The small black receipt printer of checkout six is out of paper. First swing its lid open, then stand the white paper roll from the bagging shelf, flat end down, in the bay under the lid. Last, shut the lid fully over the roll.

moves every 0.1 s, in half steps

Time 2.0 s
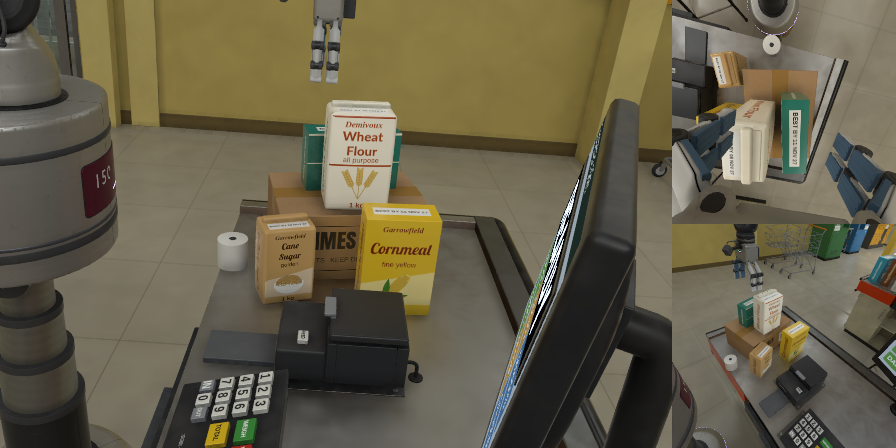C526 R498573559500600500502500600120e429472533

R500500500500500500464
R491498493
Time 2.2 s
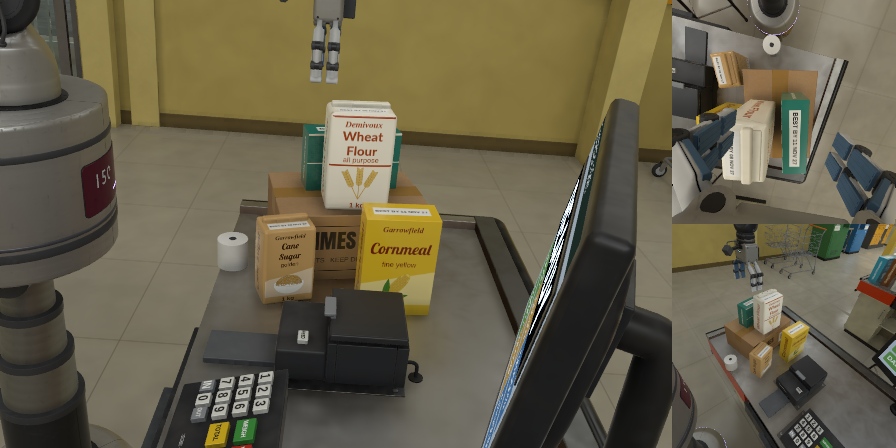C526 R498573559500600500502500600117e429472533

R480494484
R463494461
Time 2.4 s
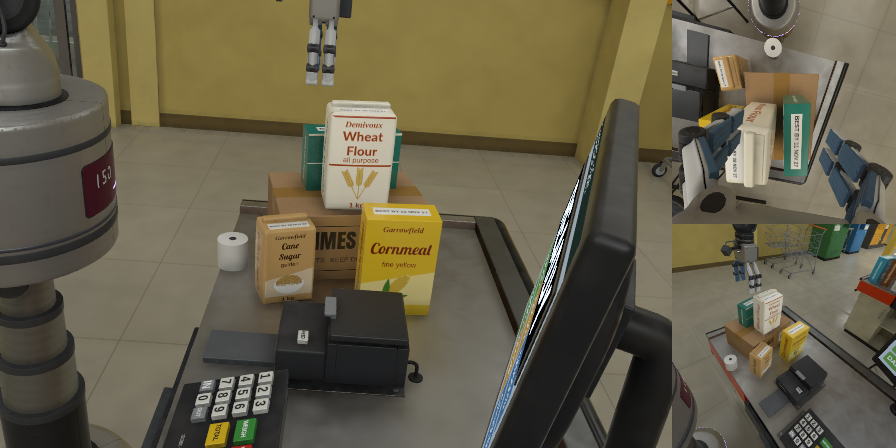C526 R495572557500600500502500600102e428470532

R450498434
R450510411
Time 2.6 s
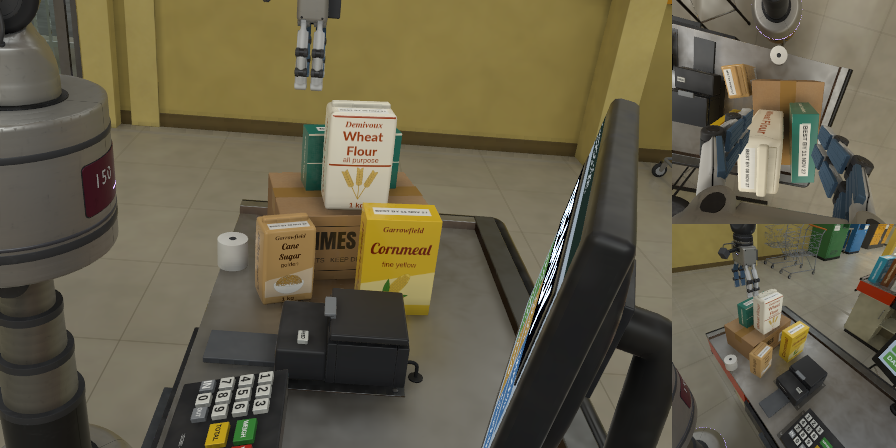C526 R490572550500600500502500600085e424466529

R461524402
R478538400
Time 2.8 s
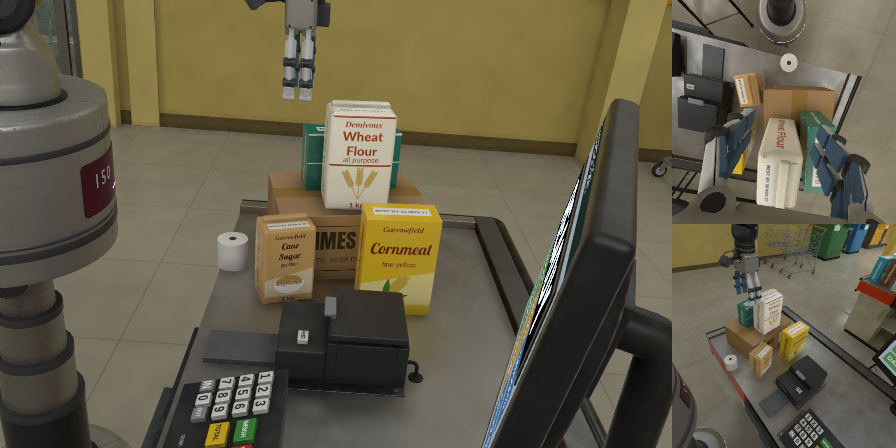C526 R486575539500600501502499600084e421464525

R492550402
R503556405
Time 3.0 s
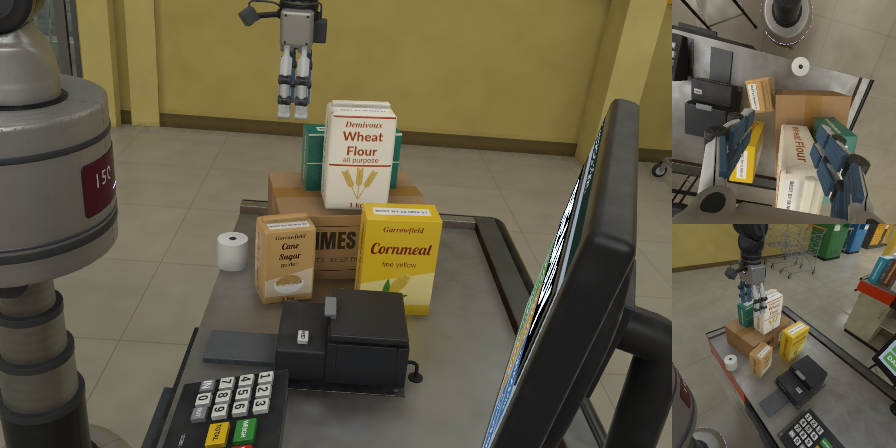C526 R486581529500600501502499600084e422464521

R509558407
R515562409
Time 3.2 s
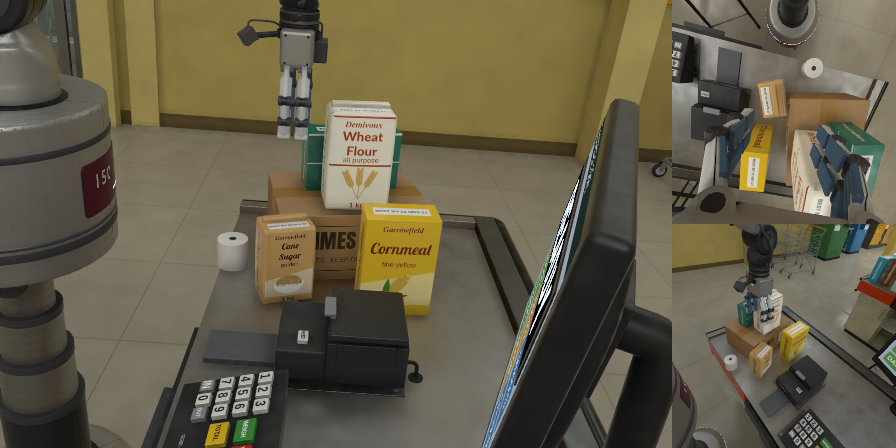C526 R487587520500600501502499600084e426466517

R519562410
R521564410
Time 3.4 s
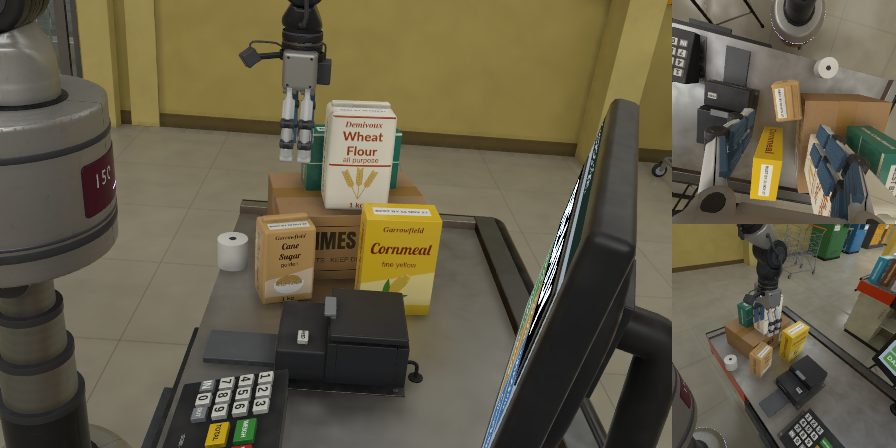C526 R488591513500600501502499600084e430469513

R521566410498502499500
R522566413
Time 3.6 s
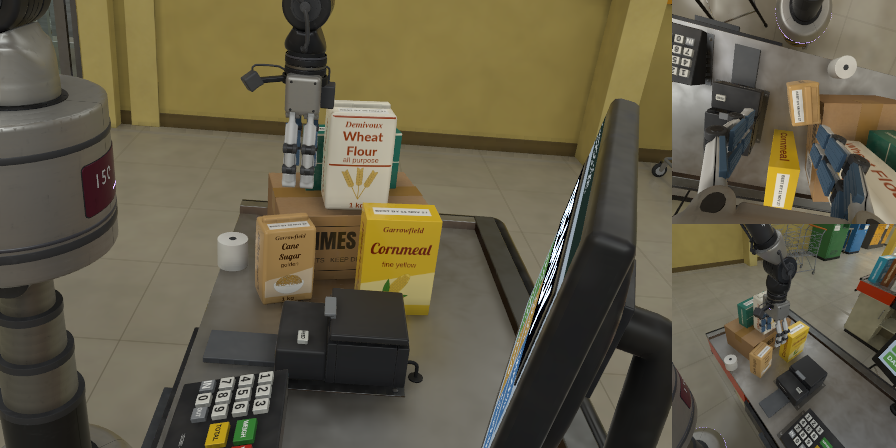C526 R491600501500600501503499600084e435474508

R522564413
R523564411
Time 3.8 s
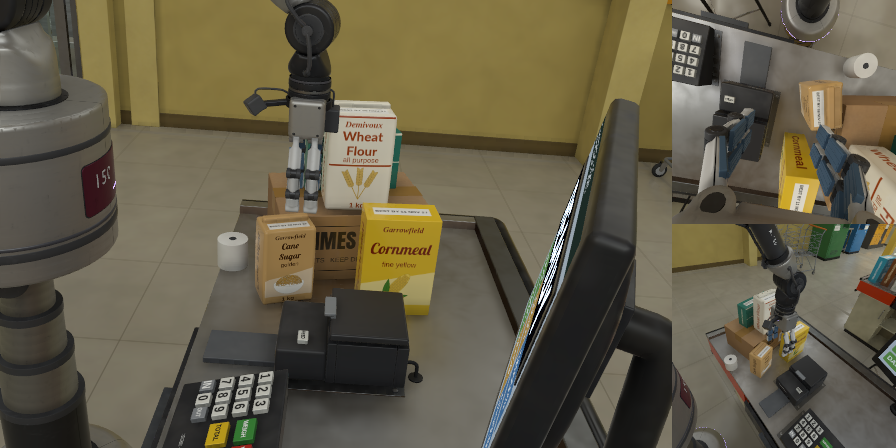C526 R493607493499600501503500600084e439479503

R523564411
R522566413
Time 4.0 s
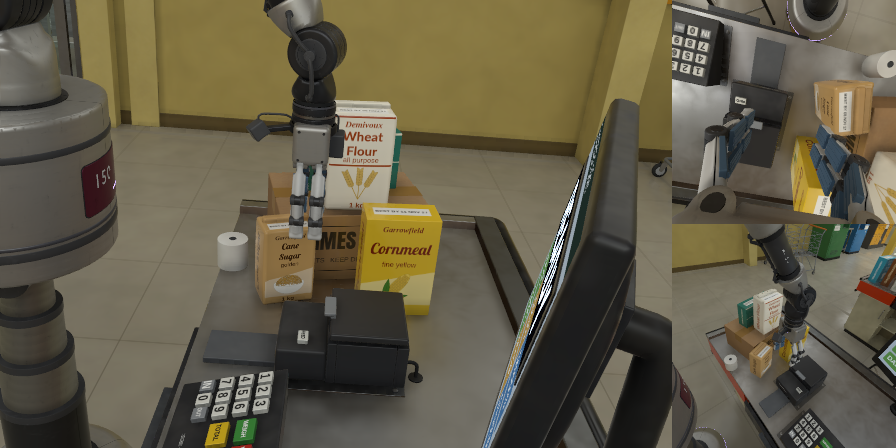C526 R495613483500600501503499600084e443484497

R522564415
R518554426
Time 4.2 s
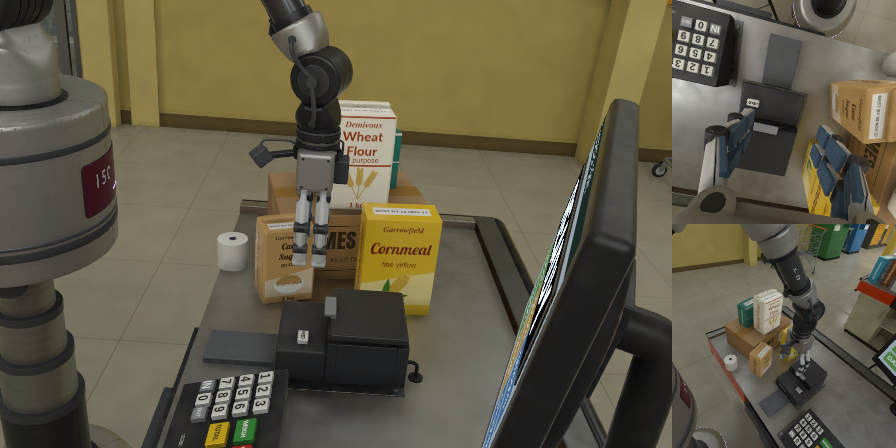C526 R497620475499600501503500600084e446491491

R513538447
R508522471
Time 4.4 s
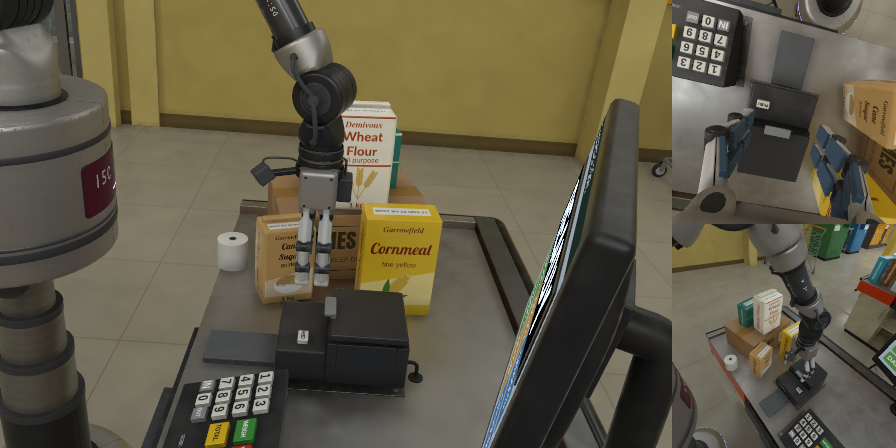C526 R498623470500600501503500600084e448495487

hold
hold
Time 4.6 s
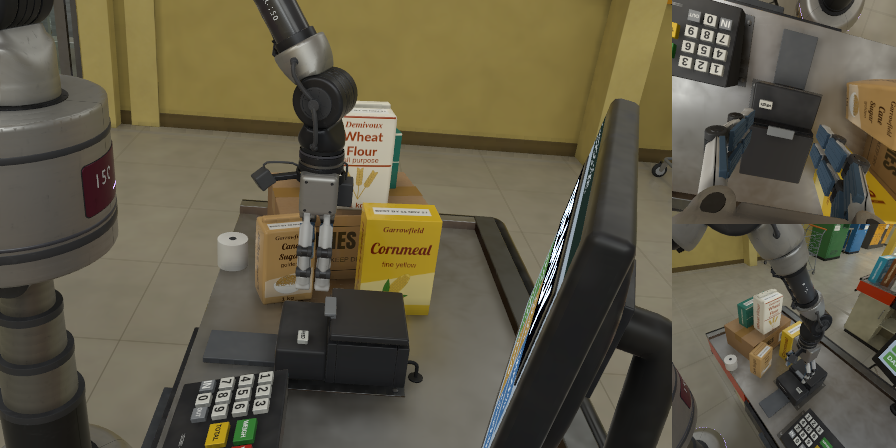C526 R498624469500600500503500600084e448497487

hold
R500500500
R500500500500500500476
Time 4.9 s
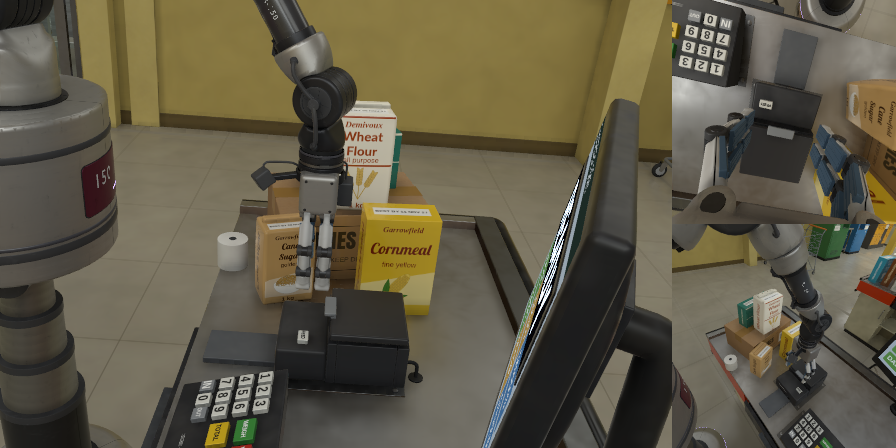C526 R498624469500600500503500600084e448497487

R504510499
R511526499
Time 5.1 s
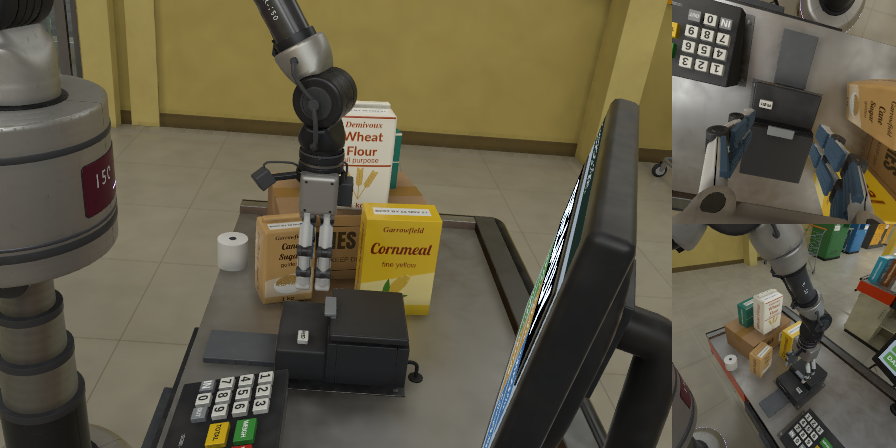C526 R498624469500600500503500600080e449497487

R515548500
R516564500
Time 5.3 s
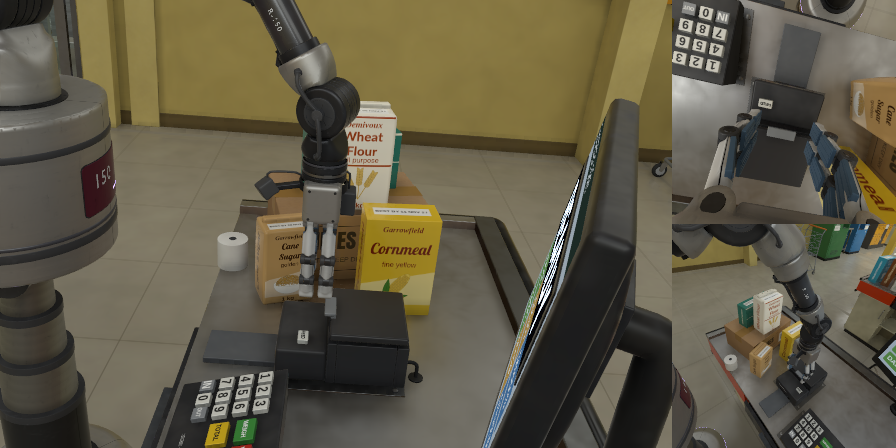C526 R500629469500600500503500600064e451501486

R512562501
R506544500
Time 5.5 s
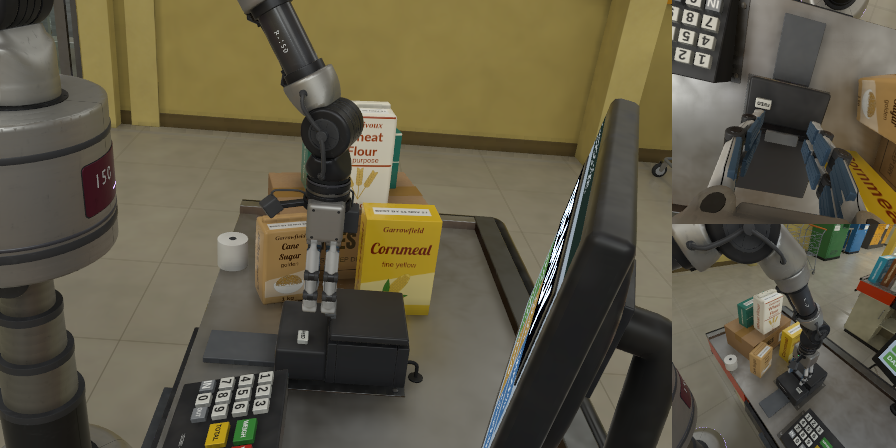C526 R501636469499600500503500600060e453507486

R502522499
hold
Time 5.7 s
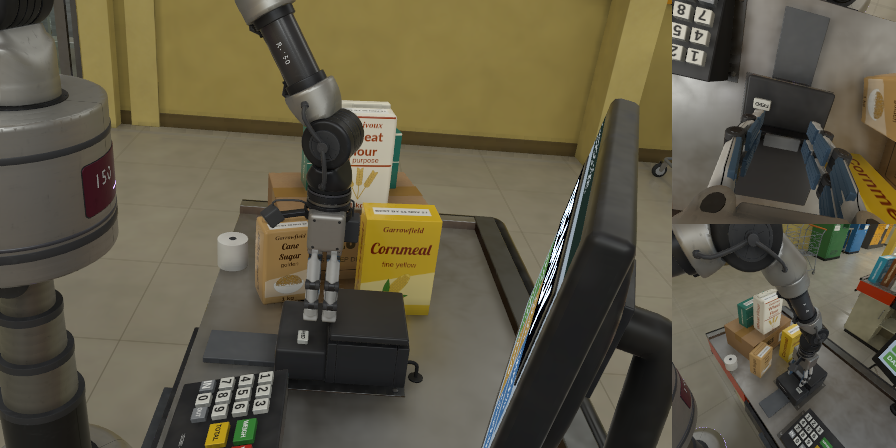C526 R502638469500600500503500600060e454509486

hold
R500500500500500500483
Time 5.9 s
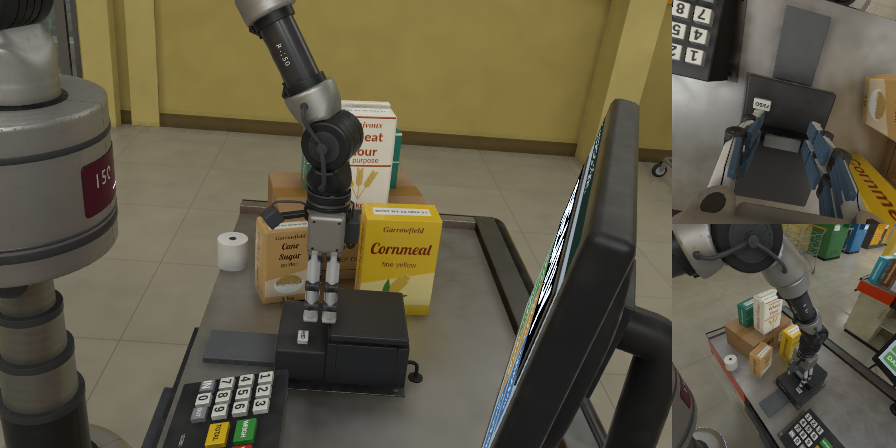C526 R502638469500600500503500600060e454509485

hold
hold
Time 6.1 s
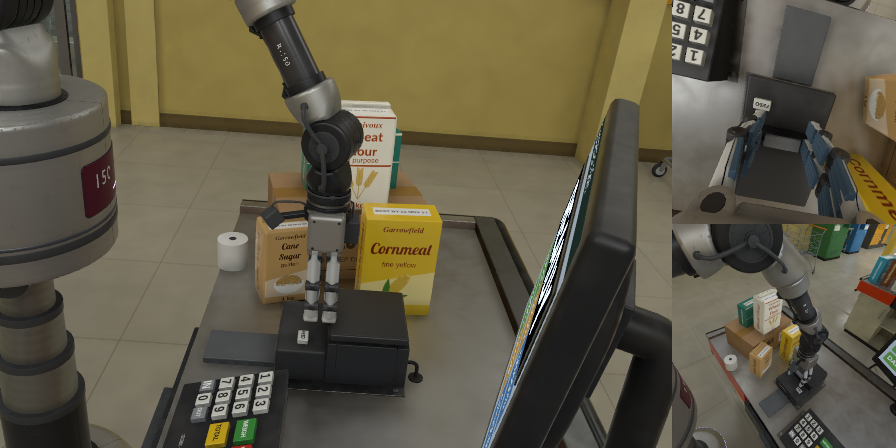C526 R502638469500600500503500600054e454509485

hold
hold
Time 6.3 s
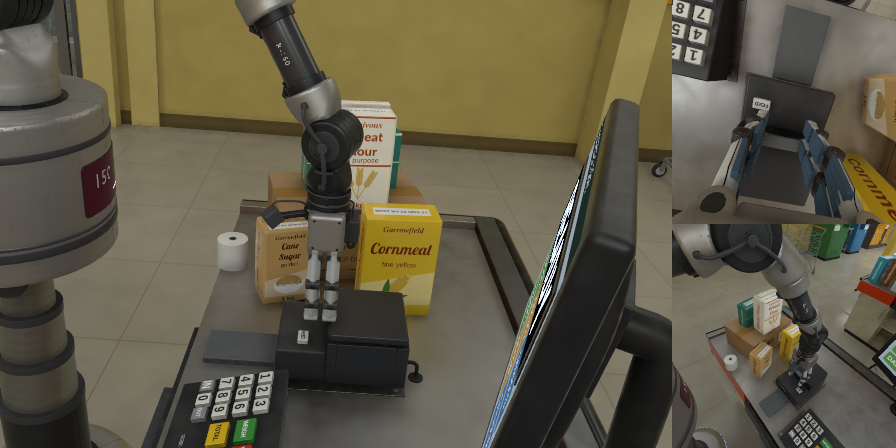C526 R502638469500600500503500600050e454509486

hold
R498500499500500500492
R501490498
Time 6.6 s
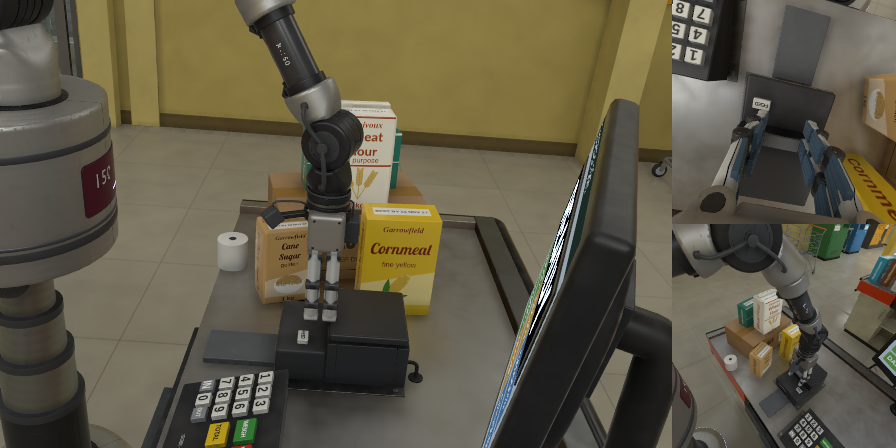C526 R502638469500600500503500600050e454509486

R502474499501500498500
R511452499
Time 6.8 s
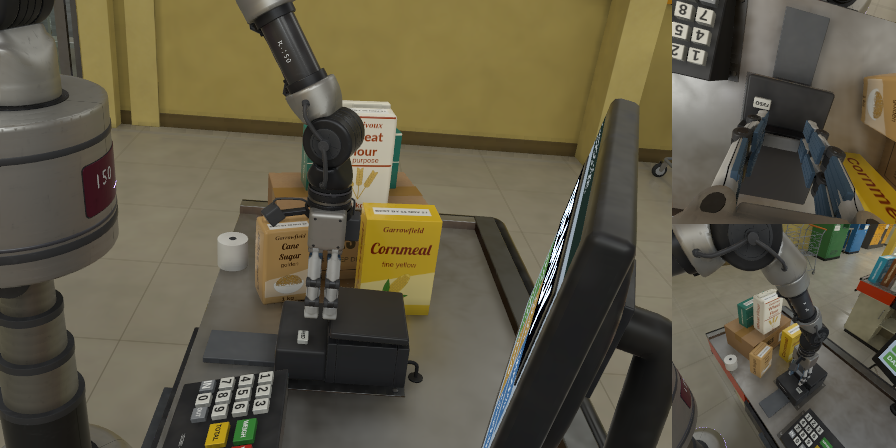C526 R502637469500600500503501600050e453508486

R519434497502500494500
R536426498502502494500
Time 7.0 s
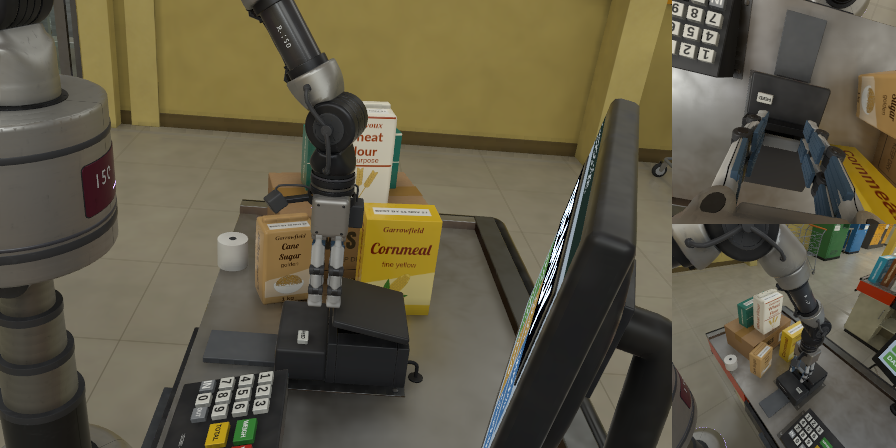C526 R503630469501600500502500600050e452504486

R551422497500502494500
R565426497500500492500
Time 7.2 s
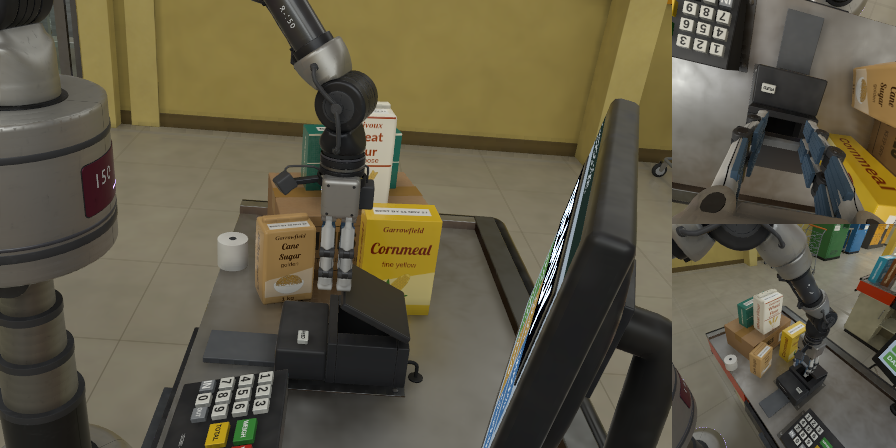C526 R507623469501600500503500600050e451501487

R578434497
R586450497500500492500
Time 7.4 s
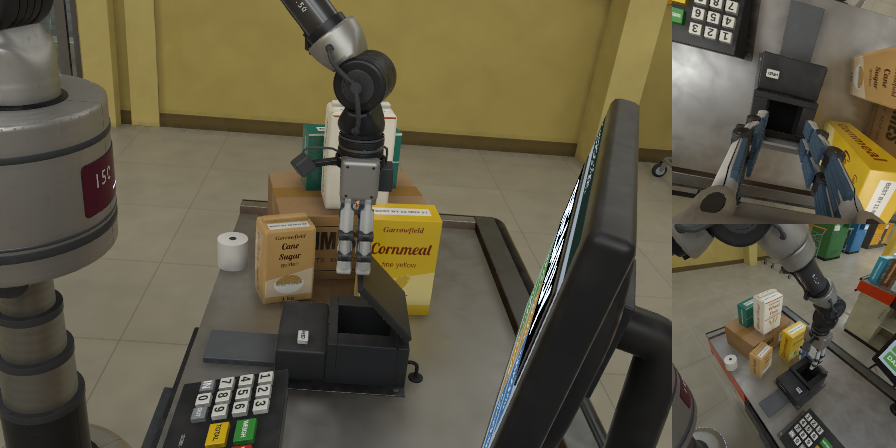C526 R515616469503600500503500600050e451501488

R592462497498502491500
R595476495501502490500
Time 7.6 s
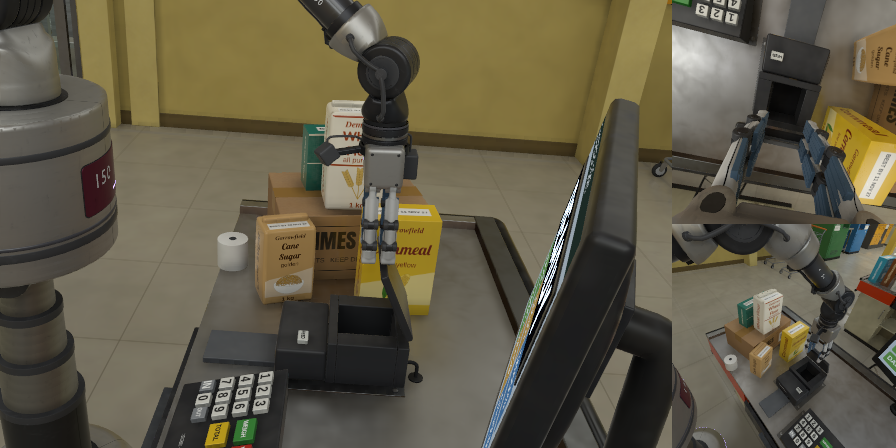C526 R523611469504600500503500600050e453505489

R592488497
R576496496498500493500
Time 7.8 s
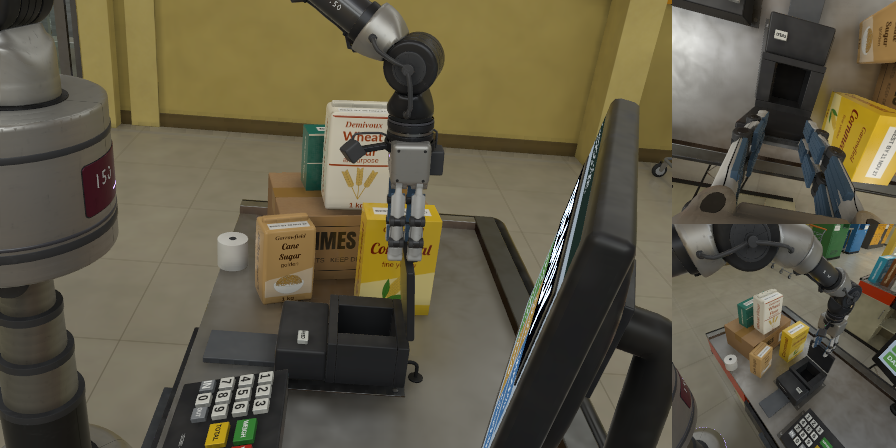C526 R532610469506600500503500600050e456513489

R559500496500500492512
R540500497
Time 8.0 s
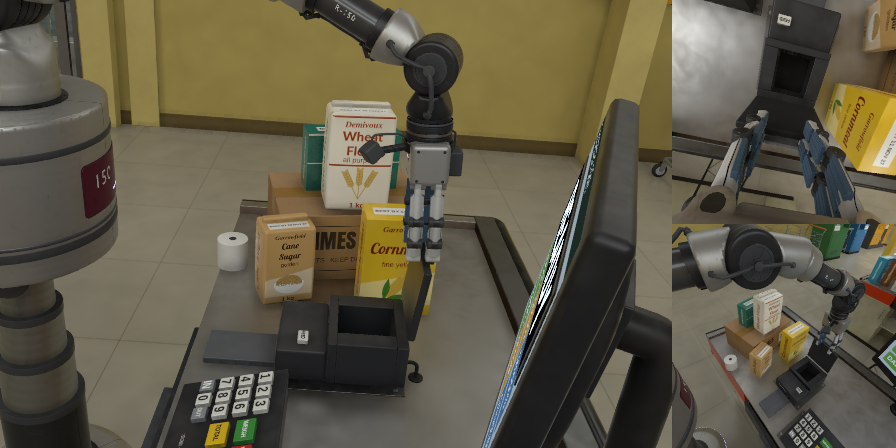C526 R538610468507600500503500600052e458521489

hold
hold
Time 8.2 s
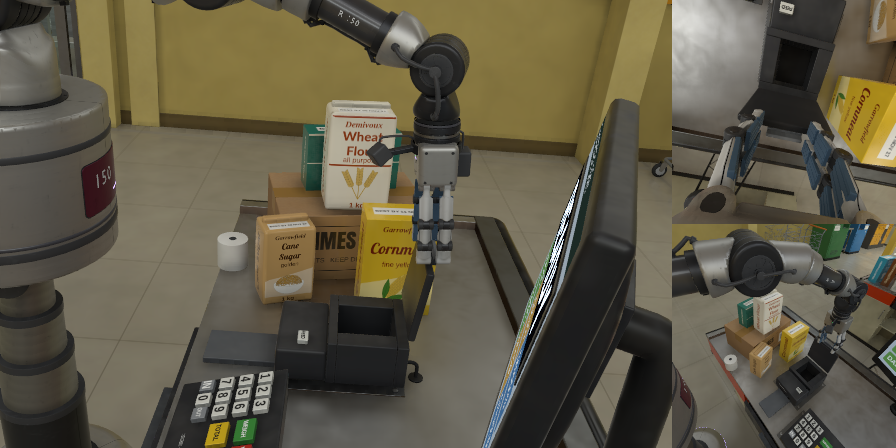C526 R541610468509600500503500600062e459523489

R502502501
hold
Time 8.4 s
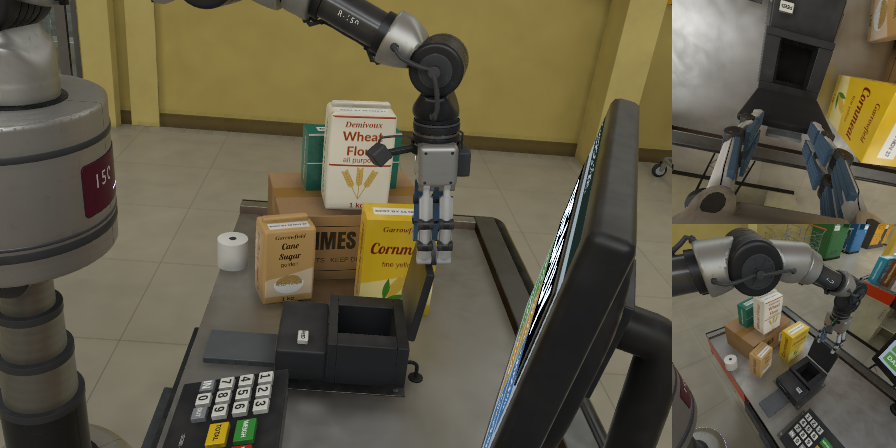C526 R541610468509600500503500600062e459523489

hold
R500500500
hold
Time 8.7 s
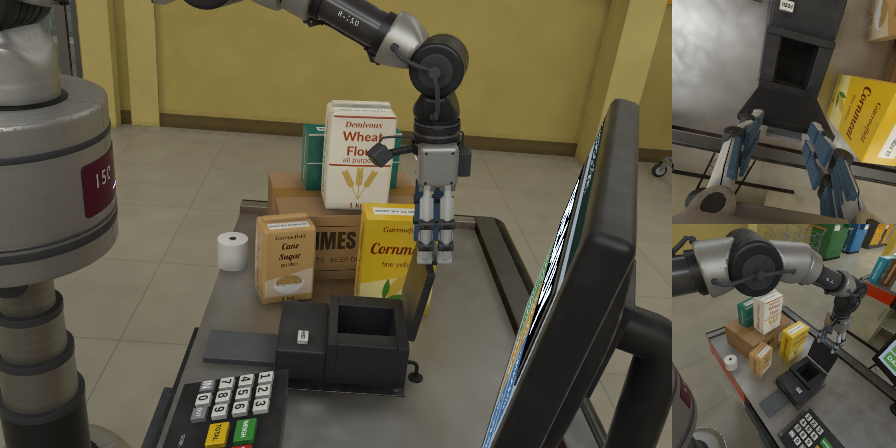C526 R541610468509600500503500600062e459523489

hold
R491486502
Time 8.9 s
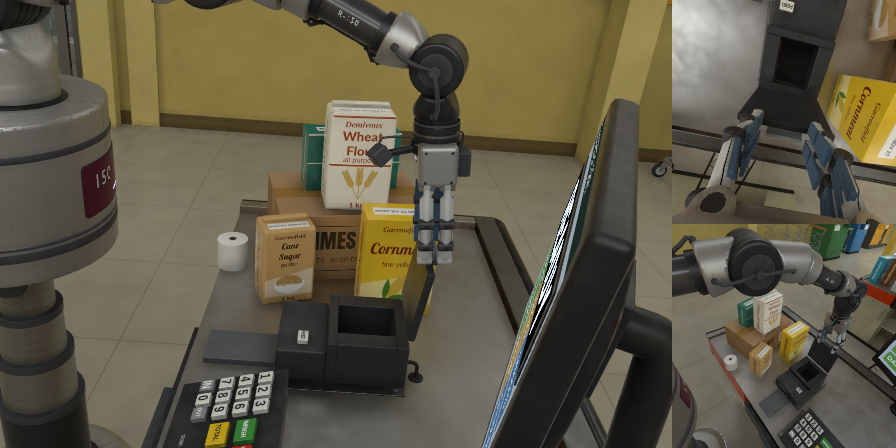C526 R541610468509600500503500600062e459523489

R478472506500500500518
R453468520500504500500
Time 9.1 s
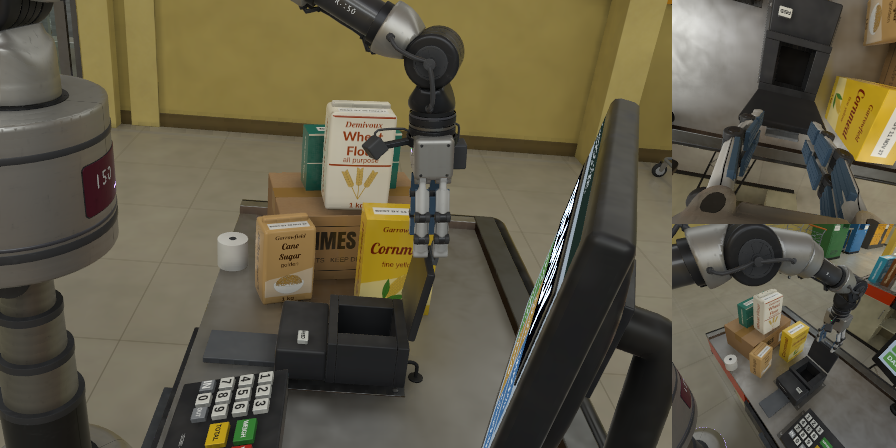C526 R538607469510600500503500600063e458518489

R428476536501508502500
R410484548501510502500
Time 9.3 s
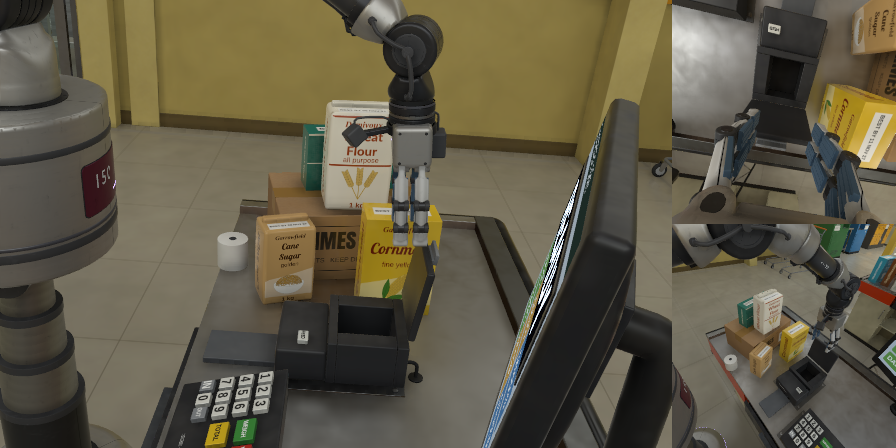C526 R530604473509600500507500600076e454506491

R402492554501512504500
R397496556501512504500
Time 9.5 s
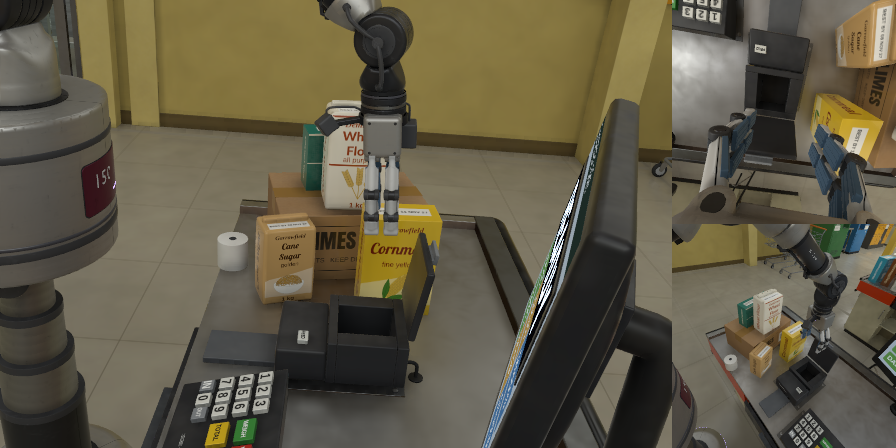C526 R520604479509600500511500599080e450495494

R400498555501512504500
R400498555501512504500
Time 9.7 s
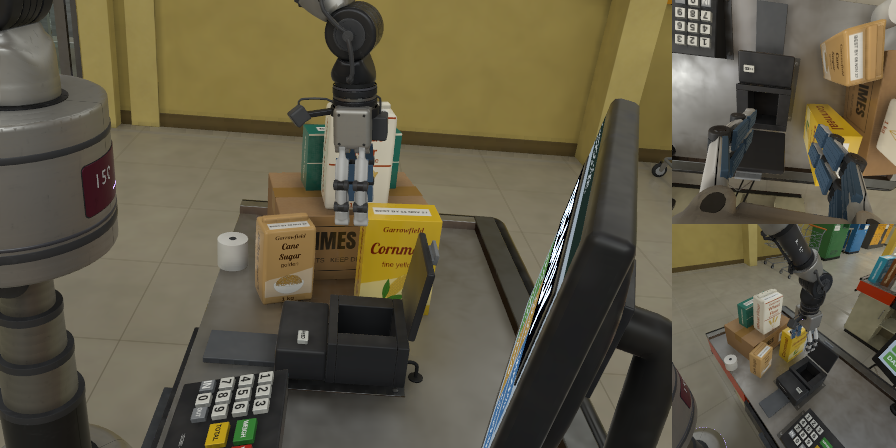C526 R510603484508600499515500599080e445487497

R400498555503510505500
R400500559503510505500
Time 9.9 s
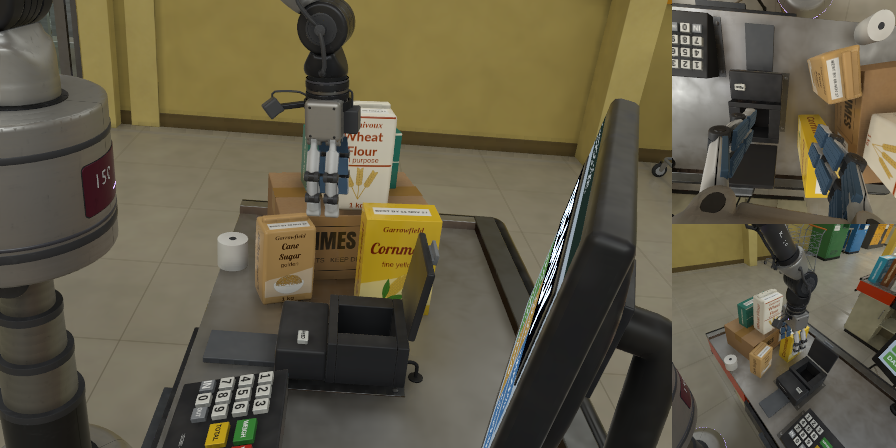C526 R499603490507600500519499598080e441481500

R404506561501512504500
R407514565500512506500
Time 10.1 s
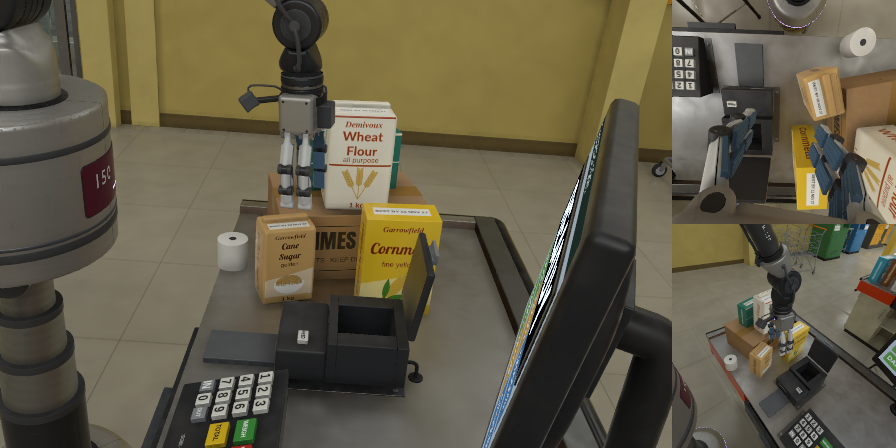C526 R490604497506600499523499597080e437476503

R412518569501512504500
R417526574503512505500
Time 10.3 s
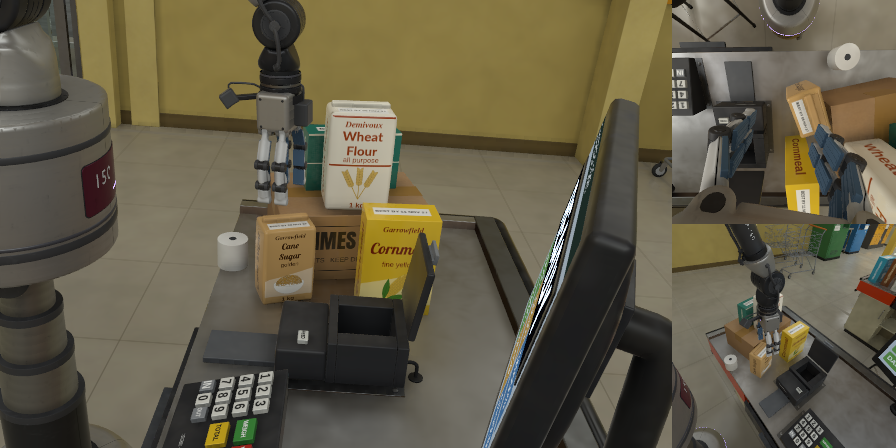C526 R481606504505600499528499596080e434473507

R423532576503512505500
R430540580501512504500
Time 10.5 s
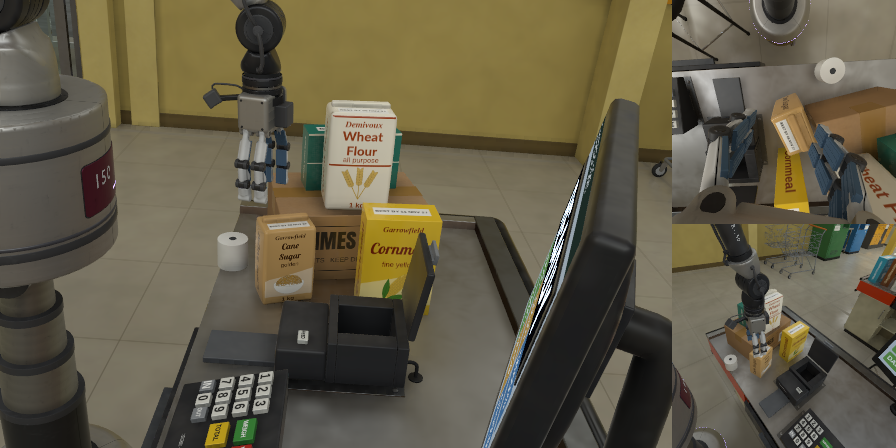C526 R473610512504600500532499595080e434472511

R438546580501512504500
R446552583501510502500
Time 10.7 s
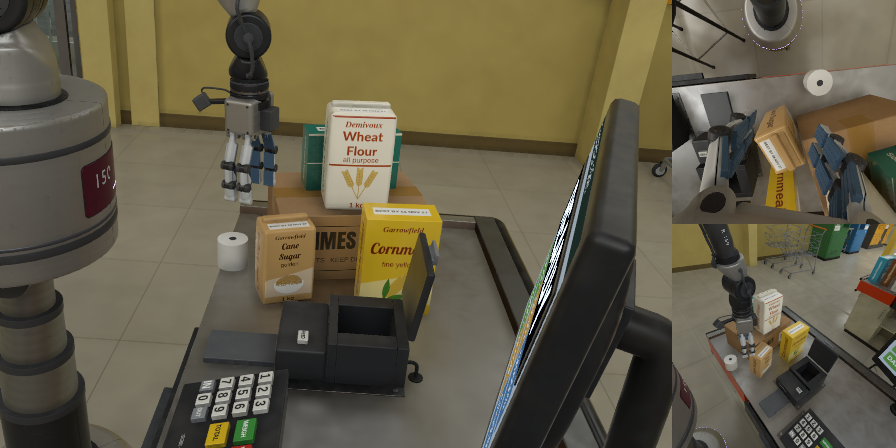C526 R467615520502600499536500593080e435473517

R452558582501510502500
R460562582501512502500
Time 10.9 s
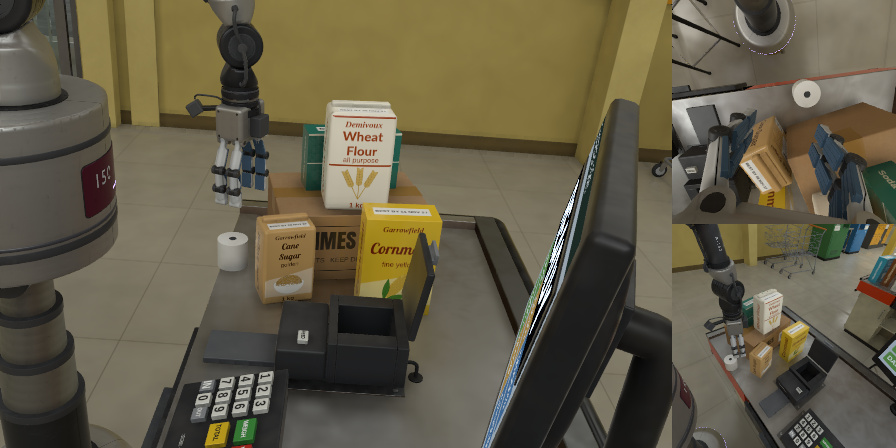C526 R462621529502600499539500592080e437477523

R467566582501512504500
R477556568501508502500
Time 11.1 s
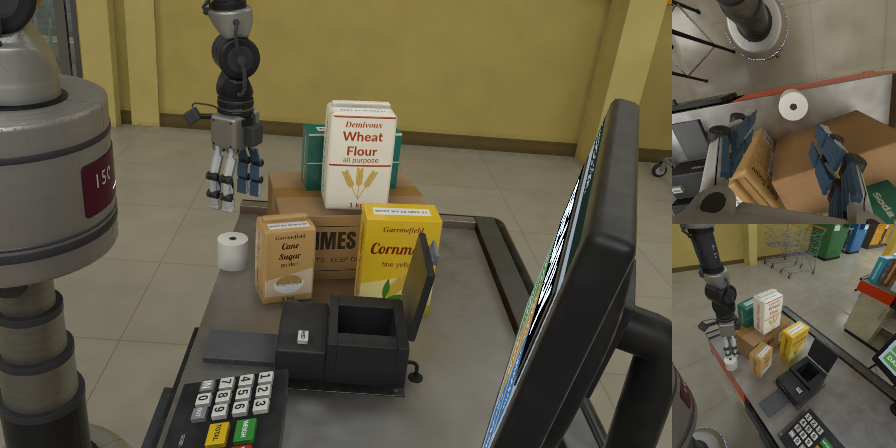C526 R459627537500600499543501590080e440482531

R487540548501506502500
R493520525502504501500
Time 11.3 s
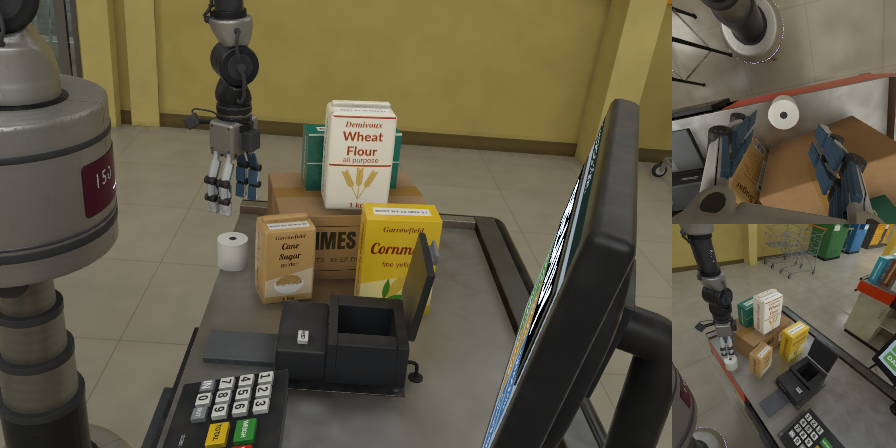C526 R458631541500600499545501589080e442486536

hold
R500502500
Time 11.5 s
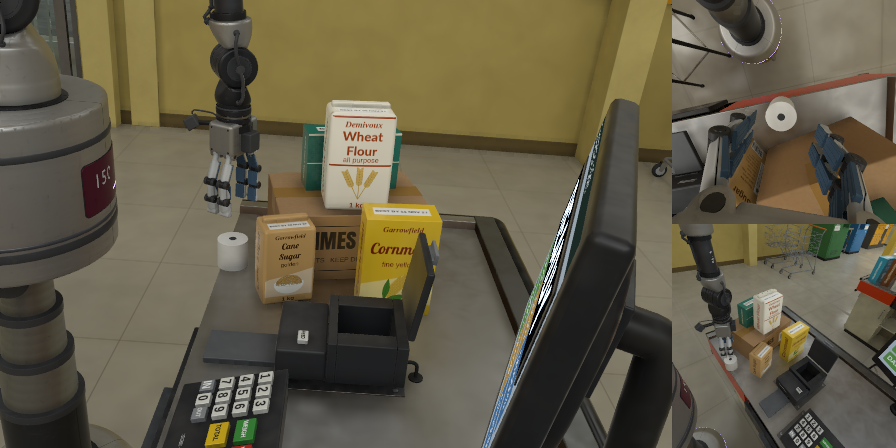C526 R458631542500600500545500589080e442486537

hold
hold
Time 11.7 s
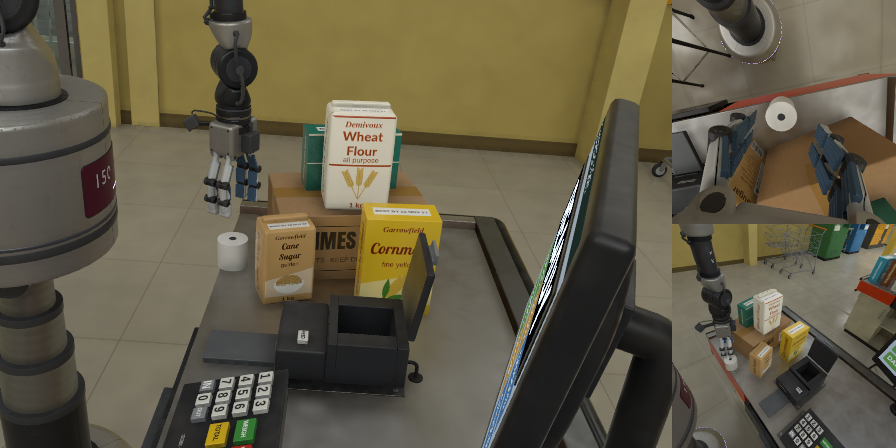C526 R458631542500600500545500589080e442487536

R501510498500500500494
R499526496500500500491
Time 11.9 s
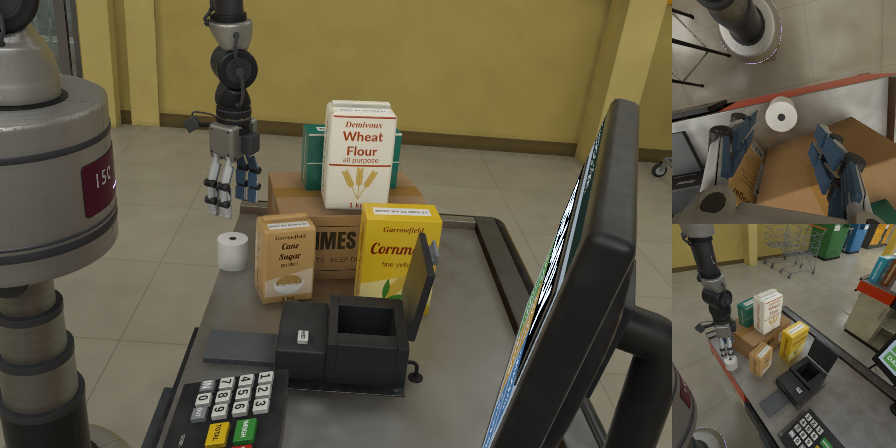C526 R458633542500600500545500589077e443487536

R500550494
R500568492
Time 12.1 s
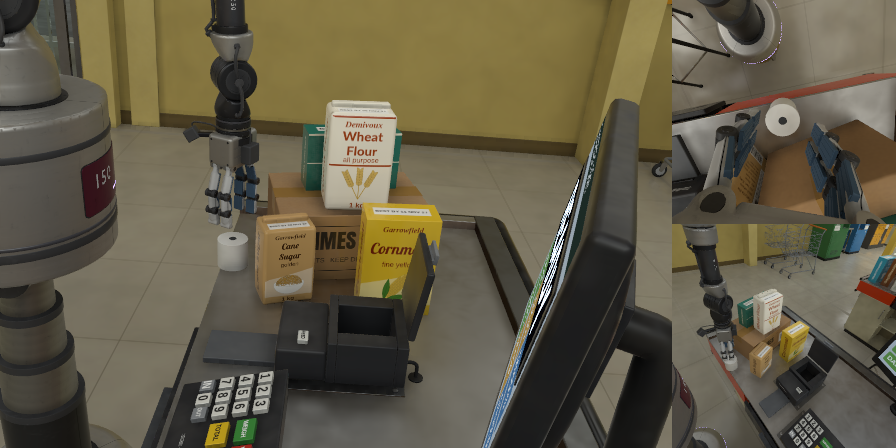C526 R458638541500600500545500589071e446491537

R500566494
R499554498
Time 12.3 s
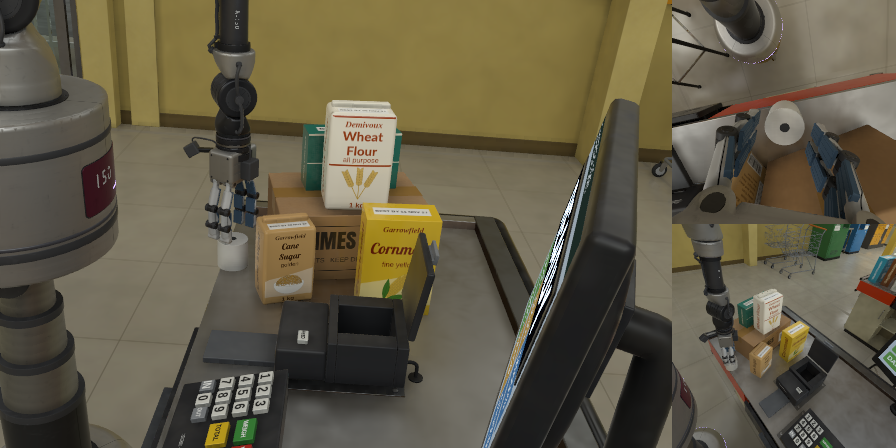C526 R458645540500600500545500589071e449498537

R500536500
R500522500
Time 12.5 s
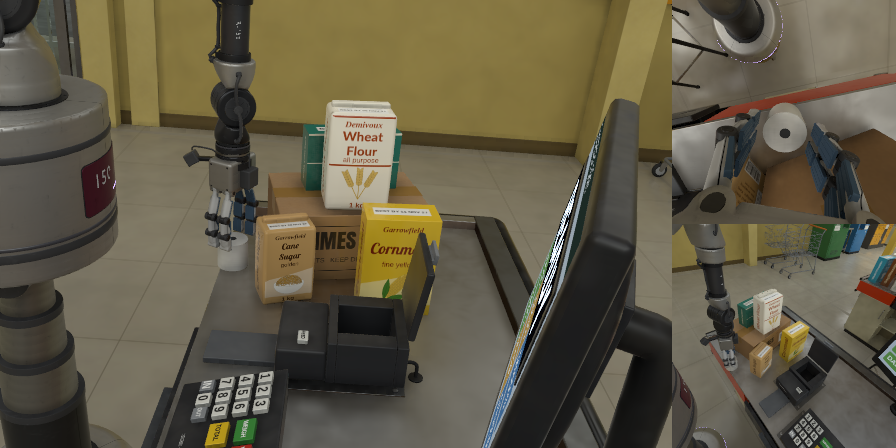C526 R458648540500600500545500589071e451502538

hold
R500504500
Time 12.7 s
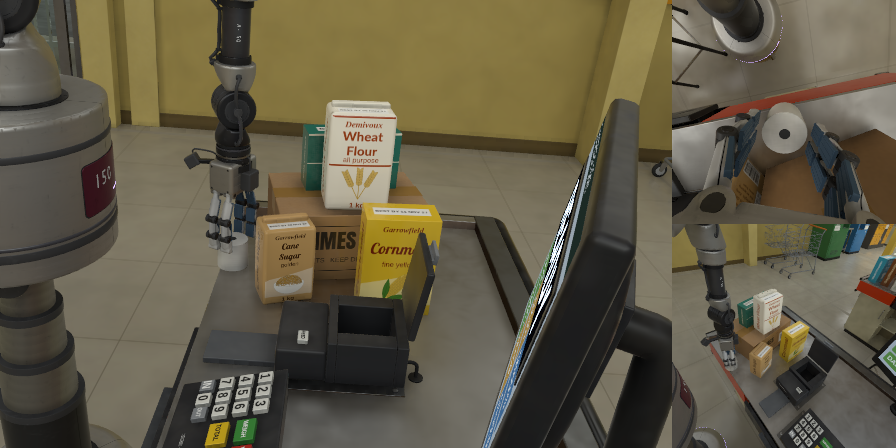C526 R458649540500600500545500589071e452503538

hold
R500500500500500500479
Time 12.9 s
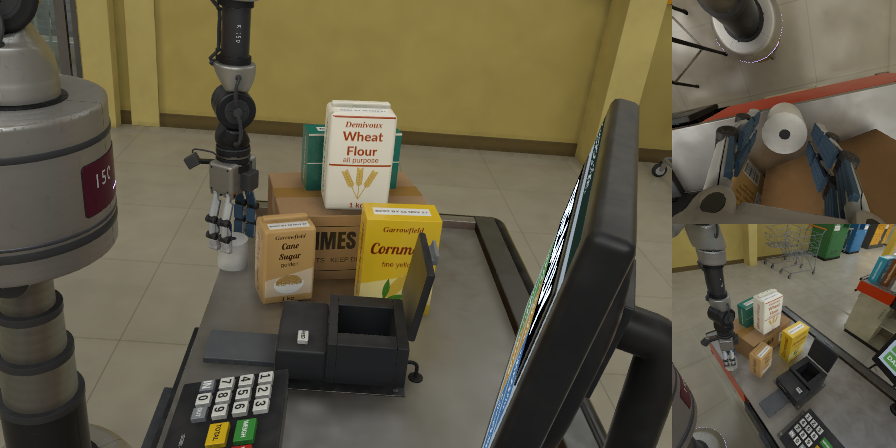C526 R458649540500600500545500589071e452503538

hold
hold
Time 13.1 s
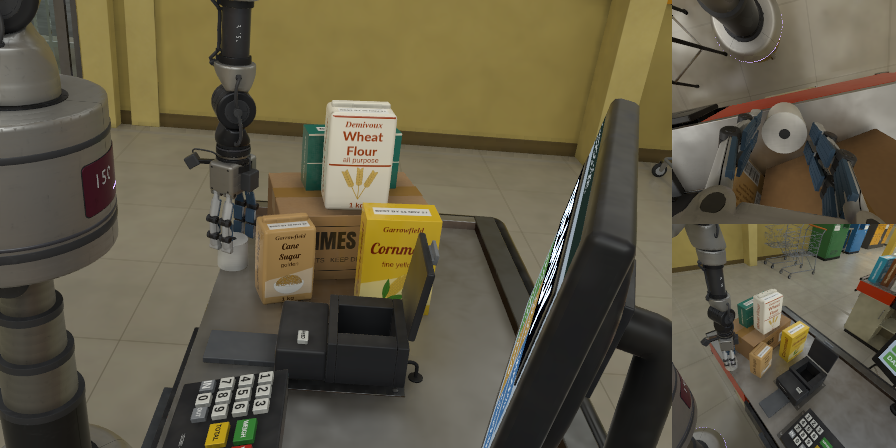C526 R458649540500600500545500589063e452503538

hold
hold
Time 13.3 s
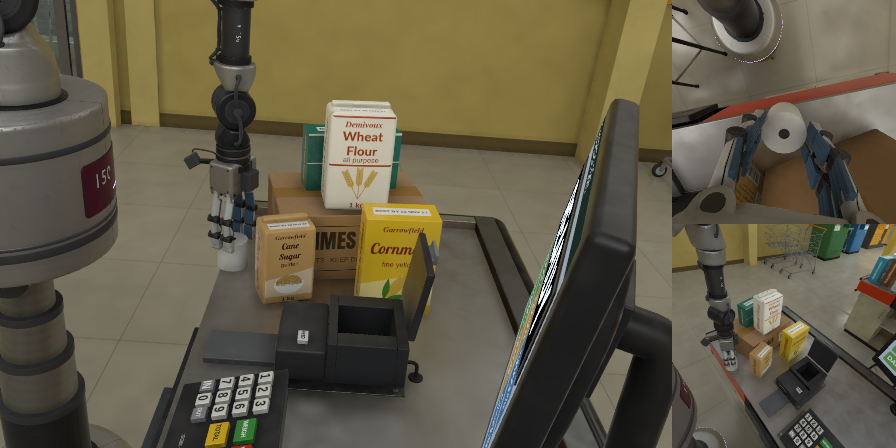C526 R458649540500600500545500589059e452503538

hold
hold
hold
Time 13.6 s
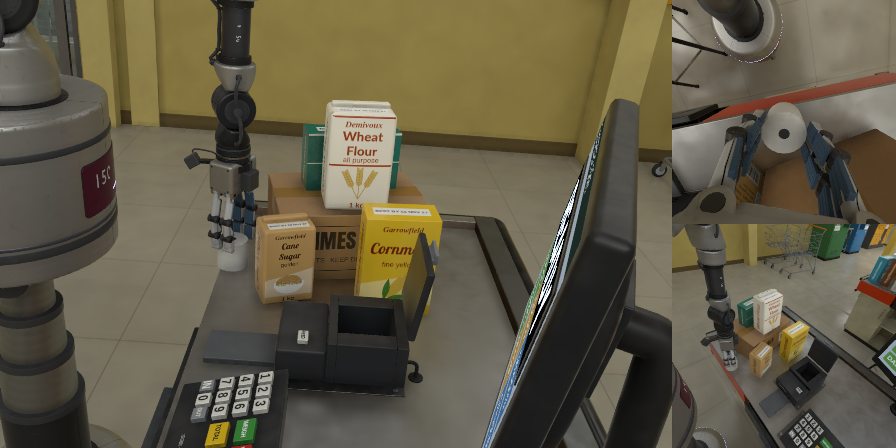C526 R458649540500600500545500589059e452503538

R498484499500502500500
R499464498500504500500
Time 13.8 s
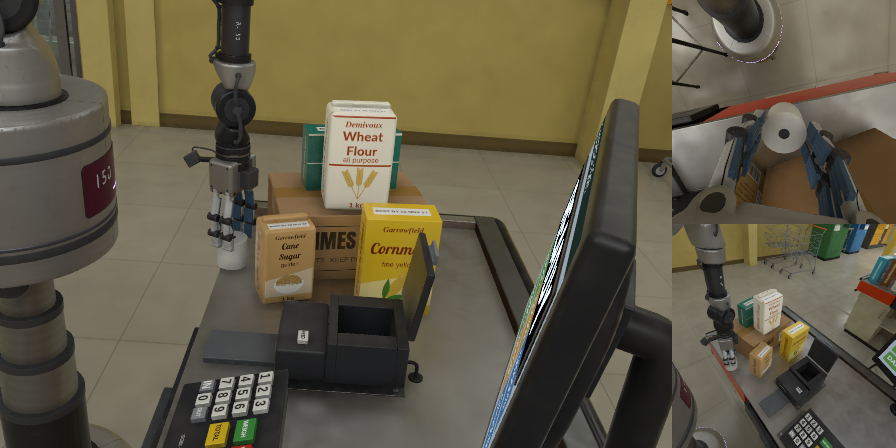C526 R458647540500600500546500589059e451502538

R497436487500514500500
R494418469500522500500
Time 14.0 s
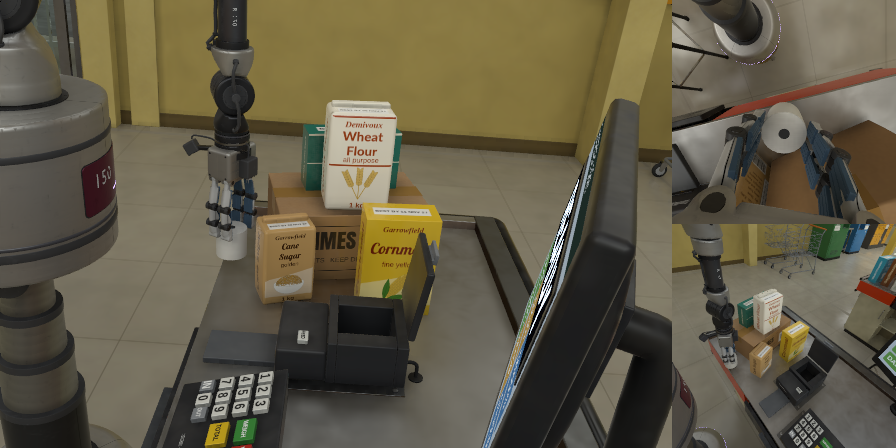C526 R458640539500600500551500586059e449497536

R489418441500526500500
R483432419500526500500
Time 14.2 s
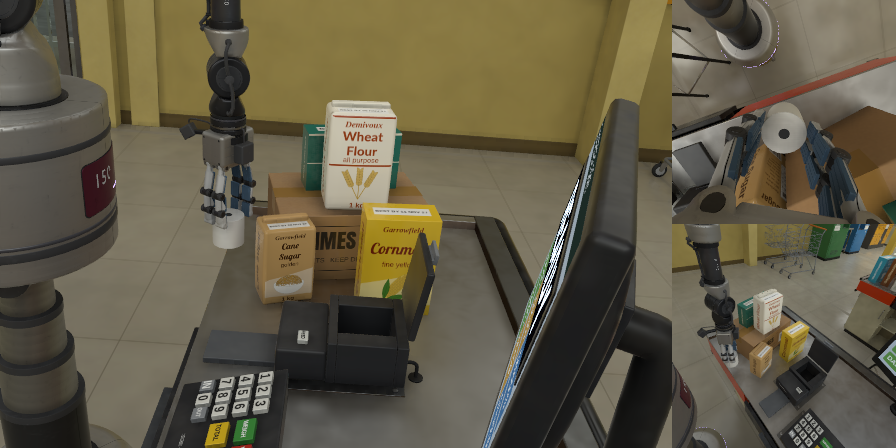C526 R456632532501600500558499581059e445488531

R481446405499528502500
R480450401499528502500
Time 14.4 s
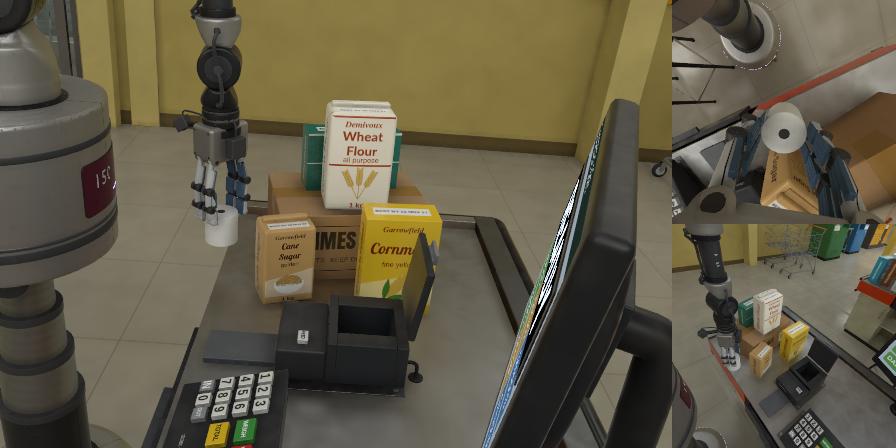C526 R454626522500600500566500575059e442482523

R489454399499528502500
R501458399500528500500
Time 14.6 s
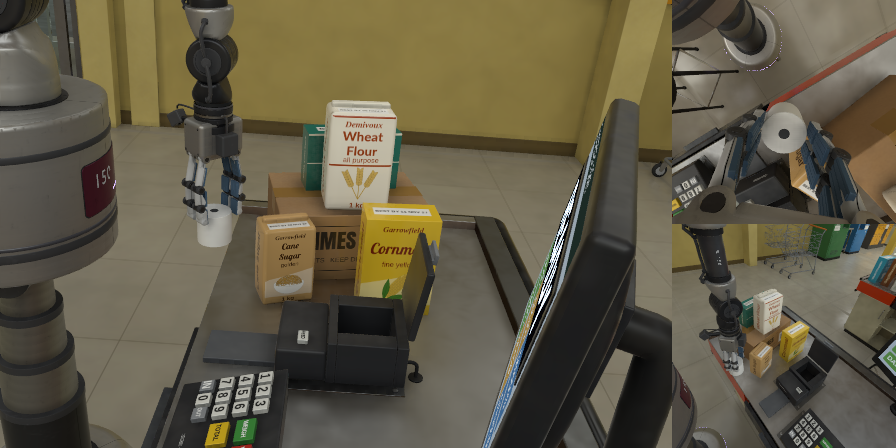C526 R453622512500600501573500568059e439478514

R525464401500528500500
R547470405498528499500
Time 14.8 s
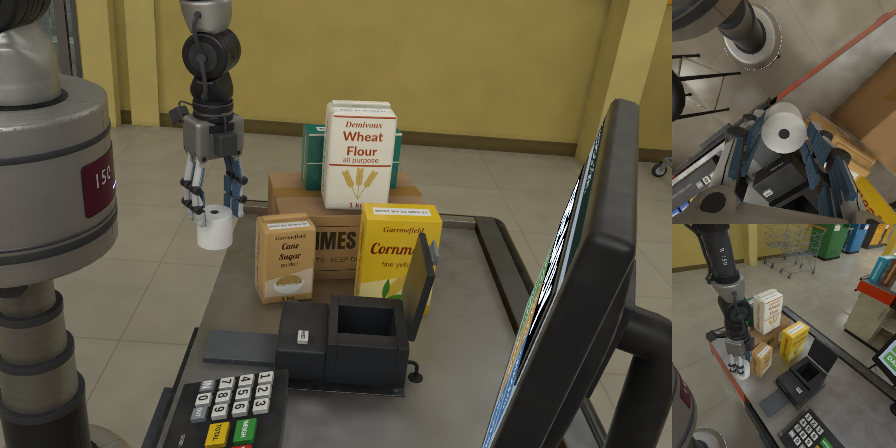C526 R456618502500600501580499560059e436475506

R567478415498528501500
R582484423498528501500
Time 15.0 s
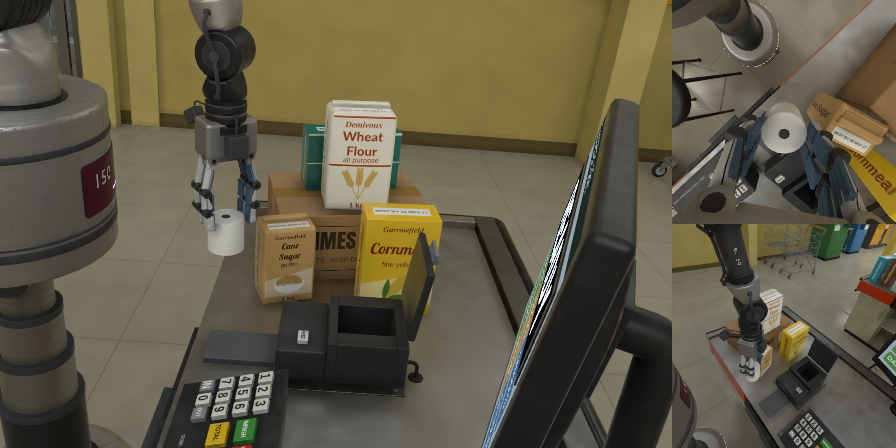C526 R463616494500600501585500552059e435474501

R593492435498528499500
R599496444498528499500
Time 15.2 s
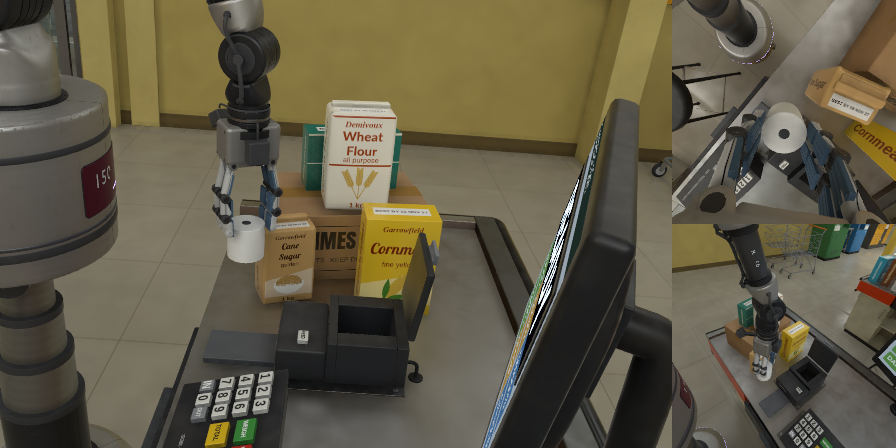C526 R473615488499600500590500543059e436477497

R603500452499528498500
R605502457499528498500
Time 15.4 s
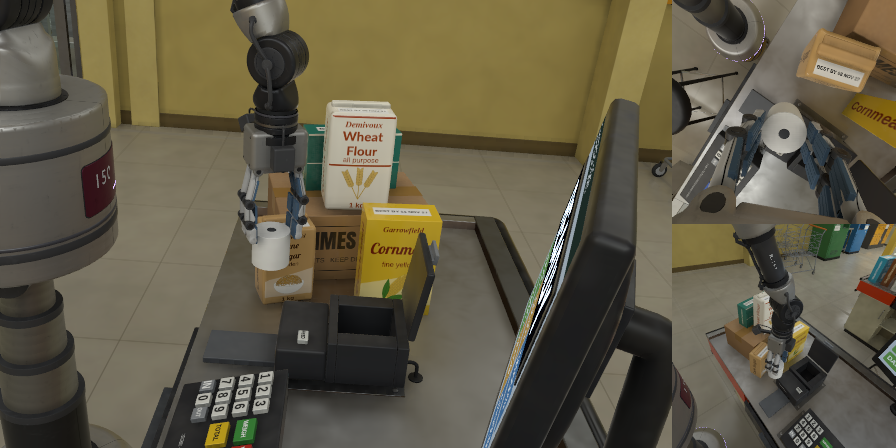C526 R483615483499600500594500534059e440481495

R605504459501528498500
R604504461501526498500
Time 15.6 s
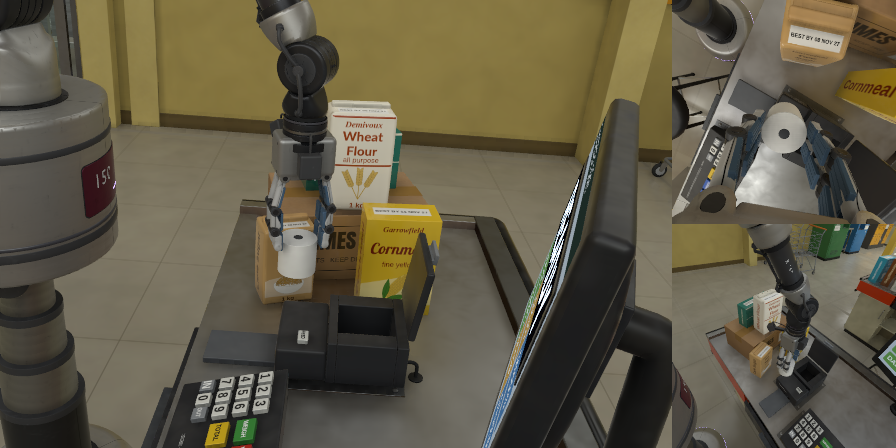C526 R494616478499600501597501525059e444486493

R606504461499526498500
R604506462499526498500
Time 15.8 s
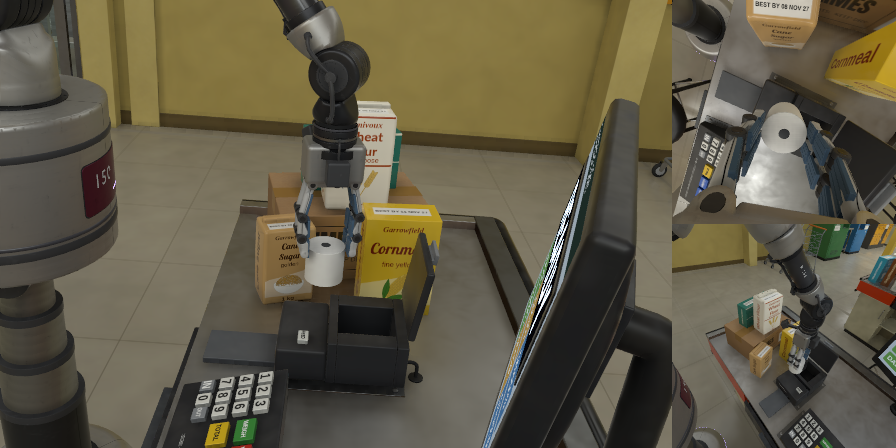C526 R505616474499600500599501516059e448493491

R597520465499528498500
R588534468501526498500
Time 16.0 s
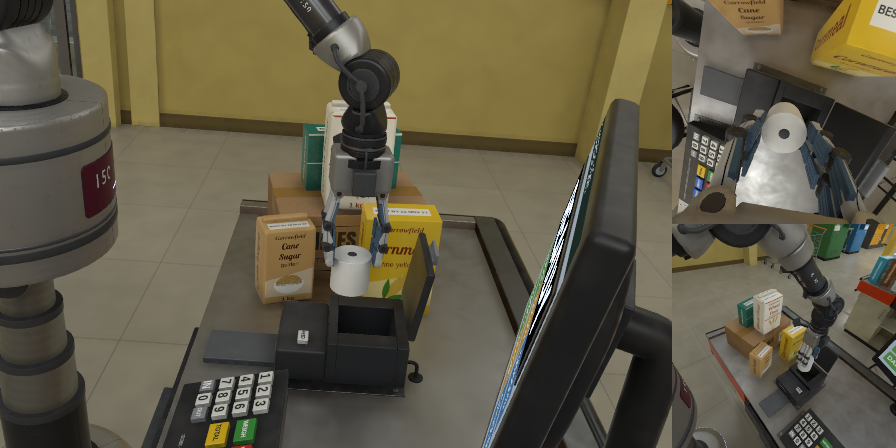C526 R514618471499600500600501505059e452501490

R558542479501520498500
R528540489499514498500
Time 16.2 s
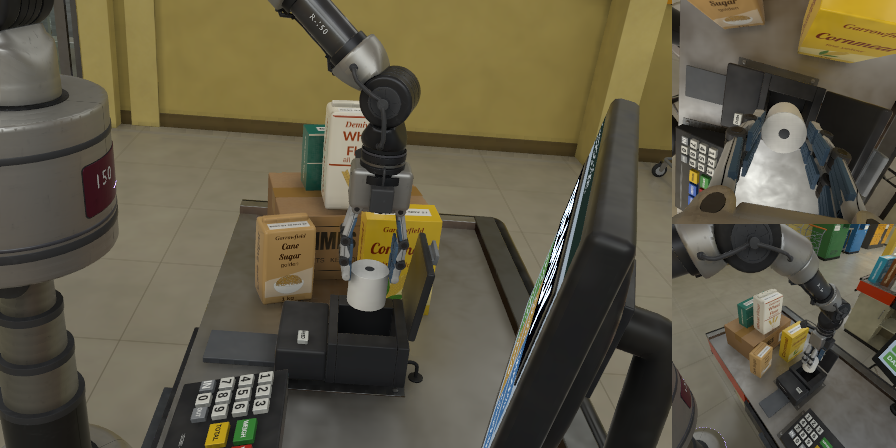C526 R520623469499600501600501499059e455511488

R507524498
hold
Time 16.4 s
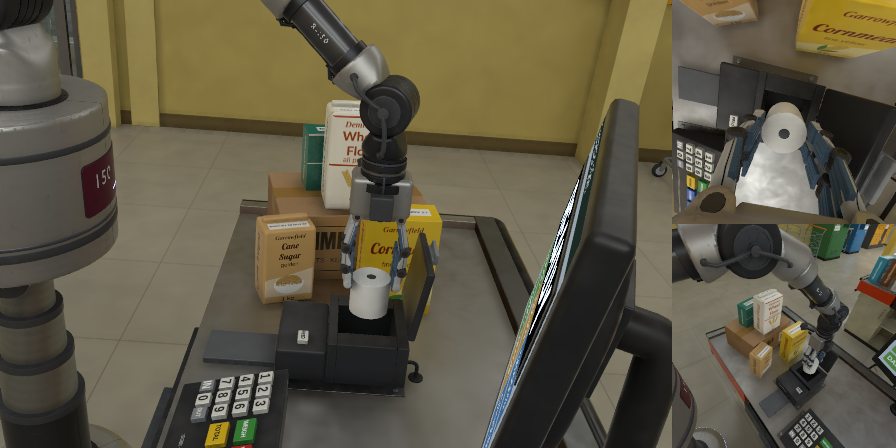C526 R520625469500600500600500497059e456513488

R500500500
hold
hold
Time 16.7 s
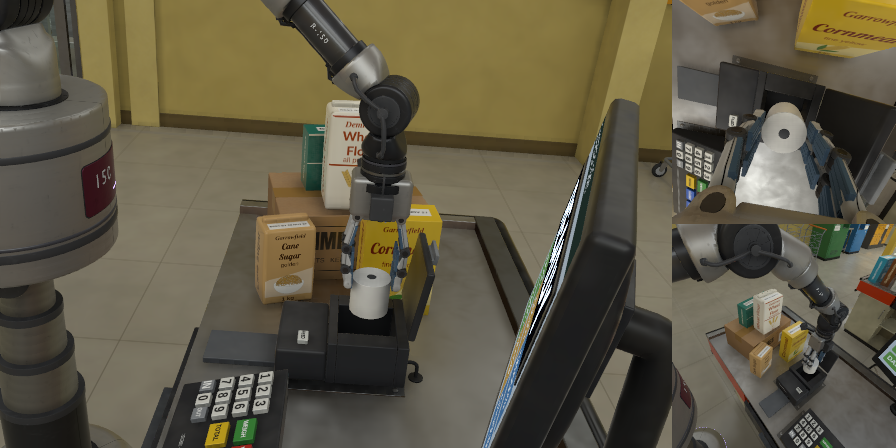C526 R520625469500600500600500497059e456513488

R500516500
R500534500
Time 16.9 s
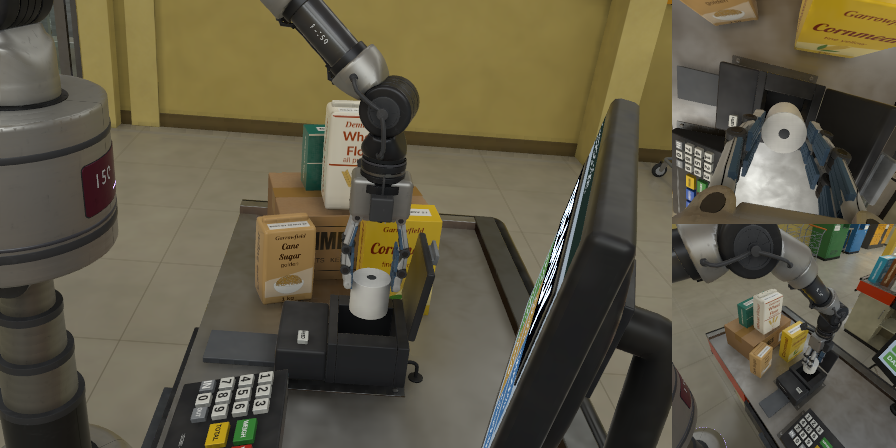C526 R520626469500600500600500497059e456514488

R498558499
R500572500
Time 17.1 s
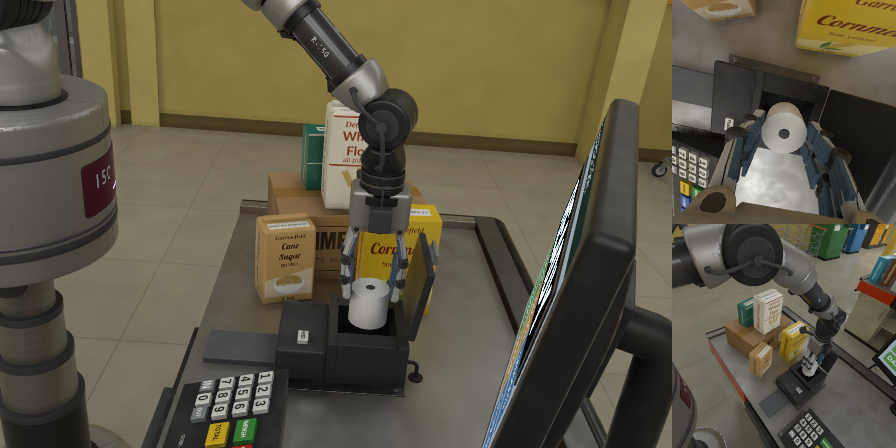C526 R520631469500600500600500497059e457518488

R498572501
R499562502
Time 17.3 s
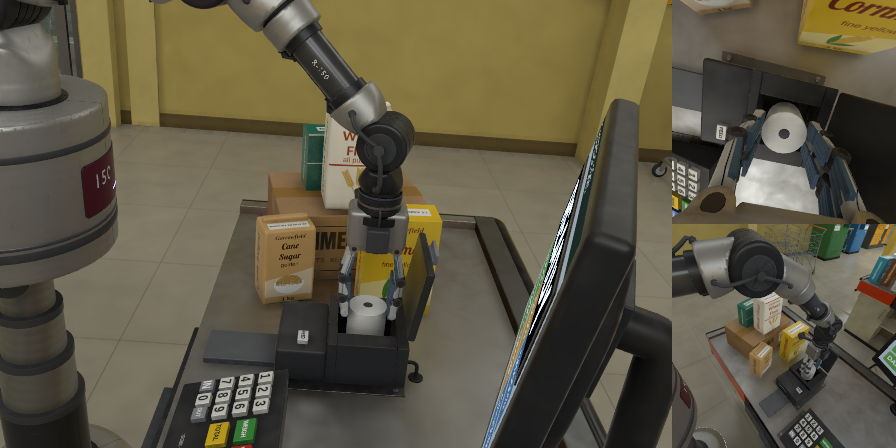C526 R520639469500600500600500497059e458524487

R502542501
R500530500
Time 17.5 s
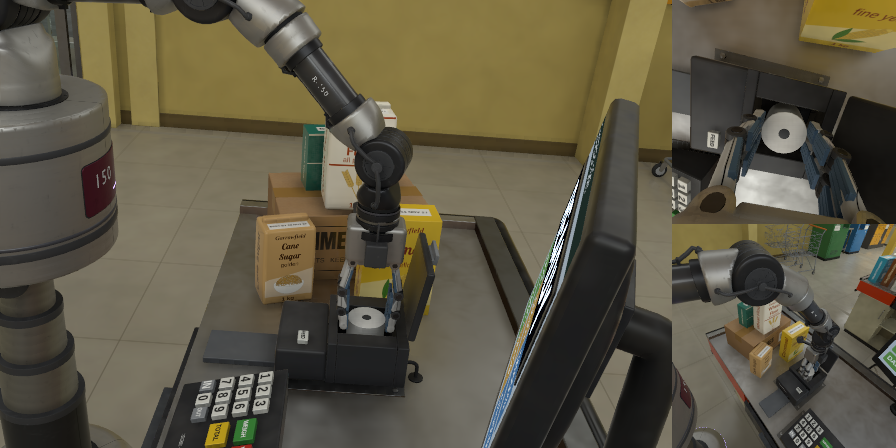C526 R520644469500600500600500497059e459528487

hold
hold
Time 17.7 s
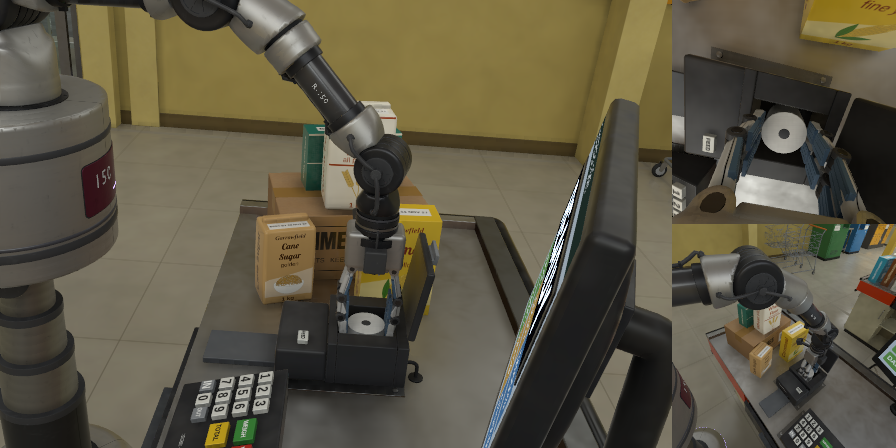C526 R520646469500600500600500497059e459530487

hold
R500500500
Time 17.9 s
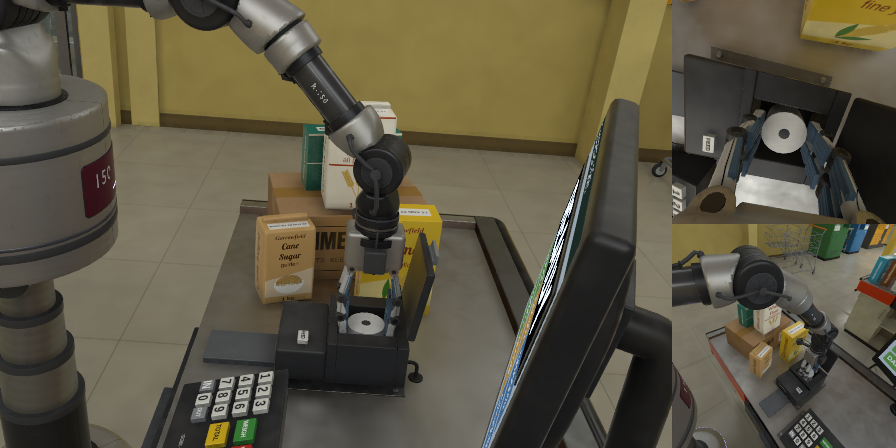C526 R520646469500600500600500497059e459530487

hold
R500500500500500500510
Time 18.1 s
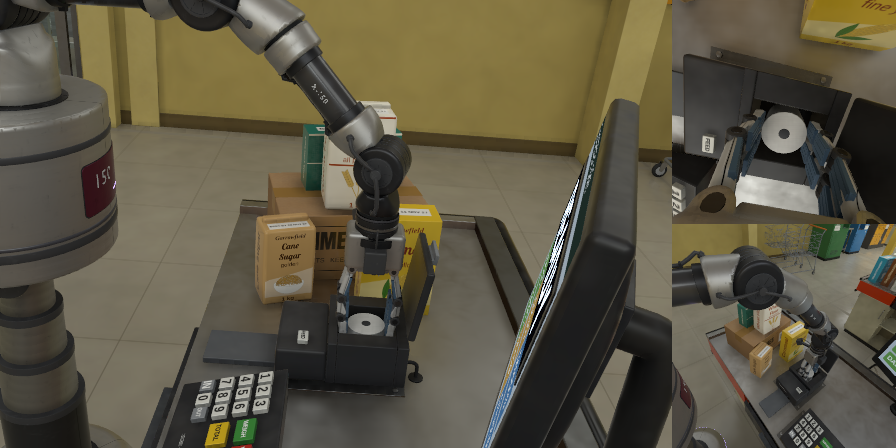C526 R520646469500600500600500497059e459530487

R500500500500500500504
R500490500
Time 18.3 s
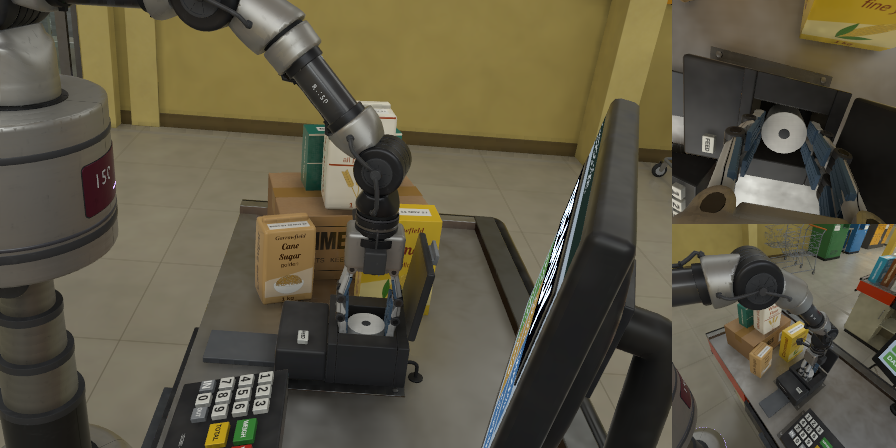C526 R520646469500600500600500497060e459530487

R500474500
R500446500
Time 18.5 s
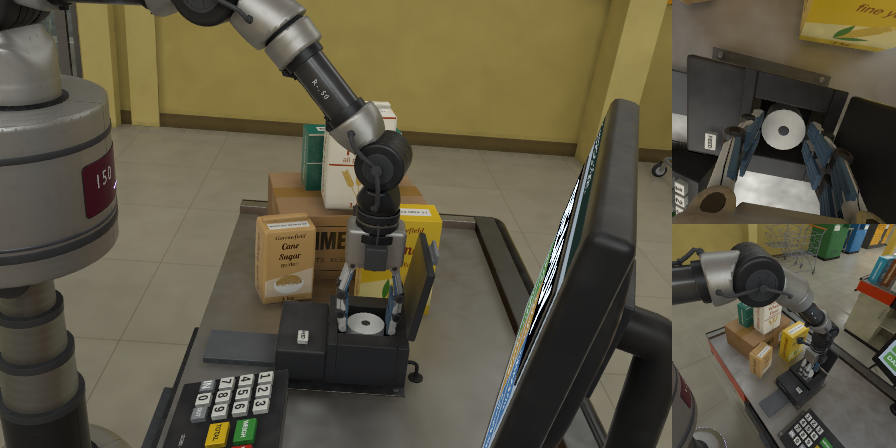C526 R520643469500600500600500497062e459528487

R500422500
R500408500
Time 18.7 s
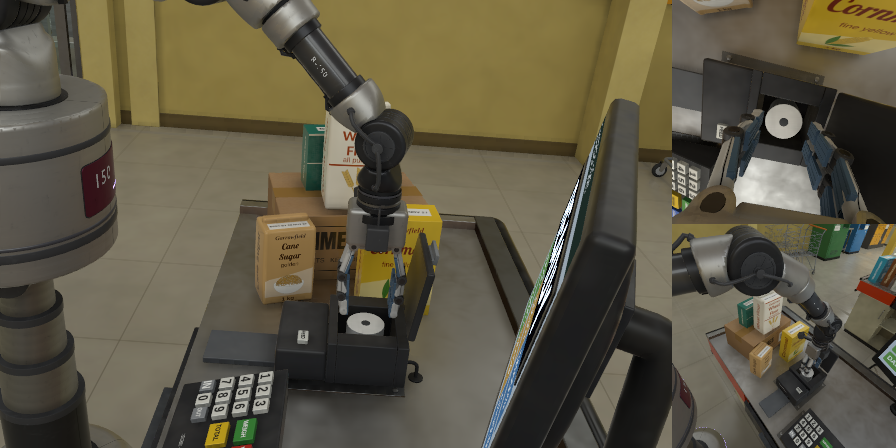C526 R520634469501600500600499497063e458522487

R500396500501500498500
R506392500501500496500
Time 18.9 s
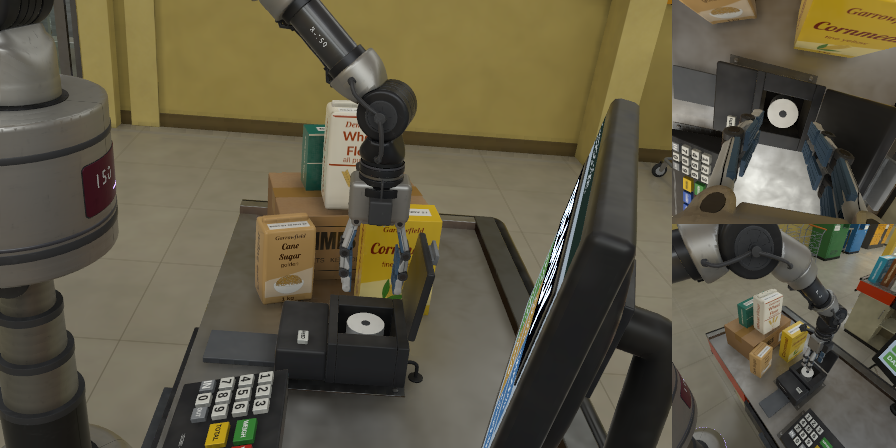C526 R520624469502600500600498497063e456513488

R517390499501500496500
R542406499501500496500
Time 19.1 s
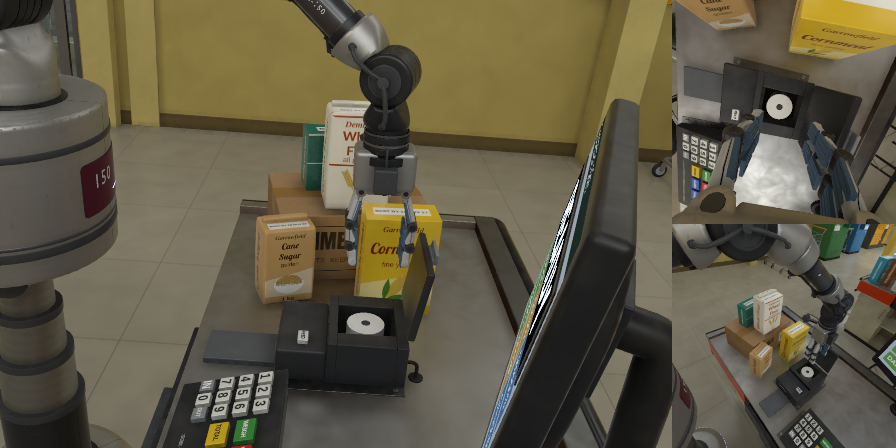C526 R522612469504600500600496497063e454506489

R573432500
R582462498501500498500
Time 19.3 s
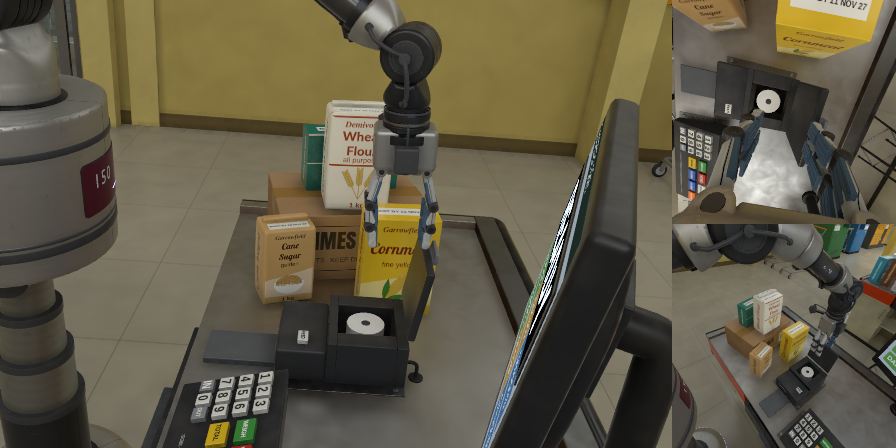C526 R530606468505600500600495497063e454507489

R569486498
R542500499499500498500
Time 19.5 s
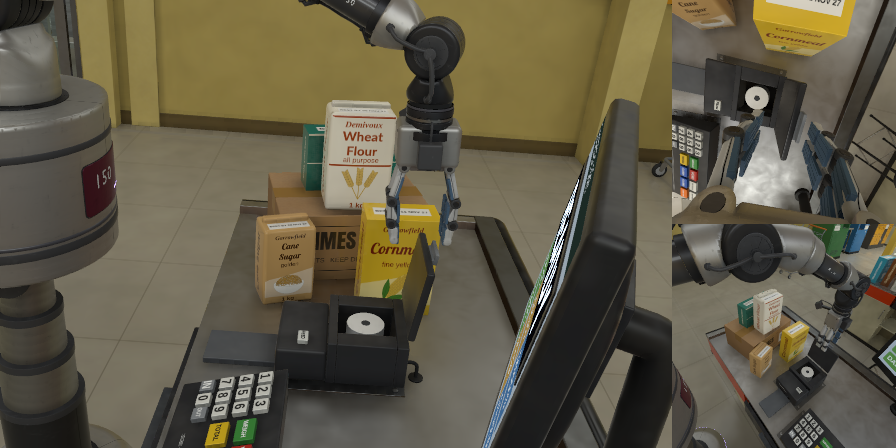C526 R537605468505600500600495497063e457516489

R518504501
hold
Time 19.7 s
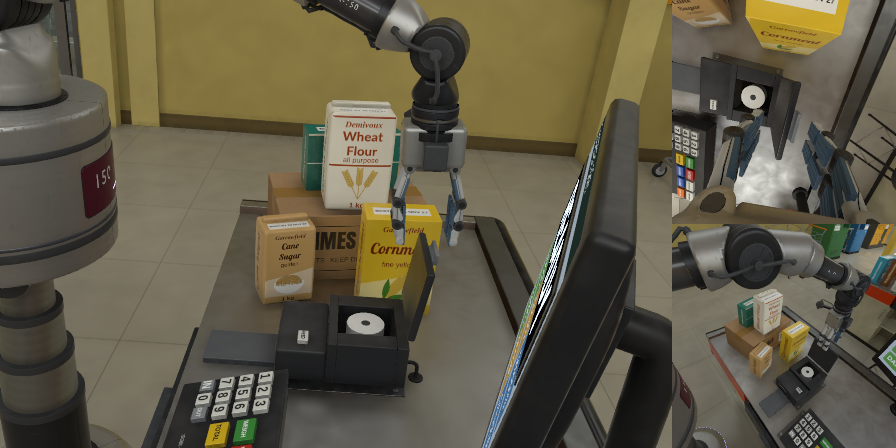C526 R538605468505600500600495497063e458519489

hold
hold
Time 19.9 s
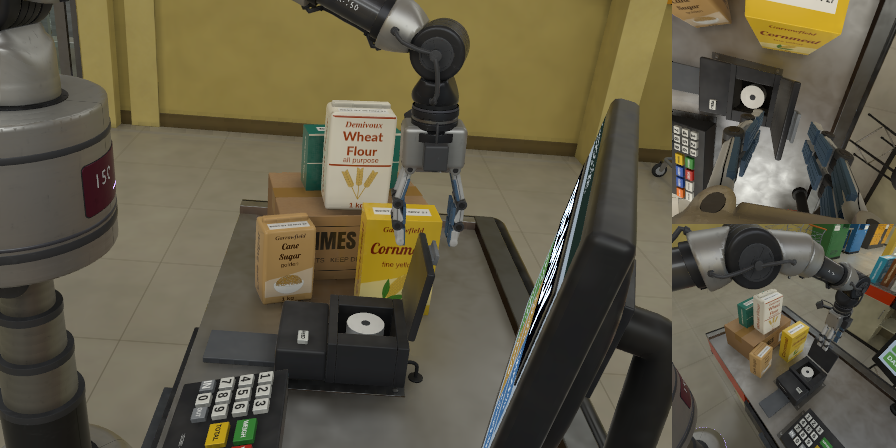C526 R538605468506600500600494497063e458519489

R500516500
R498532499
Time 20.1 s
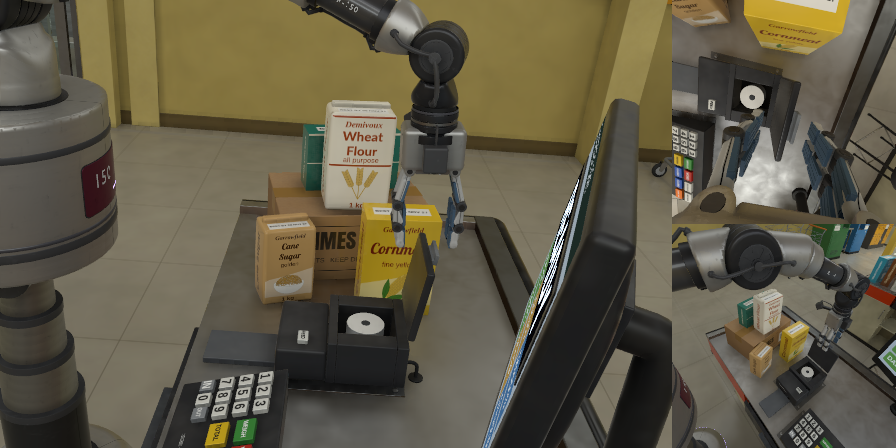C526 R538607468506600500600494497063e458520489

R484540500
R467532499
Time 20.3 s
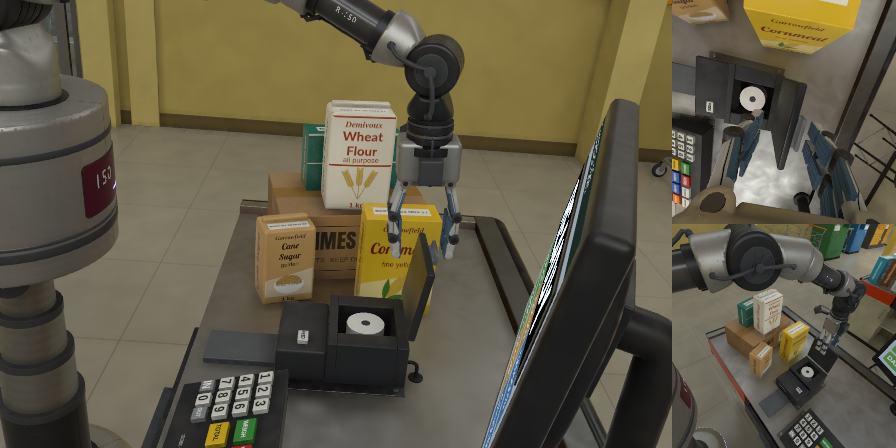C526 R536611468505600500600495497063e458520489

R440512500
R420498503501500502500
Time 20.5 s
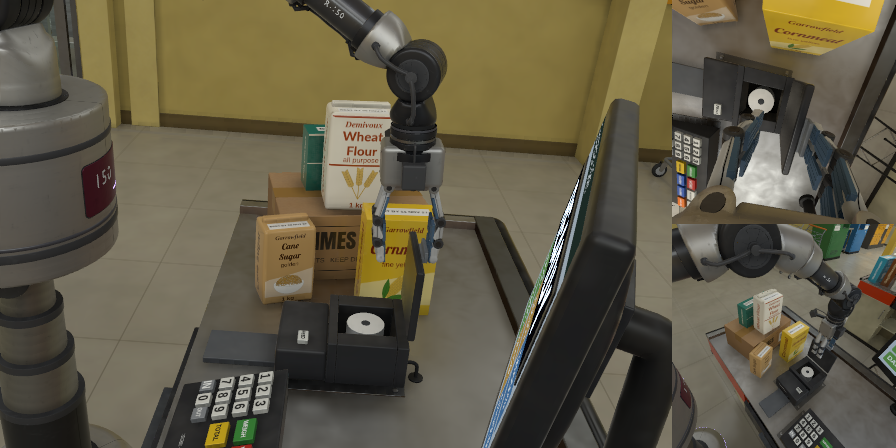C526 R529612468506600500600494497063e456513489

R410500504
R408514503501500504500
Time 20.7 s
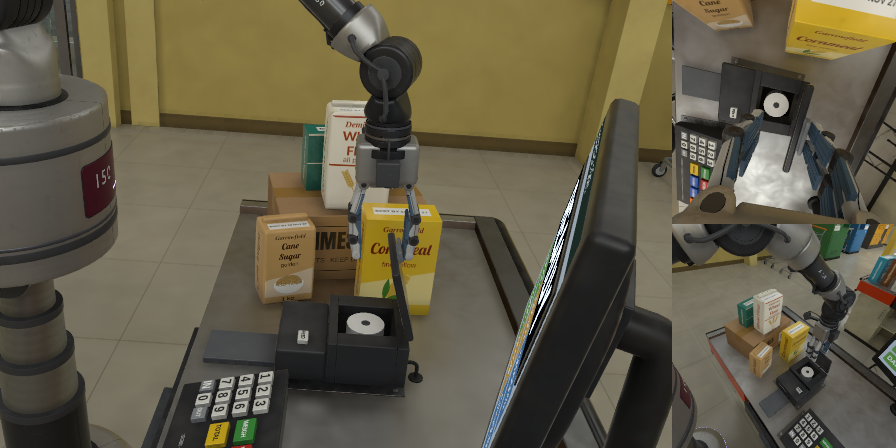C526 R520612469505600500600495497063e453504489

R410530502
R416542502500500506500
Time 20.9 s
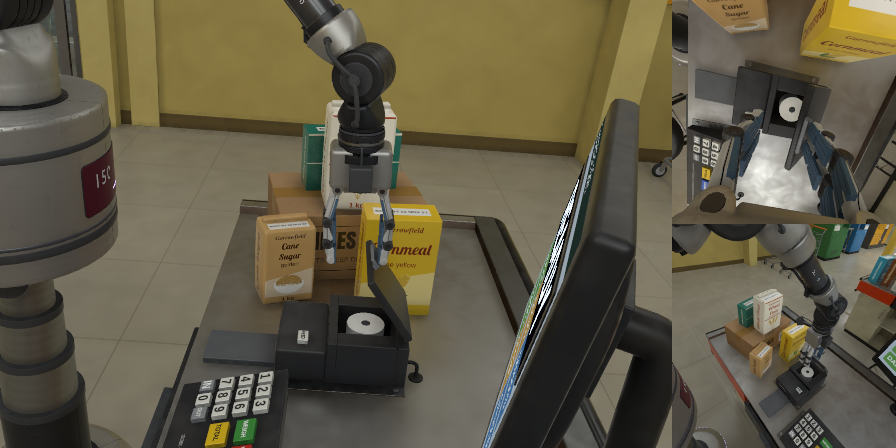C526 R511616469504600500600496497063e450499488

R423556501
R435564503500500506500
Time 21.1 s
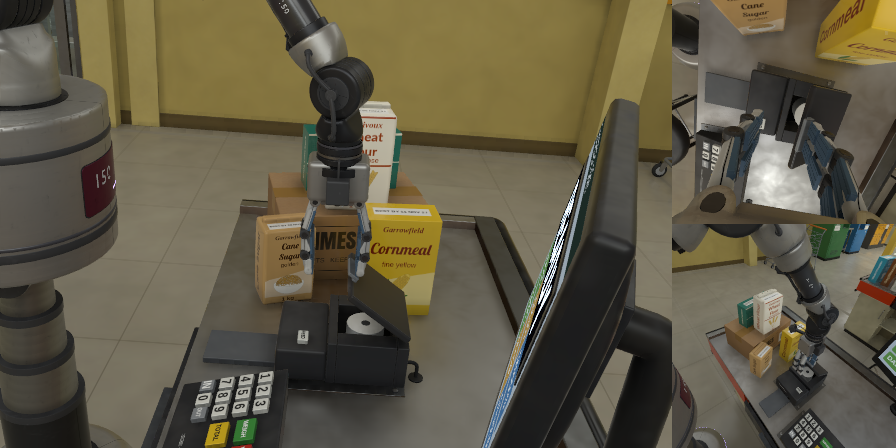C526 R504622469503600500600497497063e449497487

R449564503
R466558501
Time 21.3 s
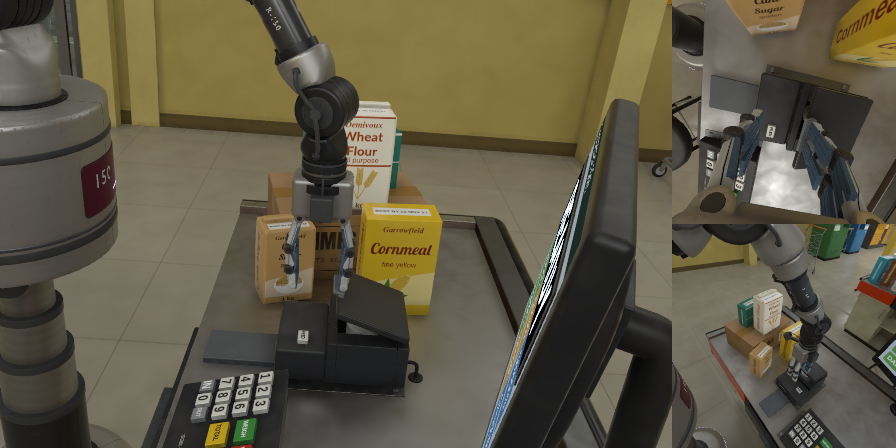C526 R499628469501600500600499497063e450499486

R477548500499500502500
R485540500
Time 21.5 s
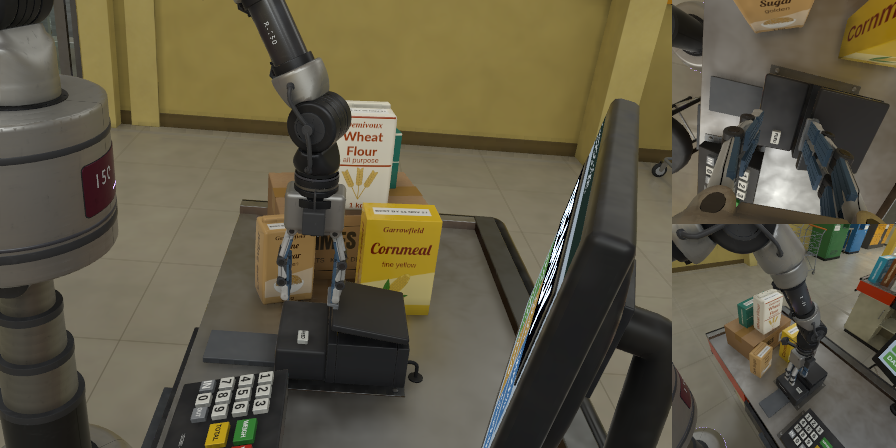C526 R497632469501600500600499497063e451502485

R492530500
R496524501
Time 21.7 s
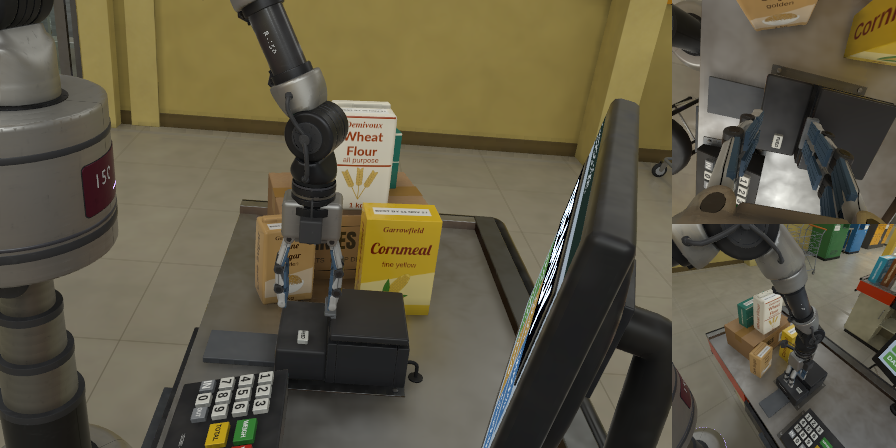C526 R496636469500600500600500497063e452504485

R498514499
hold
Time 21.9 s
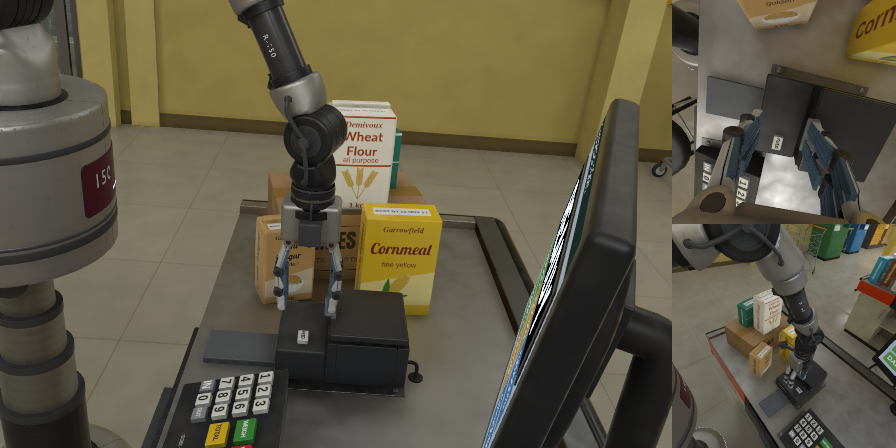C526 R496637469501600500600499497063e452505485

hold
R500504500
hold
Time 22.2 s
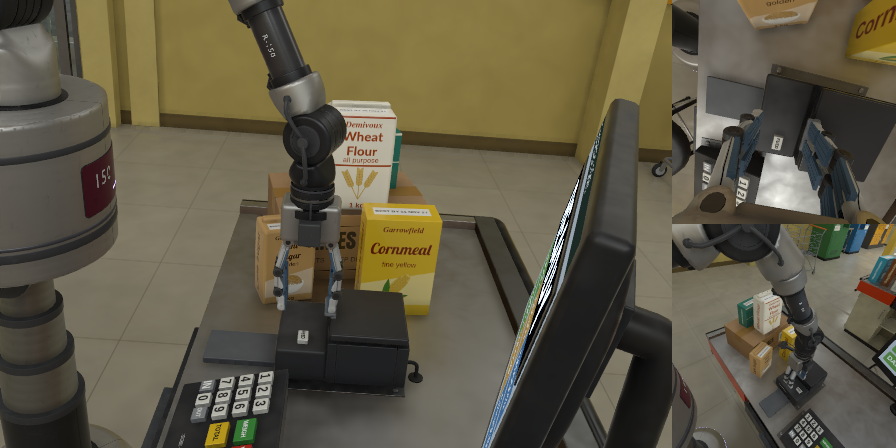C526 R496637469501600500600499497063e452505485

R500494500
R498474499
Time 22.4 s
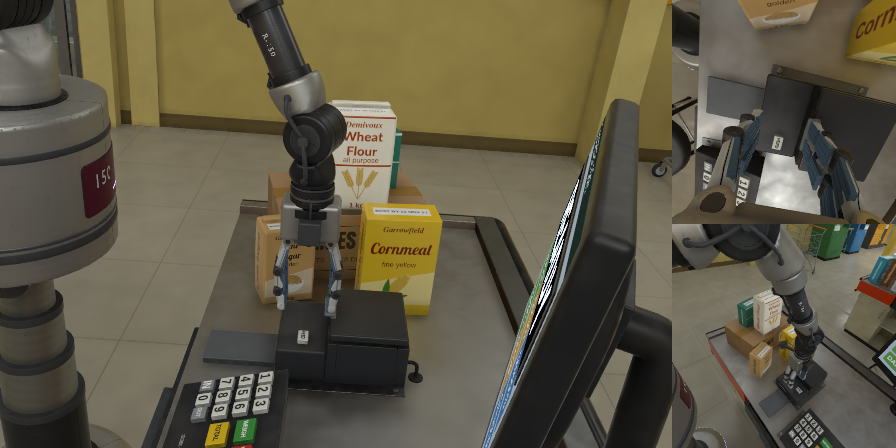C526 R496636469501600500600499497063e452505485

R494444500499500502538
R481412501
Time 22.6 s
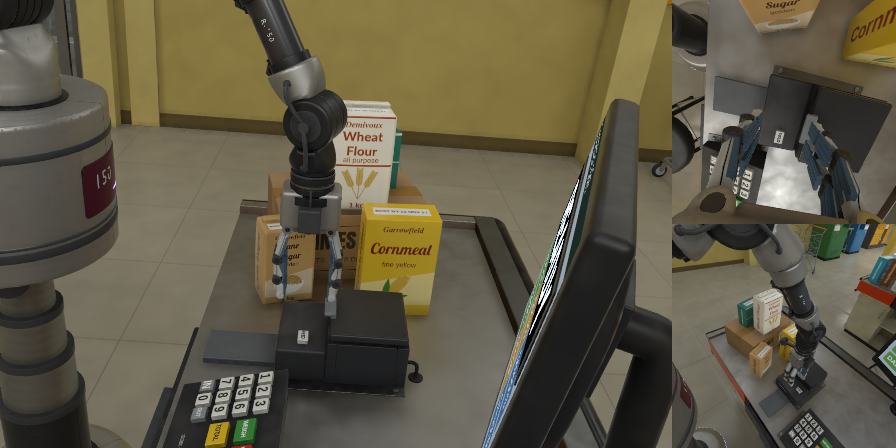C526 R495629469500600500600500497066e450501485

R475406501
R477426500
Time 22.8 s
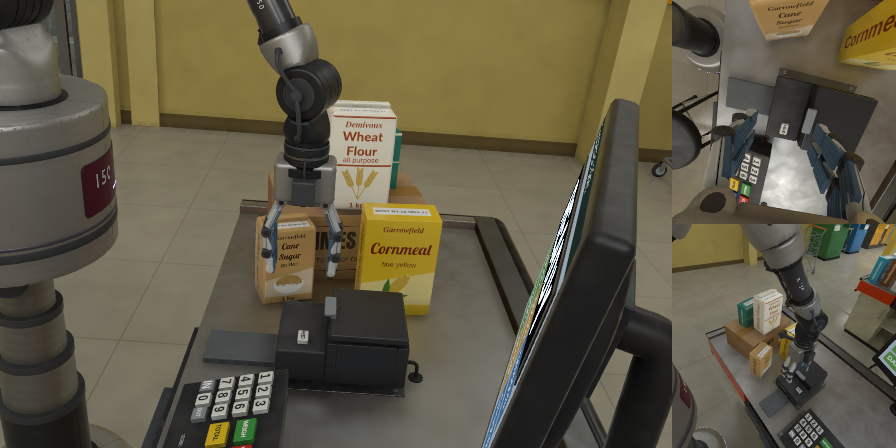C526 R492619469501600500600499497081e446492487

R485458500
R494484500
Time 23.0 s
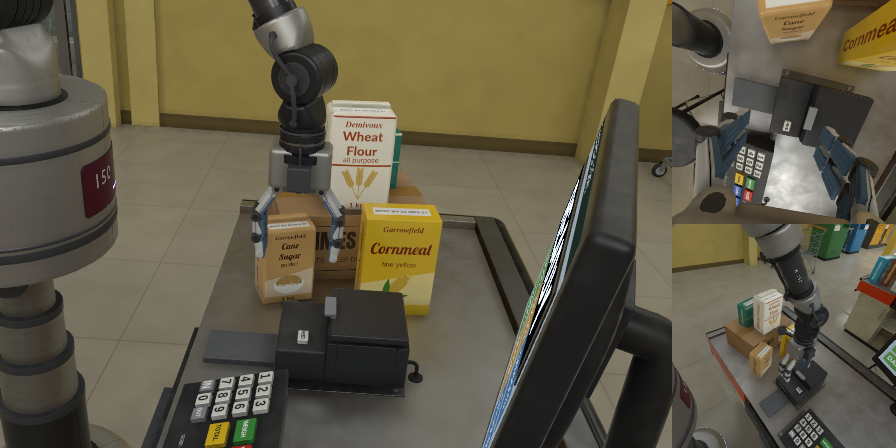C526 R491616469500600500600500497098e443488487

hold
hold
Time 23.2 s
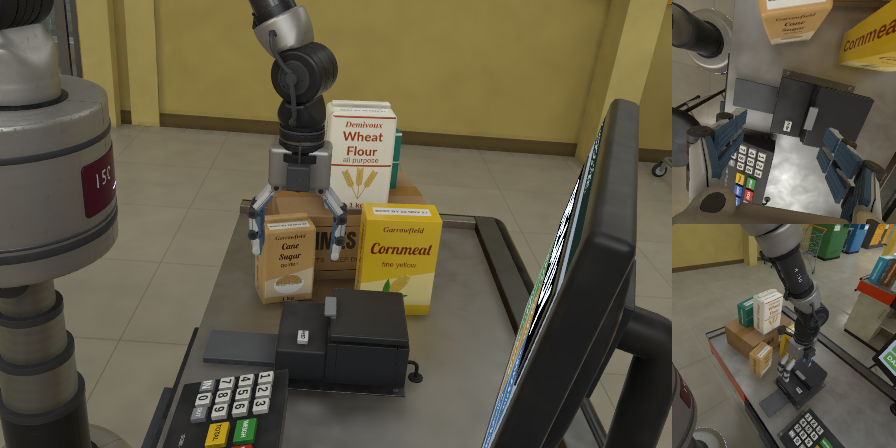C526 R491616469500600500600500497101e443488487

hold
hold
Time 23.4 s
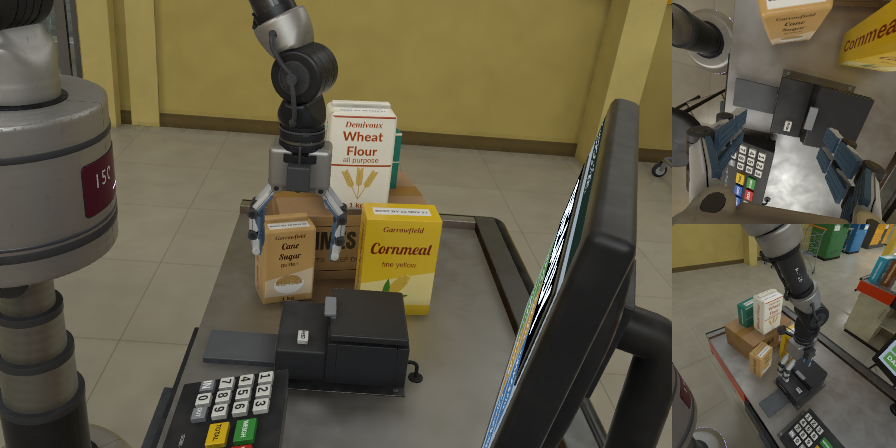C526 R491616469500600500600500497101e443488487

hold
hold
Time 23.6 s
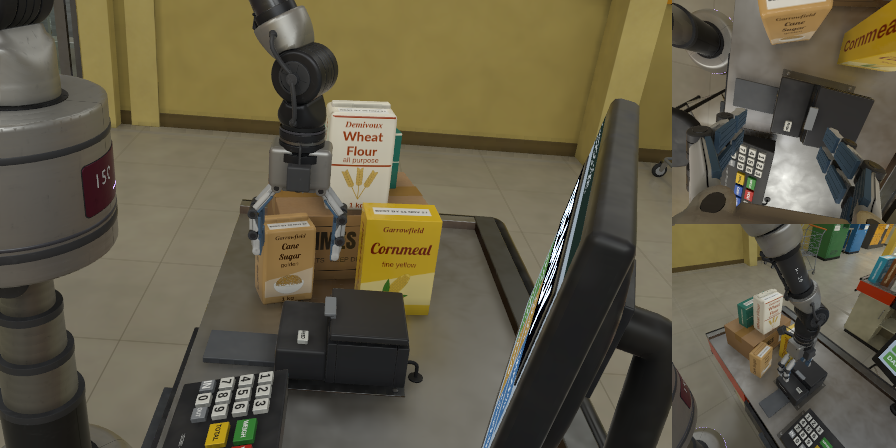C526 R491616469500600500600500497101e443488487

hold
hold
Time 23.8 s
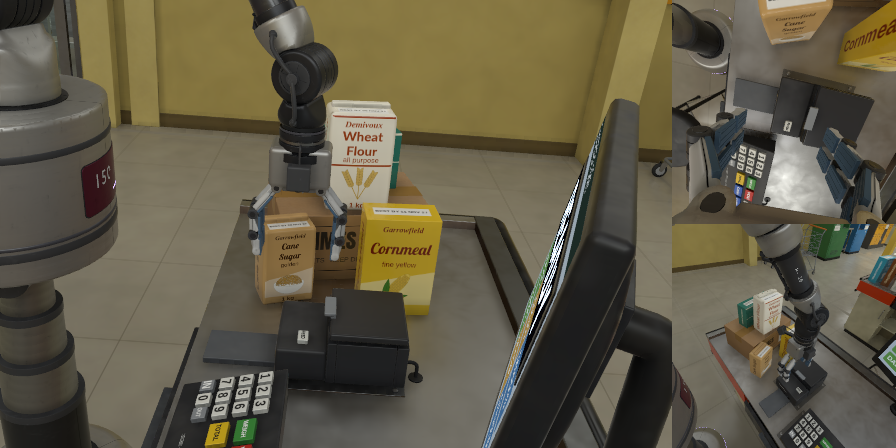C526 R491616469500600500600500497101e443488487

done
